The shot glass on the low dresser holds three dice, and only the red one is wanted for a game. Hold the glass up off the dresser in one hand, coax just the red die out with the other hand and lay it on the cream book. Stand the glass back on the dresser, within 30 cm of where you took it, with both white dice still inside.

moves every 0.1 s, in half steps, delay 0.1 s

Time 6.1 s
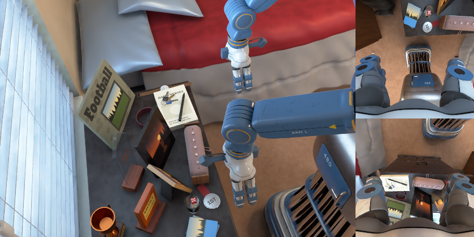C553 R529705451500600500522500402115t500428616i515570617m485570617e594610462 L521697356500600500478500598115t500572616i515429617m485429617e593619340

hold
R502500499499504498500 L500502500501500502500
R503502495497510497500 L499508502501500504500i500501500m500501500
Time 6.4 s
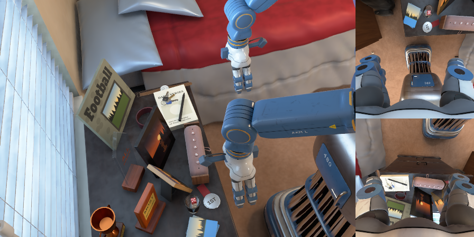C553 R529705451500600500521500402115t500428616i515570617m485570617e594610462 L521697356500600500478500598115t500572616i515429617m485429617e593619340

R506506490494520493500t500505500i500494500m500494500 L495516505503502510500t500495500i500506500m500506500
R509510487493532487500t500511500i500488500m500488500 L491526506504502515500t500488500i500512500m500512500
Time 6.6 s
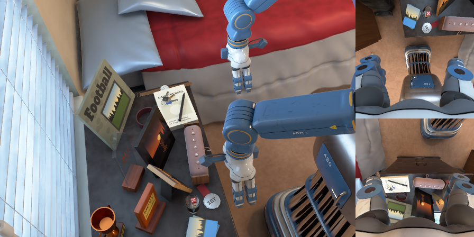C553 R530706450502600498516498401115t500428616i515570617m485570617e594610462 L520698357498600501478499598115t500572616i515430617m485430617e593619340

R512512482492542484500t500511500 L490534509504502522500t500488500i500512500m500512500
R513514478489548480500t500510499i500490499m500490499 L489540511505502526500t500489499i500511499m500511499
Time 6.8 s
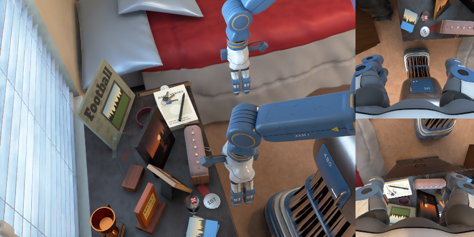C553 R531707449507600495502494400105t500435617i515563618m485563618e592611462 L519702358491600502479496598105t500565617i515437618m485437618e593618339

R514514476488552476500t500510499i500490499m500490499 L489544511505504526500t500490499i500511499m500511499
R514512474489552474500t500511500i500489500m500489500 L488546509503504526500t500489500i500511500m500511500
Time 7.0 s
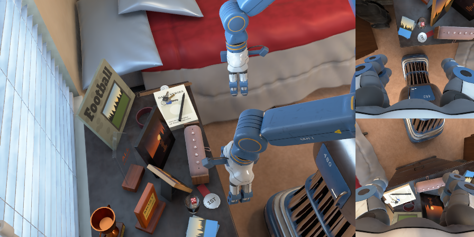C553 R532709446513598488482491402094t500440616i515557618m485557618e590612462 L518707359481598504481492598093t500559616i515443618m485443618e594617339

R511510472491552473500t500511500i500488500m500488500 L488546509501502529500t500488500i500512500m500512500
R509508473491552473500t500512500i500488500m500488500 L488546509499502529500t500488500i500512500m500512500
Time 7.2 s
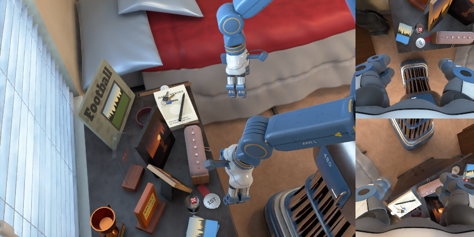C553 R533710443520596481462490408083t500446616i515552617m485552617e587613462 L516712360471596506483489598081t500553616i515449617m485449617e594617339

R509508473491550473500t500511500i500488500m500488500 L490548511498504530500t500497500i500503500m500503500
R507506471492548471500t500512500i500488500m500488500 L490550511496504532500t500488499i500510499m500510499
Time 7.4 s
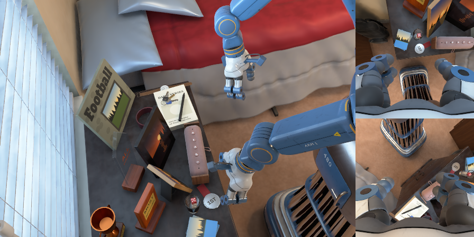C553 R534711440525593473443492418070t500453616i515545617m485545617e584615462 L515717361461592506485488598068t500547616i515456617m485456617e594617342

R504504470492548469500t500512500i500488500m500488500 L490552511496504532500t500497500i500503500m500503500
R502502470491548467500t500512500i500488500m500488500 L490552509494504533500t500492499i500507499m500507499
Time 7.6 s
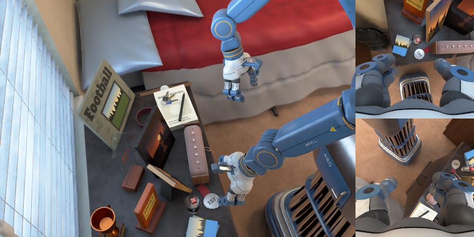C553 R535712436530589465429497430058t500459616i515539618m485539618e581617461 L514723362450587505489488599063t500543616i515458617m485458617e592618348

R501498471493546467500t500513500i500488500m500488500 L489552507492506533500t500484496i500513498m500513498
R501498471493544467500t500513500i500487500m500487500 L489550507491508536500t500501500i500499500m500499500e475568633
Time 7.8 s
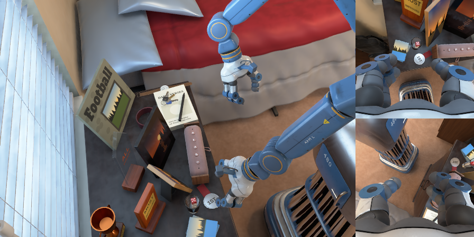C553 R535712433534583457417505444045t500465616i515533618m485533618e579619461 L513729363441580504492488599057t500541616i515461617m485461617e590621361

R499496471493544465500t500513500i500487500m500487500 L489552505489510538500e473588623
R497494472492542463500t500513499i500487499m500487499 L489554505489512538500e469606603
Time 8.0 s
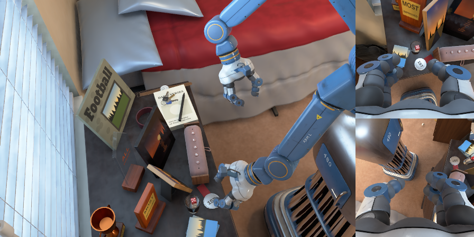C553 R535712430536578449410515459032t500472616i515527618m485527618e576620461 L512735364431572504497491600048t500535615i515465617m485465617e587628375

R493494475493538465500t500504498i500496498m500496498 L488556503487512539500
R494494477493534467500t500512494i500490495m500490495 L490558503486514539500
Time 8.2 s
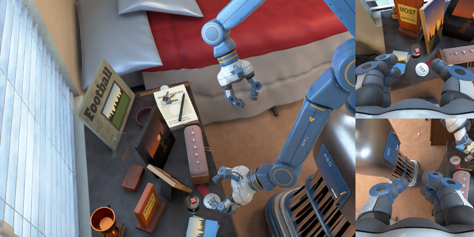C553 R534711427538571440408527473018t500479616i515520618m485520618e574623461 L511741364421562505502495600058t500541616i515461617m485461617e584639386

R495494483495526474500t500505500i500495500m500495500 L492556502487516537500
R497494488498516484500t500507497i500494498m500494498 L494552502488516534500e478614527
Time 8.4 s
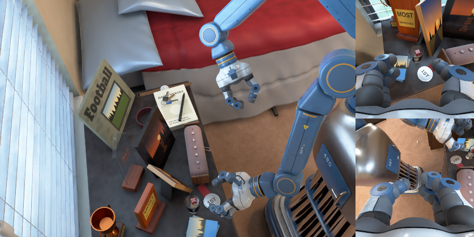C553 R533710425539565434409538483012t500483614i515517616m485517616e572625461 L510748364414550506508501600060t500542616i515460617m485460617e581652393

R500498494497510490500t500511493i500490495m500490495 L496540501491512527500e489592520
R501500498t500499502i500499501m500499501 L499526502494508518500
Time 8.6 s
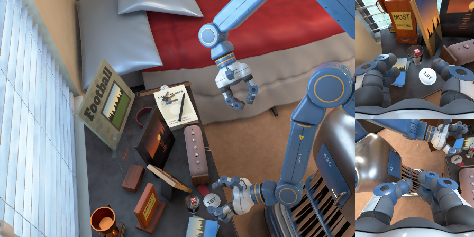C553 R533710423538562432410542488006t500486614i515514616m485514616e571625461 L509753364409540510514507599060t500542616i515459617m485459617e579665396

Rt500503499i500497499m500497499 L499512502496506509500
Rt500494505i500504504m500504504 L500504500
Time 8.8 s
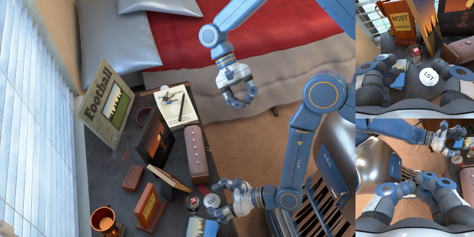C553 R533710423538561431411543489000t500489612i515511615m485511615e571626462 L509756364407535511516509598060t500542616i515459617m485459617e578672397

Rt500501500i500499500m500499500
Rt500507495i500493496m500493496
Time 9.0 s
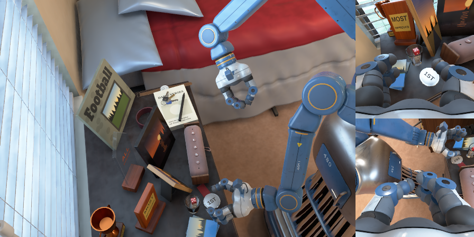C553 R533710423538561431410543489002t500488614i515512616m485512616e571626462 L509756364407534512516510598060t500542616i515459617m485459617e578673397

Rt500497502i500502501m500502501
Ri500503502m500503502 L496502501
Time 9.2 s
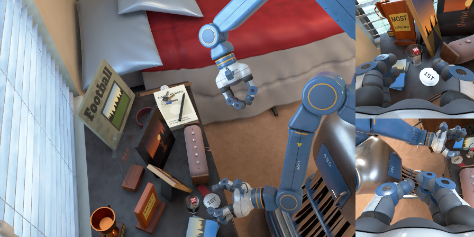C553 R533710423538561431410543489000t500491612i515510615m485510615e571626462 L509756364407534512516510598060t500542616i515459617m485459617e577673397

L488506501
L474516503
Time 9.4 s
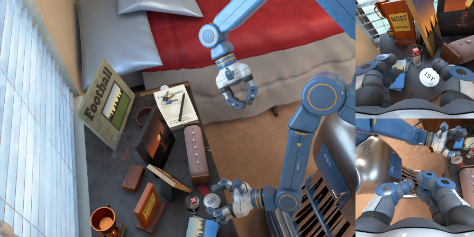C553 R533710423538561431410543489002t500487615i515512616m485512616e571626462 L508756365407534512516510598060t500542616i515459617m485459617e577673397

L462524504
L455526504e491530490
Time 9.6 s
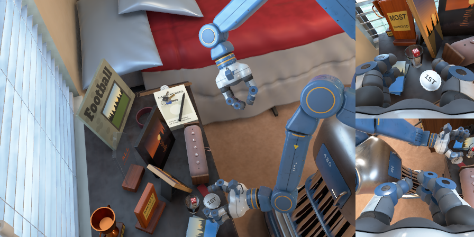C553 R533710423538561431410543489006t500485616i515513617m485513617e571626462 L505759365407534512516510598060t500542616i515459617m485459617e576675396

L455524504
L460522504
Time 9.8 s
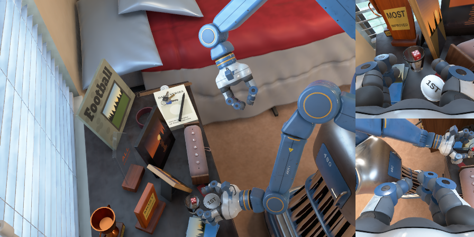C553 R533710423538561431410543488006t500485616i515514617m485514617e571626462 L499762365407534512516510598060t500542616i515459617m485459617e575678394

L466518505
R500498500 L474512505
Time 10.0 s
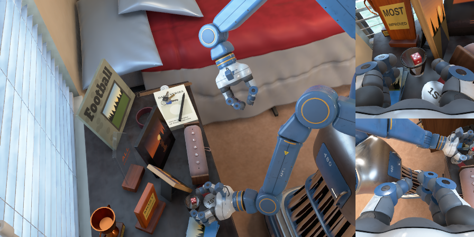C553 R533710423538561431410543488007t500485616i515514617m485514617e571625462 L495764366407534512516510598060t500542616i515459617m485459617e574681393

L484508502
L492504500
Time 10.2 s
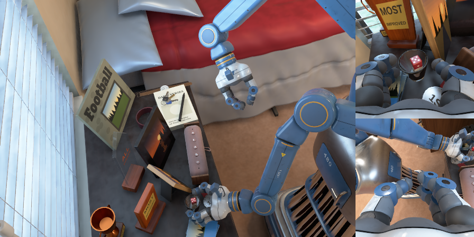C553 R533710423538561431410543489007t500485616i515514617m485514617e571625462 L492765366407534512516510598060t500542616i515459617m485459617e573683391

hold
hold
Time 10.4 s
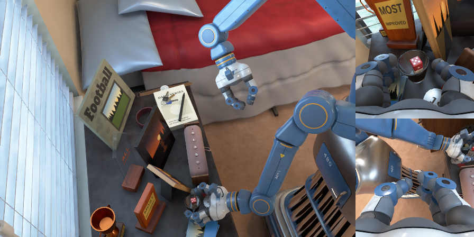C553 R533710423538561431410543489007t500485616i515514617m485514617e571625462 L492766366407534512516510598060t500542616i515459617m485459617e573683391

Lt500497500i500503500m500503500
Lt500491500i500509500m500509500
Lt500488500i500512500m500512500
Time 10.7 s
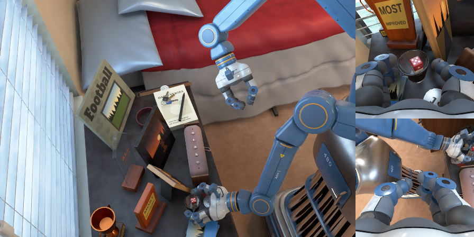C553 R533710423538561431410543489007t500485616i515514617m485514617e571625462 L492766366407534512516510598059t500541616i515460617m485460617e573683391

Lt500488500i500512500m500512500
Lt500497500i500501500m500501500
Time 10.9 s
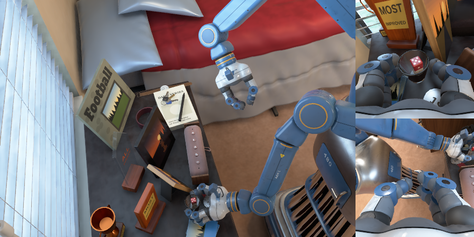C553 R533710423538561431410543489007t500485616i515514617m485514617e571625462 L492766366407534512516510598045t500535616i515466617m485467617e573683391

Lt500499499i500501499m500500499
Lt500495497i500504498m500501499
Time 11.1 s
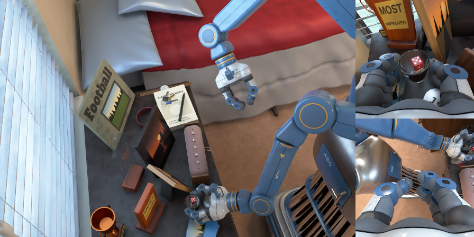C553 R533710423538561431410543489007t500485616i515514617m485514617e571625462 L492766366407534512516510598042t500533616i515467618m485469617e573683391

Lt500491496i500508497m500505498
Lt500492497
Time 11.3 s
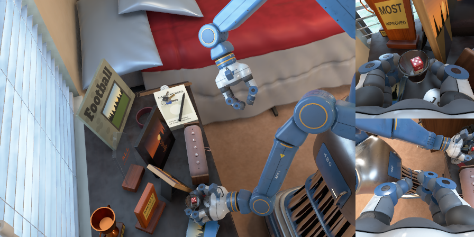C553 R533710423538561431410543489007t500485616i515514617m485514617e571625462 L492766366407534512516510598042t500532615i516467617m485469617e573683391

Lt500491497i499510497m500506498
Lt500492498i499510498
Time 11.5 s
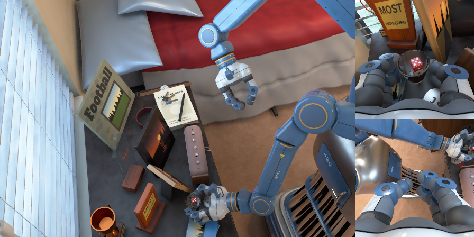C553 R533710423538561431410543489007t500485616i515514617m485514617e571625462 L492766366407534512516510598040t500531615i516467617m485471616e573683391

hold
Lm500505499
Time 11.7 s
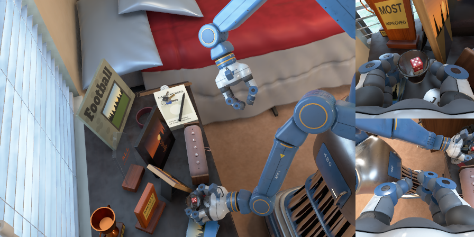C553 R533710423538561431410543489007t500485616i515514617m485514617e571625462 L492766366407534512516510598039t500531615i516468617m485471616e573683391

hold
Re500502500 Le487480473
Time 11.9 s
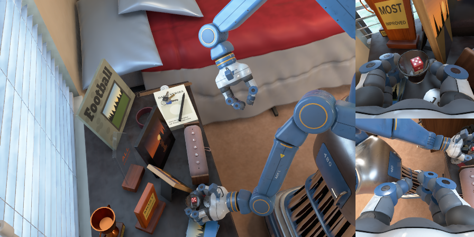C553 R533710423538561431410543489007t500485616i515514617m485514617e571625462 L492766366407534512516510598039t500531615i516468617m485471616e573683391

Le471464439
Lt500490497i499510497m500506499e470460425
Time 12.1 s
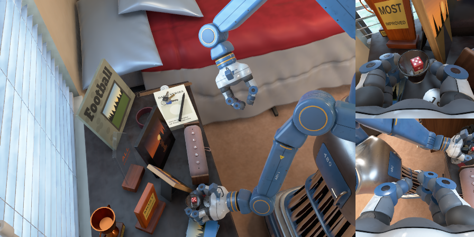C553 R533710424538561431410543489007t500485616i515514617m485514617e571626462 L492766366407534512516510598039t500531615i516468617m485471616e572682388

Le473468420
Le477476419
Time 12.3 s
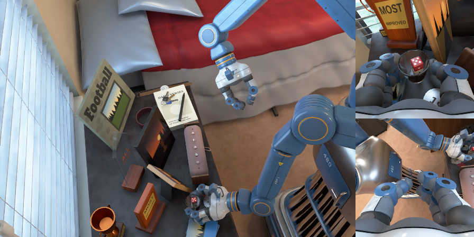C553 R533710423538561431410543489007t500485616i515514617m485514617e571626462 L492766366407534512516510598039t500531615i516468617m485471616e568677380

Le482480416
Le486488415
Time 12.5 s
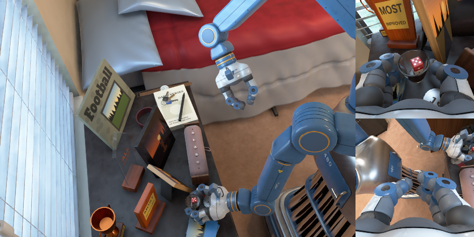C553 R533710423538561431410543488007t500485616i515514617m485514617e571625462 L492766366407534512516510598039t500531615i516468617m485471617e566674372

Le490494416
L502496499e494498431
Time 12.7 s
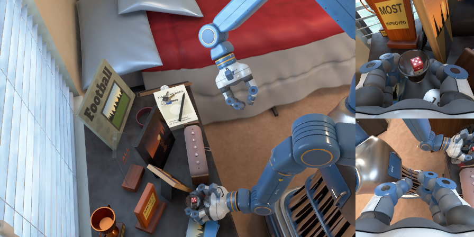C553 R533710423538561431410543489007t500485616i515514617m485514617e571626462 L492766366407534512516510598039t500531615i516468617m485471617e564673362

R499498498499502496500 L500494500e499496463
R498498494498508492500 L501486502e502486491
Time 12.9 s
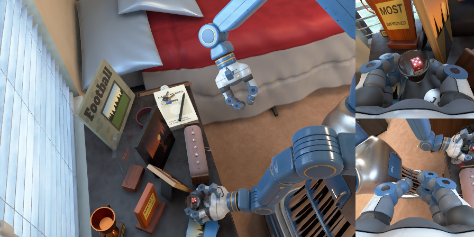C553 R533710423538561431411543489007t500485616i515514617m485514617e571626462 L492765366407534512516510598039t500531615i516468617m485471617e563673354

R496496493499512488500 L501470502
R494494491497516482500 L502454501
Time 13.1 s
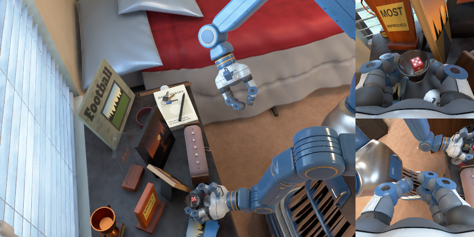C553 R533710423538559429412547492007t500485616i515514617m485514617e570626462 L492763366407534512516510598039t500531615i516468617m485471617e563671353

R491494488496518478500 L504438501496500499500
R491494488496518476500 L504430501487498499500
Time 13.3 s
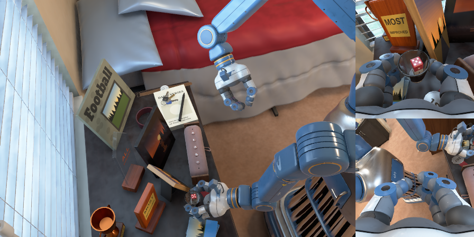C553 R532709421538555426415553497007t500485616i515514617m485514617e570627462 L492758366407534512516511598039t500531615i516468617m485471617e564667353

R491492488494518477500 L505424503477498500500e524426535
R491492490494518477500 L509422504471498499500
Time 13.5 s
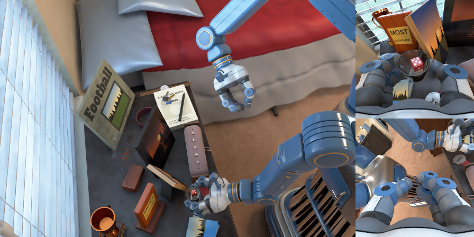C553 R530708420538551422420561501007t500485616i515514617m485514617e568629462 L492750366407535509516517597039t500531615i516468617m485471617e566659354

R491494490496518476500 L512422505465496499500t500491497i498510497m501506498
R491492490495518474500 L514426505460496498500
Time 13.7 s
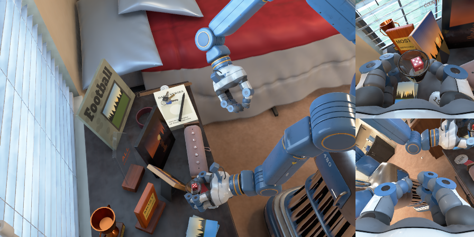C553 R529708419536545419427568505007t500485616i515514617m485514617e567630462 L494741367407536504515528595039t500531615i516468617m485471617e569651359

R489490490493518475500 L516430506460496498500
R488490493493516475500 L519434507461496500500
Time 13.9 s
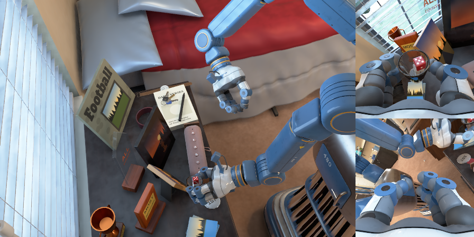C553 R528707418535540415434575508007t500484616i515514617m485514617e566631462 L495733368407537497514542589039t500531615i515468617m485472617e574643364

R488492493493514475500 L521438509461496500500e548456566
R488492493493514475500 L523440510462496498500e551462567
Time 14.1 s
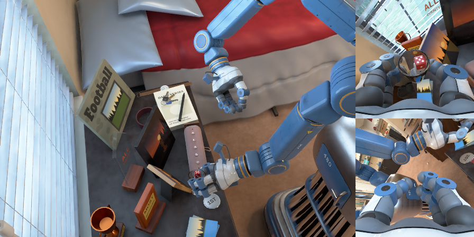C553 R527706417534535412442581510007t500484616i515514617m485514617e565633462 L497726368407536490513555582039t500531615i515468617m485472617e578638370

R488490495493516475500 L526442512462496498500
R487488497493514475500 L530446511461496500500
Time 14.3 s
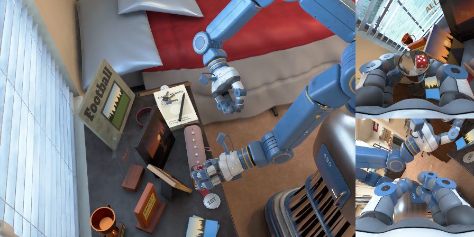C553 R525705416532529410451587511007t500484616i515514617m485514617e564635462 L500720370408535484512566574039t500531615i515468617m485472617e584633378

R487490497493512475500 L532450512461496500500
R487490497491512473500 L535454514460496498500
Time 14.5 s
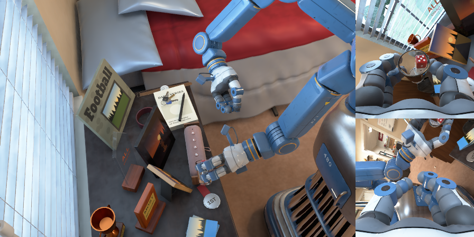C553 R524704416530524408460591511007t500484616i515514617m485514617e563636463 L503714371408532478512577563039t500531615i515468617m485472617e590630384

R485488498491512473500 L537456515460496498500
R485488500491512473500 L540460516461496500500
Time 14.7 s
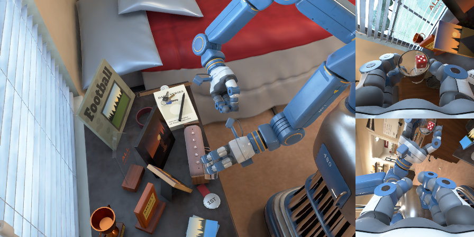C553 R522703416528517405470595509007t500484616i515514617m485514617e562638463 L507709372408529472512585551039t500531615i515468617m485472617e596628390

R485488500491512475500 L541464516461496500500
R485488500491510475500 L543468515463496500500
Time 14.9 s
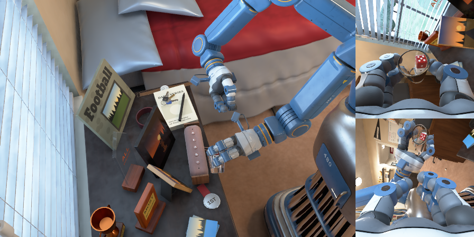C553 R520701416525511404481598507007t500484616i515514617m485514617e561639464 L512705374409524467511592538039t500531615i515468617m485472617e603628397

R487488497489508476500 L541472514467496499500
R491490488490508480500 L532480512473496499500
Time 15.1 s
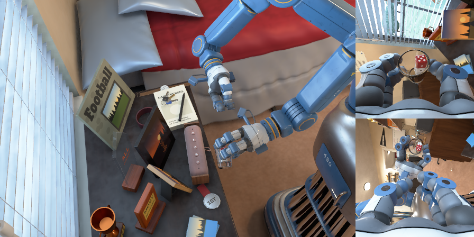C553 R519700416522506403490599504007t500484616i515514617m485514617e560640464 L517702376409520463511596525039t500531615i515468617m485472617e609628402

R493494473494506485500 L523488508482498501500
R497496459496504491500 L514492505490498501500
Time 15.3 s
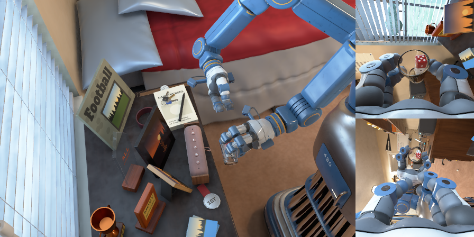C553 R517699414520501402497600501007t500484616i515514617m485514617e560642464 L520700377410516460511598516039t500531615i515468617m485472617e613628406

R500500452498502494500 L504496501
R503500456
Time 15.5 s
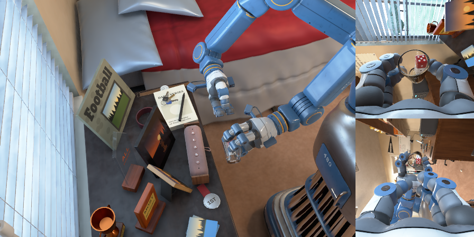C553 R517699409519499402500600499007t500484616i515514617m485514617e559642463 L521699377410515459511599513039t500531615i515468617m485472617e615629407

R503500466
R501500481
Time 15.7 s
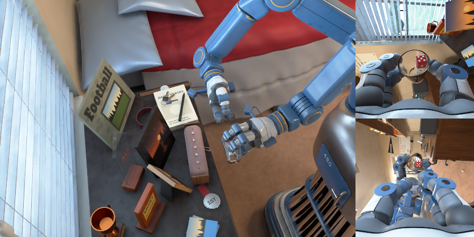C553 R517699404519499402501600499007t500484616i515514617m485514617e558641461 L521699377410515459511599513039t500531615i515468617m485472617e615629407

hold
R502500499
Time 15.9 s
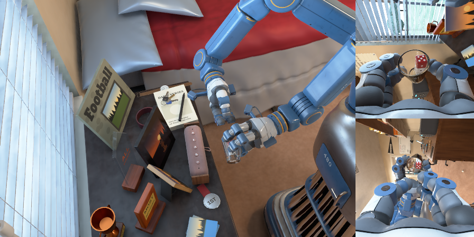C553 R517699403519499402501600499007t500484616i515514617m485514617e558641460 L521699377410515459511599513039t500531615i515468617m485472617e615629407

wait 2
R501500496
R500502492498500501500 L500498500498500501500
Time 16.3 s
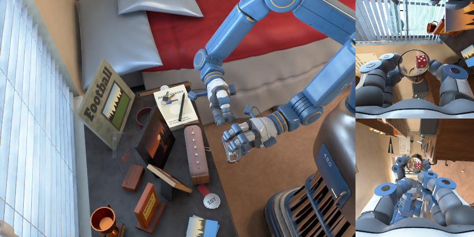C553 R517699403519499402501600499007t500484616i515514617m485514617e558641460 L521699377410515459511599513039t500531615i515468617m485472617e615629407

R500502485496498501500 L500498500496500499500
R501504479 L501498502496500499500
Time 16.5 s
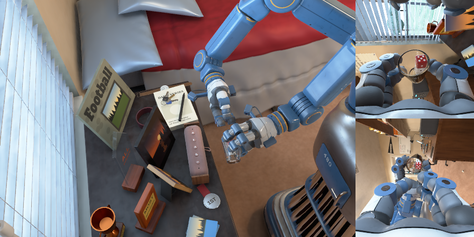C553 R517700402519499402501600499007t500484616i515514617m485514617e558642460 L521699377410515459511599513039t500531615i515468617m485472617e615629407

R504504474496498499500 L502498501496500499500
R502506470496498499500 L502498499494500500500
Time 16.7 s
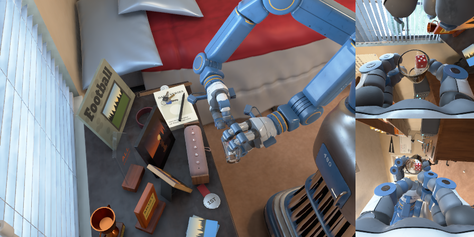C553 R517700400519498402501600498007t500484616i515514617m485514617e557643459 L521699377410515459511599511039t500531615i515468617m485472617e615629408

R502506470494498500500 L500498500492500500500
R501506473492498500500 L499498502492500500500
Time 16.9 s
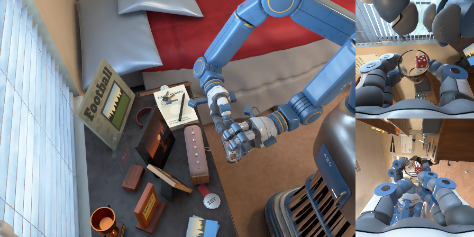C553 R518701396520496402501600496007t500484616i515514617m485514617e556644458 L521699377410514458511599508039t500531615i515468617m485472617e616630408

R502506477487498499500 L501496504489500499500i498510497m500506497e508512514
R503504481485500498500 L501496504485500498500
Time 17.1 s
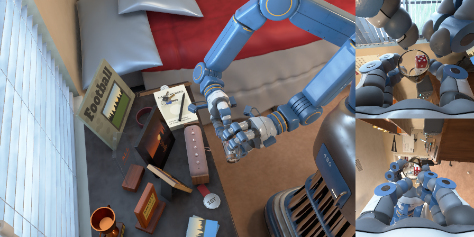C553 R518702393521493403501600493007t500484616i515514617m485514617e555646457 L521699377410512458511599505039t500531615i515468617m485472617e616631409

R502504485481500499500 L501496504481500499500
R501504489479500497500 L501496504477500500500
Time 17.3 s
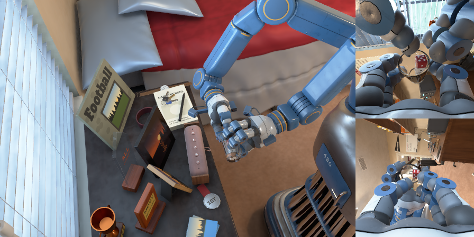C553 R518702391521487403502599487007t500484616i515514617m485514617e553649456 L521698378410511457512599500039t500531615i515468617m485472616e617632411

R501506496475500498500 L502496506475500498500
R502506499472500497500e482548496 L500494506472500497500
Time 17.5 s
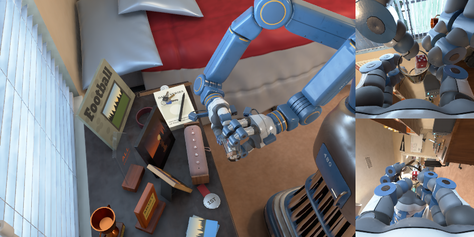C553 R518703390521479405503598479007t500484616i515514617m485514617e551653456 L521698378410507457512599491039t500531615i515468617m484472616e617635413

R500506500472500497500 L500494506472500497500e499516511
R501508502475500498500e487554507 L501496504475500498500
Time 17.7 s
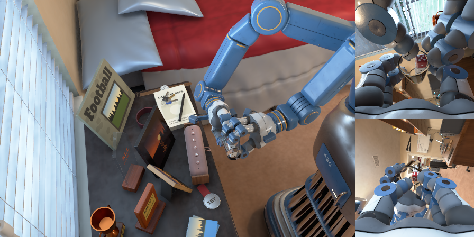C553 R518703390521468407503595468007t500484616i515514617m485514617e549658456 L521698379410504456513597481039t500531615i515468617m484472616e618637415

R501506504481500499500e494544516 L501498502481500499500
R501502504487500499500 L501498504487500499500
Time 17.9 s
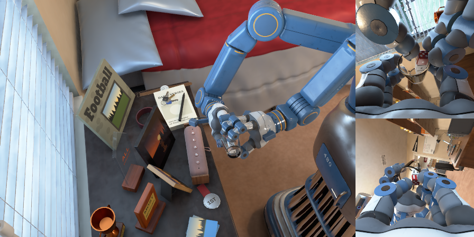C553 R518704390521460411504591459007t500484616i515514617m485514617e548664457 L521697379410500456514595471039t500531615i515468617m484472616e618638416

hold
R500500500502500499500 L500498500502500499500
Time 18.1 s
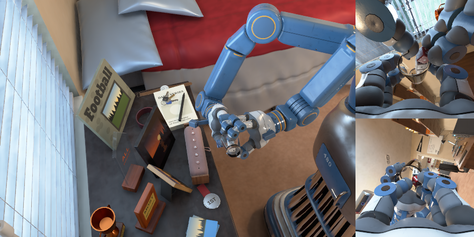C553 R518705390521455413504589455007t500484616i515514617m485514617e548667458 L521697380410498456514593466039t500531615i515468617m484472616e618640417

R501498502508500500500 L499500498509500502500
R501496502517500502500 L501502498517500502500
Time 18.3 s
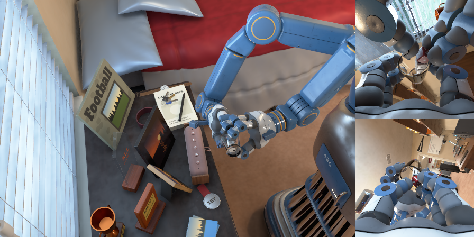C553 R518705390521455413504589455007t500484616i515514617m485514617e548667458 L521697380410498456515593467039t500531615i515468617m484472616e618640417

R500492500528500503500 L502502493525500502500
R502490499534500503500 L502502491534500503500
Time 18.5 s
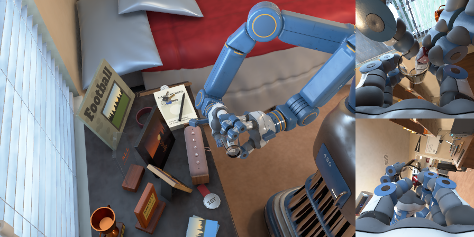C553 R518705390521460411504592460007t500484616i515514617m485514617e548664458 L521697380410500456514595472039t500531615i515468617m484472616e618638416

R502490499534500503500 L502504491534500503500
R500492500530500502500 L501504496530500502500
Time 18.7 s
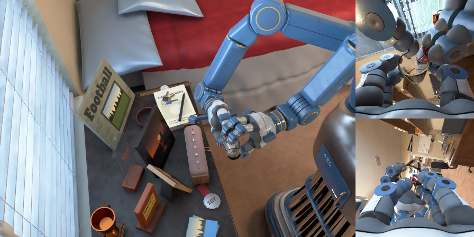C553 R518703390521472406503596472007t500484616i515514617m485514617e550657458 L521698379410505456513598485039t500531615i515468617m484472616e617635413

R500492500523500502500 L501502498523500502500
R502496499515500502500 L501502498515500500500
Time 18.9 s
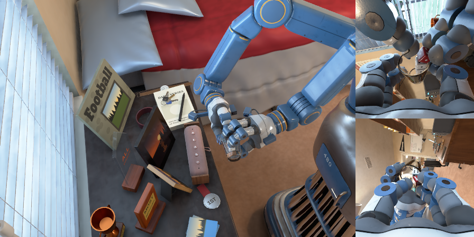C553 R518703390521483404502599484007t500484616i515514617m485514617e552651458 L521698378410509457512599496039t500531615i515468617m484472616e616632411

L501500498
R500498500
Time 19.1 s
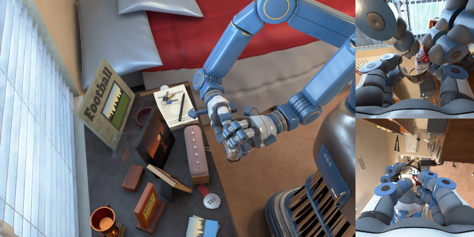C553 R518702390522490403502599490007t500484616i515514617m485514617e554648457 L521699378410512458512599502039t500531615i515468617m484472616e616631409

L500498500500500500500
hold
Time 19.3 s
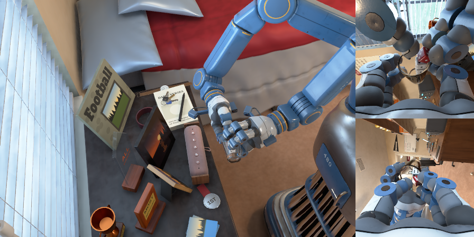C553 R518702390522490403502600490007t500484616i515514617m485514617e554648457 L521699378410512458512599503039t500531615i515468617m484472616e616631409

hold
hold
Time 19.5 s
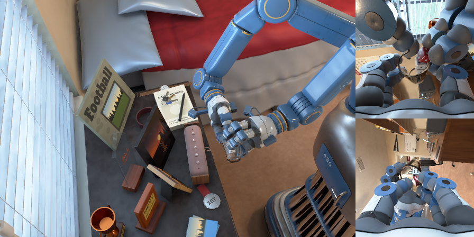C553 R518702390522490403501600490007t500484616i515514617m485514617e554648457 L521699378410512458512599503039t500531615i515468617m484472616e616631409

hold
R501500498t500497500i500503500m500503500
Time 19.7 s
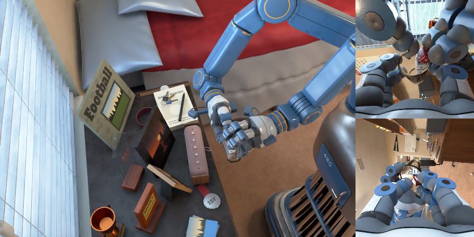C553 R518702390522490403501600490007t500484616i515514617m485514617e554648457 L521699378410512458512599503039t500531615i515468617m484472616e616631409

Rt500495500i500506500m500506500 Lm502505498
R501500496i500505500m500505500
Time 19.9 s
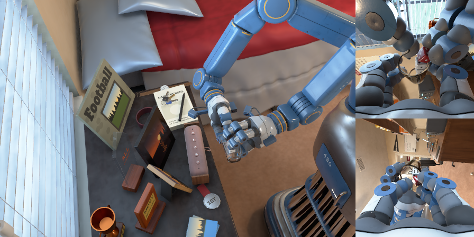C553 R518702390522490403501600490007t500484616i515514617m485514617e554648457 L521699378410512458512599503039t500531615i515468617m484472616e616631409

R500500494
R502498493
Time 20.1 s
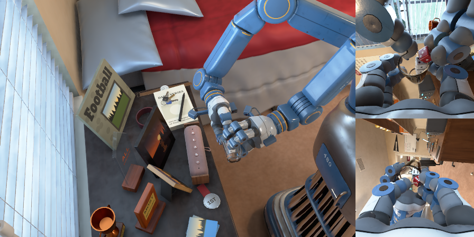C553 R518702390522490403501600490013t500481616i515517617m485517617e554648457 L521699378410512458512599503039t500531615i515468617m485472616e616631409

R502498493
R502498493
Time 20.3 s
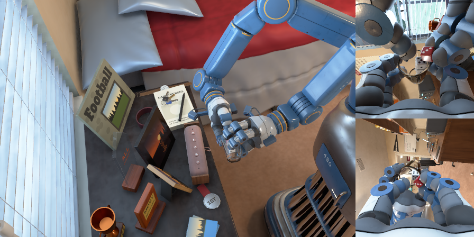C553 R518702389522490403502600490016t500480616i515519617m485519617e554648457 L521699378410512458512599503039t500531615i515468617m485472616e616631409

R500500494
hold
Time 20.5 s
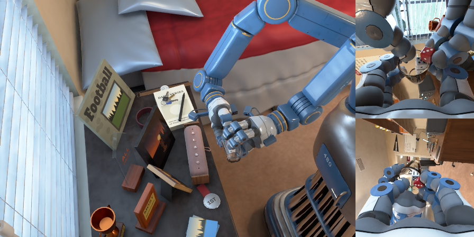C553 R518702388522490403501600490017t500480616i515519617m485519617e553648456 L521699378410512458512599503039t500531615i515468617m485472616e616631409

hold
R502498499t500503500i500497500m500497500
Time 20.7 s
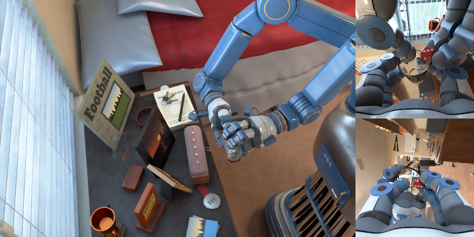C553 R518702388522490403501600490017t500480616i515519617m485519617e553648456 L521699378410512458512599503039t500531615i515468617m485472616e616631409

Rt500505500i500495500m500495500
Rt500505500
Rt500505500i500494501m500494501
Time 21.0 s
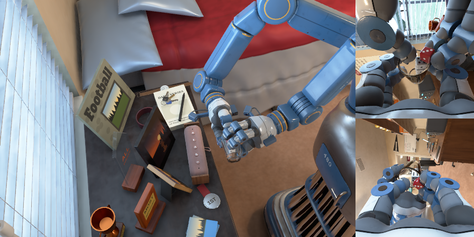C553 R518702388522490403501600490014t500481616i515518618m485518618e553648456 L521699378410512458512599503039t500531615i515468617m485472616e616631409

Rt500502499i500498499m500498499
Rt500504497i500497497m500497497
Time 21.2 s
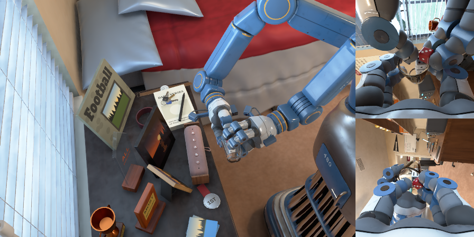C553 R518702388522490403501600490010t500483616i515516618m485516618e553648456 L521699378410512458512599503039t500531615i515468617m485472616e616631409

Rt500505496i500496496m501496496
Ri499496497
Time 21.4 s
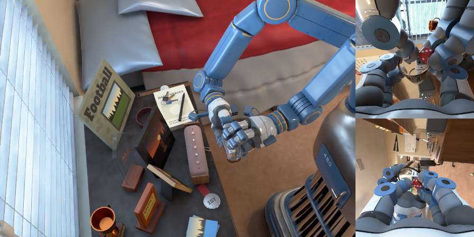C553 R518702388522490403501600490008t500484616i516515618m484515618e553648456 L521699378410512458512599503039t500531615i515468617m485472616e616631409

Rt500505498i499495498m501495498
Rm501494498
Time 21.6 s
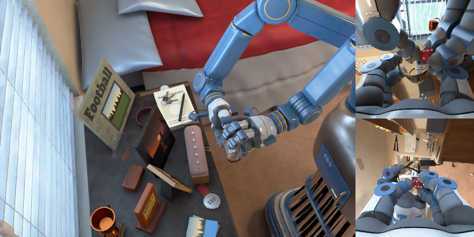C553 R518702388522490403501600490007t500485615i516515617m484515617e553648456 L521699378410512458512599503039t500531615i515468617m485472616e616631409

hold
Rt500504498m501494497
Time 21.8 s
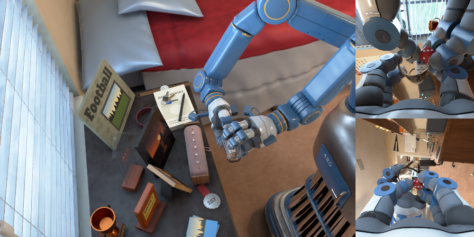C553 R518702388522490403501600490007t500486615i516515617m484515617e553648456 L521699378410512458512599503039t500531615i515468617m485472616e616631409

R501498502502500499500 L500500500502500501500
R499498504504500501500 L500500500504500501500
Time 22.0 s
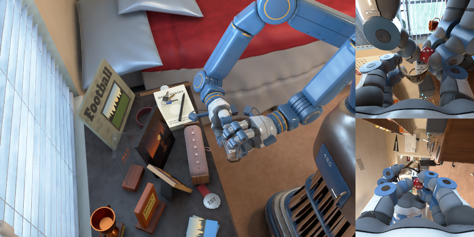C553 R518702388522490403501600490007t500486615i516515617m484515618e553648456 L521699378410512458512599503039t500531615i515468617m485472616e616631409

R499496511511500501500 L501500498508500500500
R499494519517500502500 L501502498513500501500
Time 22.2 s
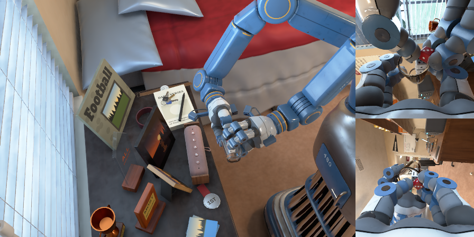C553 R518702388522492403501600492006t500486615i516515618m484514617e554647456 L521699378410512458511599505039t500531615i515468617m485472616e616630409

R497492528523500502500 L501504498519500503500
R491490537530500502500 L499504496526500504500
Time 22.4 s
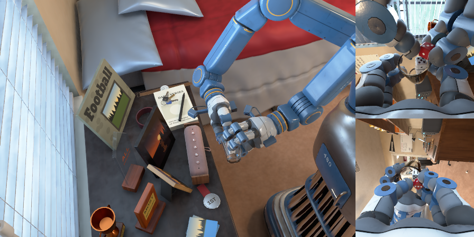C553 R518701390522498402501600498006t500486615i516514617m484514617e555644456 L521699377410514459511599509039t500531615i515468617m485472616e615629407

R479490553537502507500i498495497m503495497 L490504492530500502500
R464494566540502510500 L481504491532502502500
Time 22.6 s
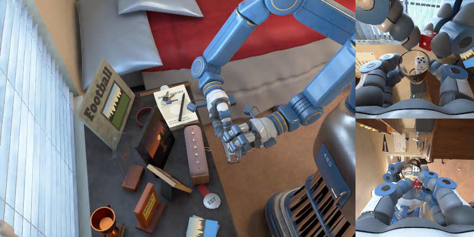C553 R517700394521509403500600509006t500486615i516514617m484514617e558640457 L521699377410517460510598519039t500531615i515468617m485472616e614627405

R445502583543502513500 L470506489531502500500
R432512595548502516500 L461508487531502500500
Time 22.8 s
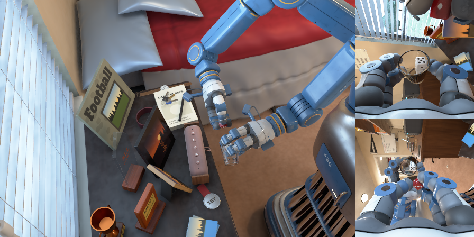C553 R513699401520524405497597524006t500486615i516514617m484515617e561636457 L519700376410521463509595531039t500531615i515468617m485472616e611625401

R429520598550502516500 L459510486531504500500
R430528595550504518500 L459510486529504501500
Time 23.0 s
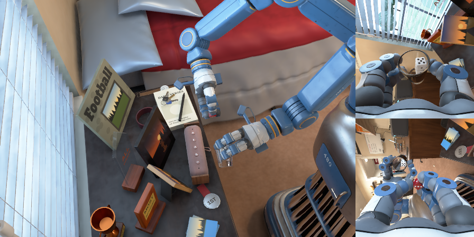C553 R506701412517542411491591541006t500486615i516514617m484515617e561635457 L514701375409525466510590542039t500531615i515468617m485472616e607624396

R433538592550504518500 L461514487529502501500
R439546589552502517500 L464518489530502502500
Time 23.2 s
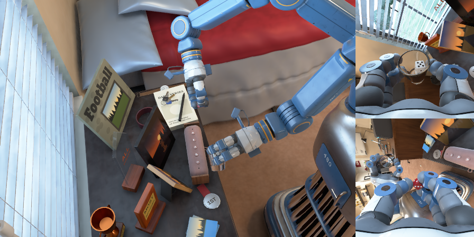C553 R498704423513559421487580558006t500486615i516514617m484515617e560637456 L510702373409529471510585552039t500531615i515468617m485472616e603623391

R440556580553502519500 L466524490530504502500
R445562573551504520500 L468526490529504501500
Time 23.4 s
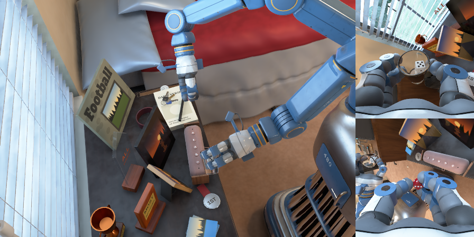C553 R491708433508574434483567573006t500486615i516514617m484515617e558639455 L505704372409532474510579561039t500531615i515468617m485472616e598623386

R450572567550504518500 L473530491529504501500
R455580564552502517500 L473532493529504501500
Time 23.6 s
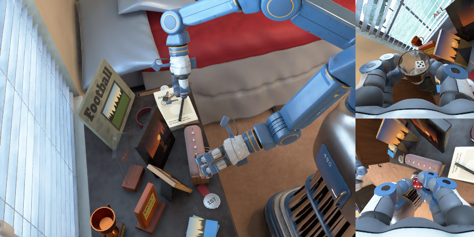C553 R485715441502586449480550584006t500486615i516514617m484515617e555642453 L502708371408534479511571569039t500531615i515468617m485472616e594624381

R459590556553502519500 L475538492529504501500i499511497m501505499
R461596550548504518500 L479542491529502501500
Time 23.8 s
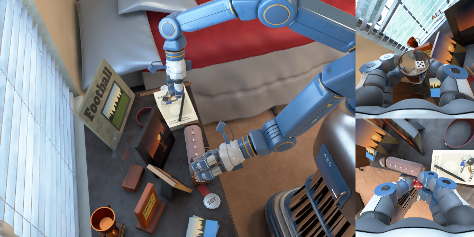C553 R480724448496594467478531592006t500486615i516514617m484515617e553645449 L499711370408536485512563577039t500531615i515468617m485472616e589626375

R468604544541502516500 L484546494531502500500
R473608538534502512500 L484548496529504501500
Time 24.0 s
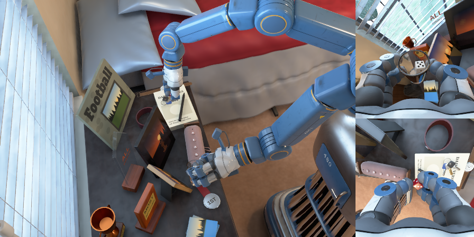C553 R476734454489598485478512597006t500486615i516514617m484515617e551649445 L496716369408537489512554583039t500531615i515468617m485472616e585629370

R481600528520502507500i497496498m503494497 L484552496530504502500
R486588518509500504500 L486556495530504502500e462546458
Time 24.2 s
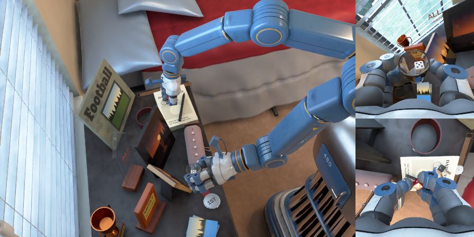C553 R472745459485599498478498598006t500486615i516514617m484515617e548656442 L494721369408538495513544589039t500531615i515468617m485472616e580633365

R495568512505500503500 L493560496529504501500e465550462
R499548504 L495562497529504501500
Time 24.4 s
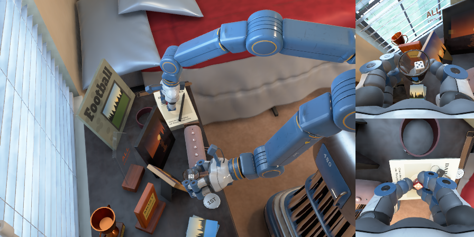C553 R470755461484599502478494597006t500486615i516514617m484515617e545664442 L492728368407538500514534593039t500531615i515468617m485472616e576638360

R502528499 L497558497527502501500
R502516499 L498550499523502500500
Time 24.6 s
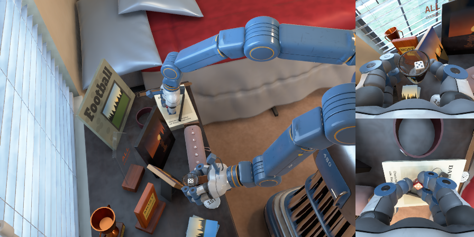C553 R470760462483598503479493597006t500486615i516514617m484515617e545668442 L492735368407537506515523596039t500531615i515468617m485472616e572644356

R502508501 L500536500515502500500
R502502499 L502522499509502502500
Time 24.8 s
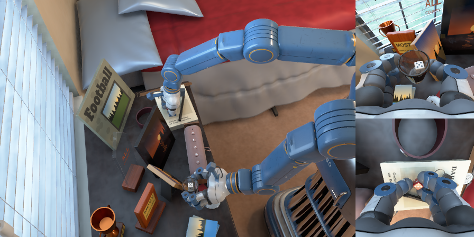C553 R470762461483598503479493597006t500486615i516514617m484515617e545670443 L491741367407537510516514598039t500531615i515468617m485472616e569649352

hold
L500500500502500499500
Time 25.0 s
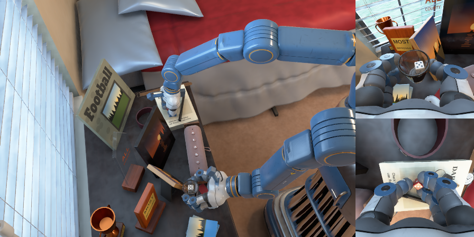C553 R470763461483598503479493597006t500486615i516514617m484515617e544670443 L491744367407536512516511598039t500531615i515468617m485472616e568652350

hold
Rt500503498i496495497m504494496
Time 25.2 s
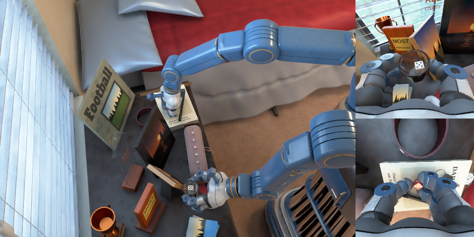C553 R470763461483598503479493597006t500486615i516514617m484515617e544670443 L491744367407536512516510598039t500531615i515468617m485472616e568653350

hold
R500502500
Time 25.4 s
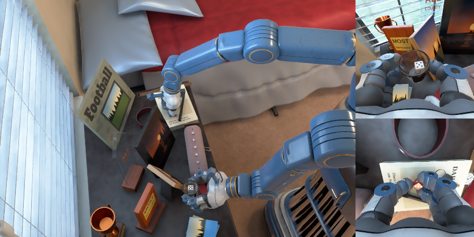C553 R470763461483598503479493597006t500485615i516514617m484515617e544670443 L491744367407536512516510598039t500531615i515468617m485472616e568653350

R500506500
R502508501
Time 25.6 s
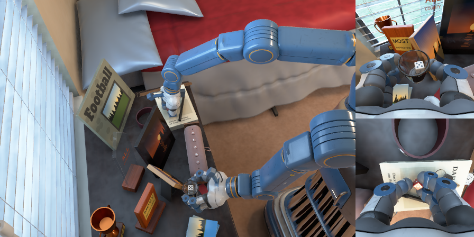C553 R470763461483598503479493597006t500485615i515514617m484514617e544670443 L491744367407536512516510598039t500531615i515468617m485472616e568652350

R501506502
R500506500
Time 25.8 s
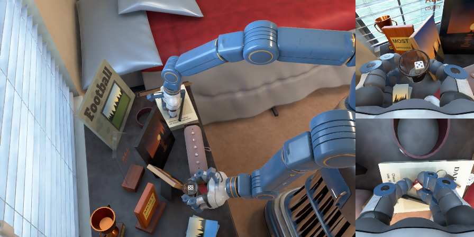C553 R470764461483598503479493597006t500485615i515514617m484514617e544671443 L491744367408536512516510598039t500531615i515468617m485472616e568652350

R499506498
R502508499
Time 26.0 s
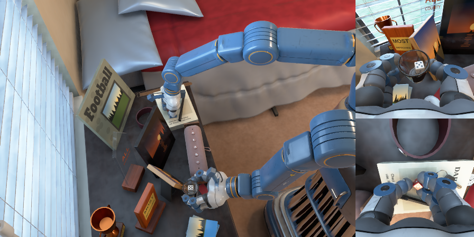C553 R470765462483598503479493597006t500485615i515514617m484514617e544672443 L491744367407536512516510598039t500531615i515468617m485472616e568652350

R502510499
R500500500
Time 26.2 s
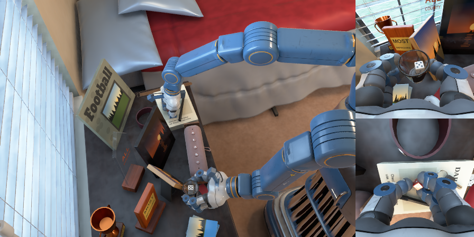C553 R470765461483598503479493597006t500485615i515514617m484514616e544672443 L491744367407536512516510598039t500531615i515468617m485472616e568652350

hold
hold
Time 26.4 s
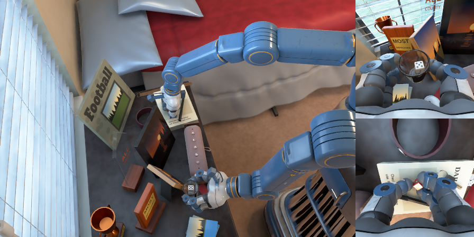C553 R470765461483598503479493597006t500485615i515514617m484514616e544672443 L491744367407536512516510598039t500531615i515468617m485472616e568652350

hold
hold
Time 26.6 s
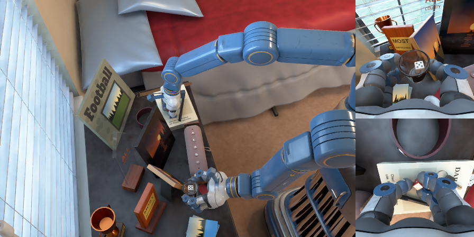C553 R470765461483598503479493597006t500485615i515514617m484514616e544672443 L491744367407536512516510598039t500531615i515468617m485472616e568653350

hold
R502500499t500502500i498497499m502497499
Rt500501500i500499500m500499500
Rt500499500i500501500m500501500
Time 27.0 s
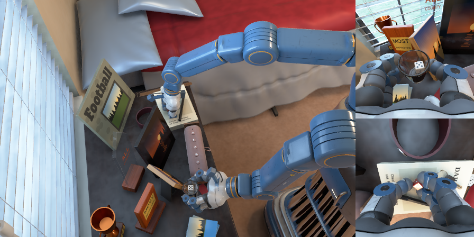C553 R470765461483598503479493597006t500485615i515514617m484514616e544672443 L491744367407536512516510598039t500531615i515468617m485472616e568652350

Rt500498500i500502500m500502500
Rt500497499i499502499
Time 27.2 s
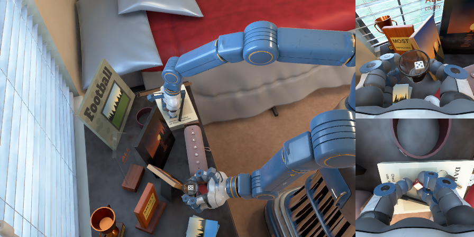C553 R470764461483598503479493597007t500485615i516514617m484515617e544671443 L491744367407536512516510598039t500531615i515468617m485472616e568652350

Rt500497500i499503500m501503500
Rt500493500i499507500m501507500
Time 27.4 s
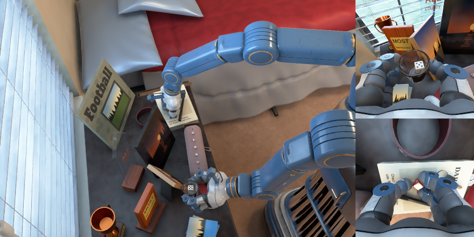C553 R470765461483598503479493597009t500484615i516515617m484516617e544672443 L491744367407536512516510598039t500531615i515468617m485472616e568652350

Rt500492501m501509500
Rt500491501m501507501
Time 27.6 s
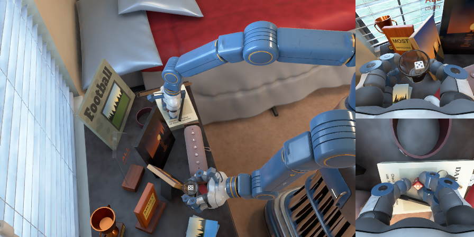C553 R470765461483598503479493597012t500482614i515517617m484517616e544672443 L491744367407536512516510598039t500531615i515468617m485472616e568652350

Rt500491502m500503501
R499498498 L500502500
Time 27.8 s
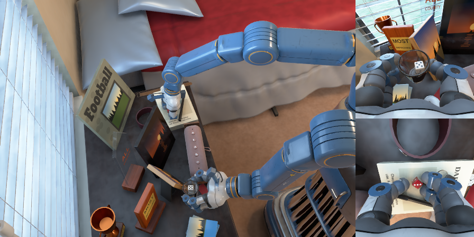C553 R470765462483598503479493597020t500478614i515521617m485522616e544672443 L491744367407536512516510598039t500531615i515468617m485472616e568652350

R499494498t500494502 L500510500
R500488500 L502520499
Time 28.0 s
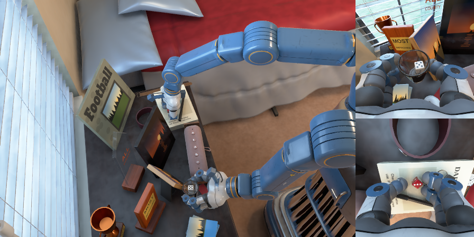C553 R470764461483598503479493597025t500475615i515522617m485523617e544671443 L491744367407536512516510598039t500531615i515468617m485472616e568653350

R502476501t500500501 L502534501
R506462500t500503500 L501546502502500499500
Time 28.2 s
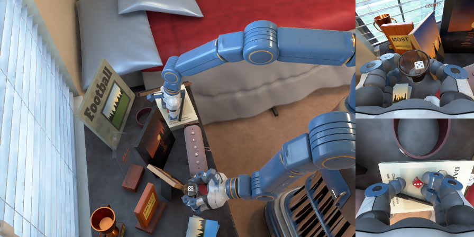C553 R470763461483598503479493597028t500472616i515522617m485523617e544671443 L491746367408536512516510598039t500531615i515468617m485472616e567655350

R511446501t500504499 L500550500501500498500
R514430505 L502548499
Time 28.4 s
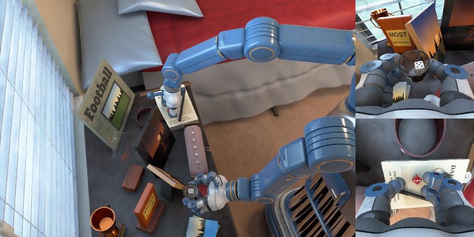C553 R471759461483598503479493597028t500472616i515522617m485523617e545667442 L491751368408536512516509598039t500531615i515468617m485472616e566659350

R518418506 L502540501
R522412505 L502532501
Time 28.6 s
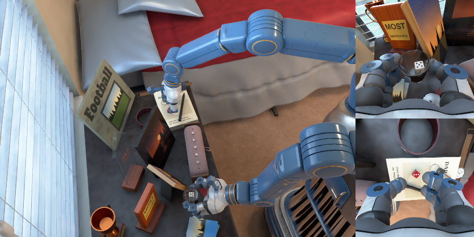C553 R472752462483598503479493597025t500474616i515522617m485523617e547660442 L491757367408537512516509598039t500531615i515468617m485472616e565664350

R522414505t500501500 L502526499
R520424505 L502520499502500499500e497518505
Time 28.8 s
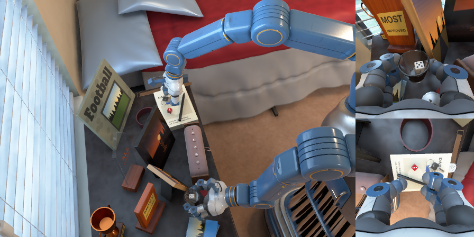C553 R474742462482598503479493597025t500475616i515522617m485523617e549651442 L491761368408537512516509598039t500531615i515468617m485472616e564668350

R514446505 L500512500
R509468502 L500506500
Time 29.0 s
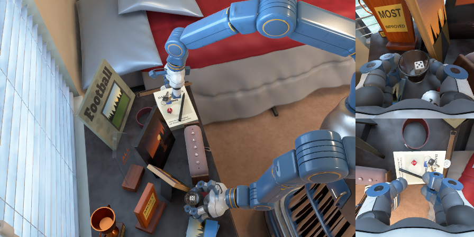C553 R477734463482598503479493597024t500475616i515522617m485523617e552645442 L491763367408537512516508598039t500531615i515468617m485472616e564670350

L502502499
hold
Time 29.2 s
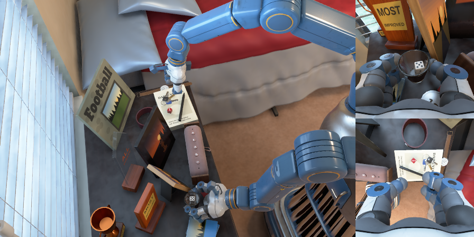C553 R478730463483598503479493597024t500476616i515522617m485523617e554642442 L491764368408537512516508598039t500531615i515468617m485472616e563671350

R501500502
hold
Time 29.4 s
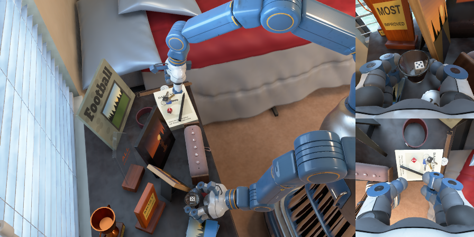C553 R478730463483598503479493597024t500476616i515522617m485523617e554642442 L491764367408537512516508598039t500531615i515468617m485472616e563671350

hold
hold
L500502500
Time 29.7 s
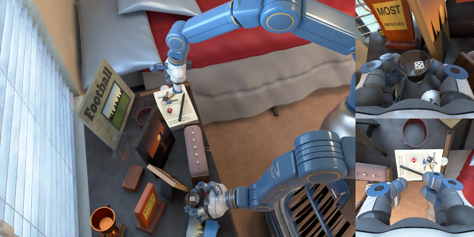C553 R478730463483598503479493597024t500476616i515522617m485523617e554642442 L491764367408537512516508598039t500531615i515468617m485472616e563671350

L500504500t500491498m500506498
L500506500
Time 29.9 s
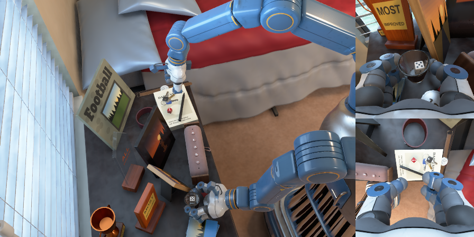C553 R478730463483598503479493597024t500476616i515522617m485523617e554642442 L491765367408537512516508598039t500531615i515468617m485472616e563671350

L500506500
L502508499
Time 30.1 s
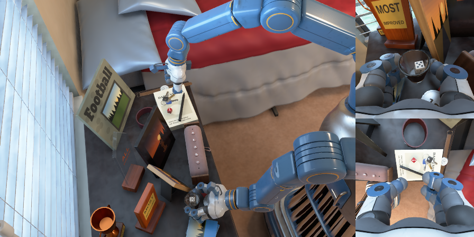C553 R478730463483598503479493597024t500476616i515522617m485523617e554642442 L491766367408537512516508598039t500532616i515469617m485472616e563672350

L502508501
L500498500
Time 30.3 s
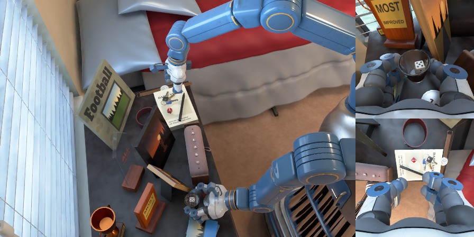C553 R478730463483598503479493597024t500476616i515522617m485523617e554642442 L491766367408537512516508598039t500532616i516469617m485472616e563672350

hold
hold
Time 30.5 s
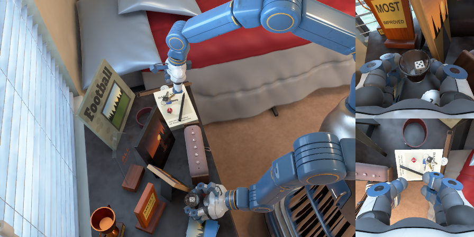C553 R478730463483598503479493597024t500476616i515522617m485523617e554642442 L491766367408537512516508598039t500532616i516469617m485472616e563672350

L502500501
hold
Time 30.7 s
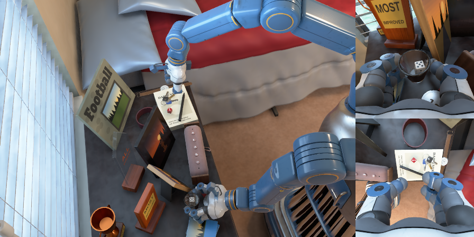C553 R478730463483598503479493597024t500476616i515522617m485523617e554642442 L491766367408537512516508598039t500532616i516469617m485472616e563672350

hold
Lt500493498i498507498m500504499
Lt500498499i499503499m500501499
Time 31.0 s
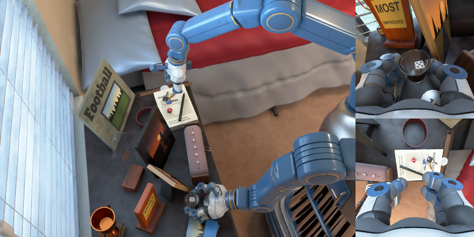C553 R478730463483598503479493597024t500476616i515522617m485523617e554642442 L491766367408537512516508598039t500532616i516469617m485472616e563672350

Lt500501500i500499500m500499500
Lt500501500i500499500m500499500
Lt500502500i500498500m500498500
Lt500502500i500498500m500497500
Lt500504500i500496500m500496500
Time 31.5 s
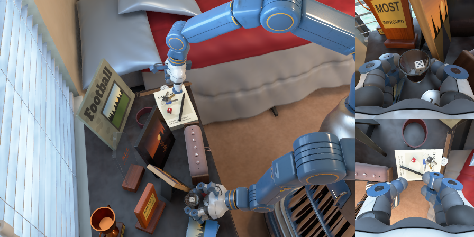C553 R478730463483598503479493597024t500476616i515522617m485523617e554642442 L491766368408537512516508598042t500534616i516467617m485471616e563672350

Lm500497500
Li500498500
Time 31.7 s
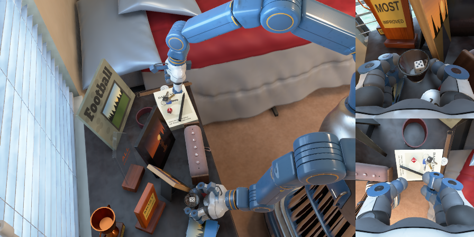C553 R478730463483598503479493597024t500476616i515522617m485523617e554642442 L491766368408537512516508598045t500535616i516465617m485469616e563672350

hold
Li500501500
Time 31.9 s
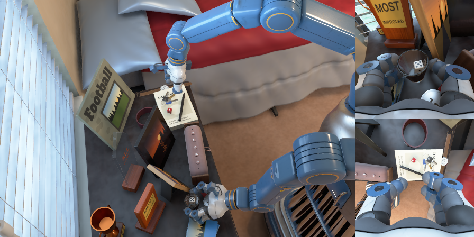C553 R478730463483598503479493597024t500476616i515522617m485523617e554642442 L491766368408537512516508598049t500537617i516464617m485467616e563672350

L502496499498500501500m500498501
L504492499494502502500t500502499i500499500m500495501
L508488500492504500500t500504499i500496500m500493501
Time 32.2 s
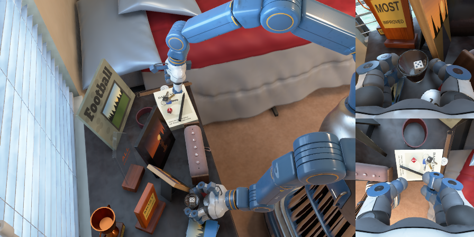C553 R478730463483598503479493597024t500476616i515522617m485523617e554642442 L491766367408537512516509598049t500538617i516464617m485467616e563672350

L514484498492504500500
L522478496494502500500t500503500
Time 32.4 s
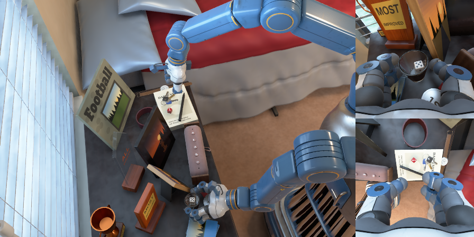C553 R478730463483598503479493597024t500476616i515522617m485523617e554642442 L492765368408537512518512598052t500539616i516463617m485464617e563671351

L530472496
L532460496498500494500
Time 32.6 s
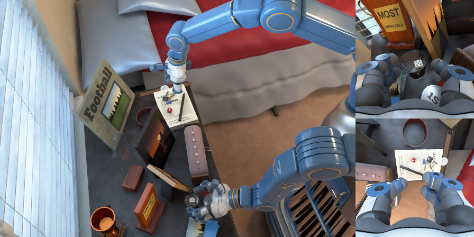C553 R478730463483598503479493597024t500476616i515522617m485523617e554642442 L494762367408538512519514597057t500541616i516461617m485461617e564668351

L534448495497500490500
L530432496498500484500
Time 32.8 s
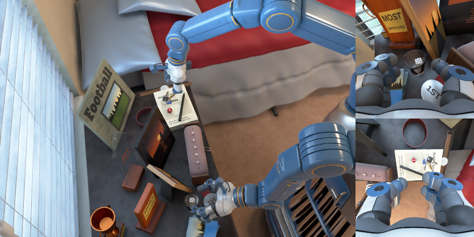C553 R478730463483598503479493597024t500476616i515522617m485523617e554642442 L498758367409539512519514597058t500541616i516460617m485461617e565662350

L524422498497500480500e541398499
L518418499496500478500e550396501
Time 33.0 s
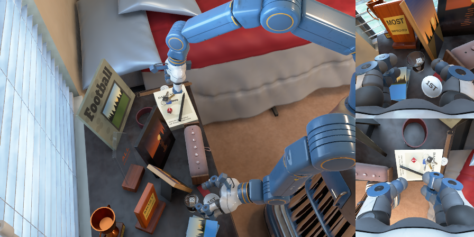C553 R478730463483598503479493597024t500476616i515522617m485523617e554642442 L501751366411545512520514597059t500542616i516460617m485460617e568652349

L514420498498500478500e553406498
L510438499499500482500
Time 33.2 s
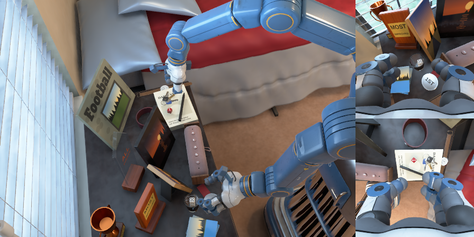C553 R478730463483598503479493597024t500476616i515522617m485523617e554642442 L503742366415552511521514597059t500542616i516460617m485460617e573641349

L506460500499500488500
L502482499498500494500
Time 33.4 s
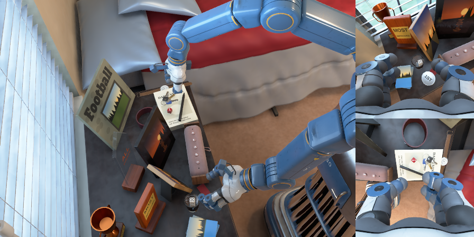C553 R478730463483598503479493597024t500476616i515522617m485523617e554642442 L505735366419558511522513597059t500542616i516460617m485460617e579633349

L500494500
hold
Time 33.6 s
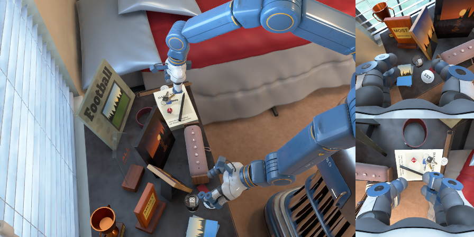C553 R478730463483598503479493597024t500476616i515522617m485523617e554642442 L505733366421560511523513597059t500542616i516460617m485460617e580630349

hold
hold
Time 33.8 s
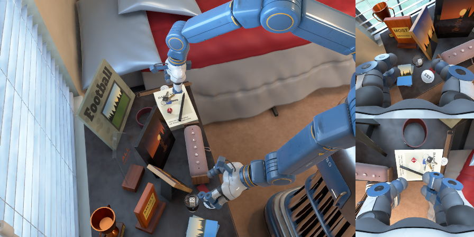C553 R478730463483598503479493597024t500476616i515522617m485523617e554642442 L505732366421560511522513597059t500542616i516460617m485460617e581630349

hold
hold
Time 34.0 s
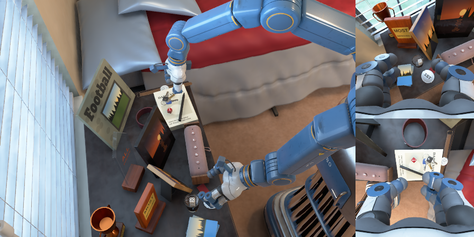C553 R478730463483598503479493597024t500476616i515522617m485523617e554642442 L505732366421560510522513597059t500542616i516460617m485460617e581630349

hold
hold
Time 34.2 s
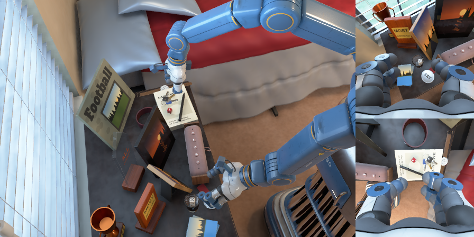C553 R478730463483598503479493597024t500476616i515522617m485523617e554642442 L505732366421560510522513597059t500542616i516460617m485460617e581630349

hold
hold
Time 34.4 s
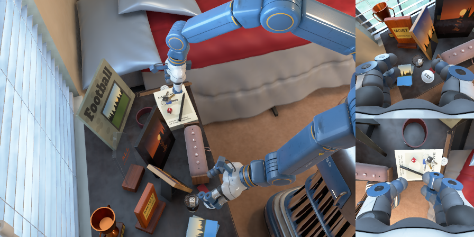C553 R478730463483598503479493597024t500476616i515522617m485523617e554642442 L505732366421560510522513597059t500542616i516460617m485460617e581630349

done
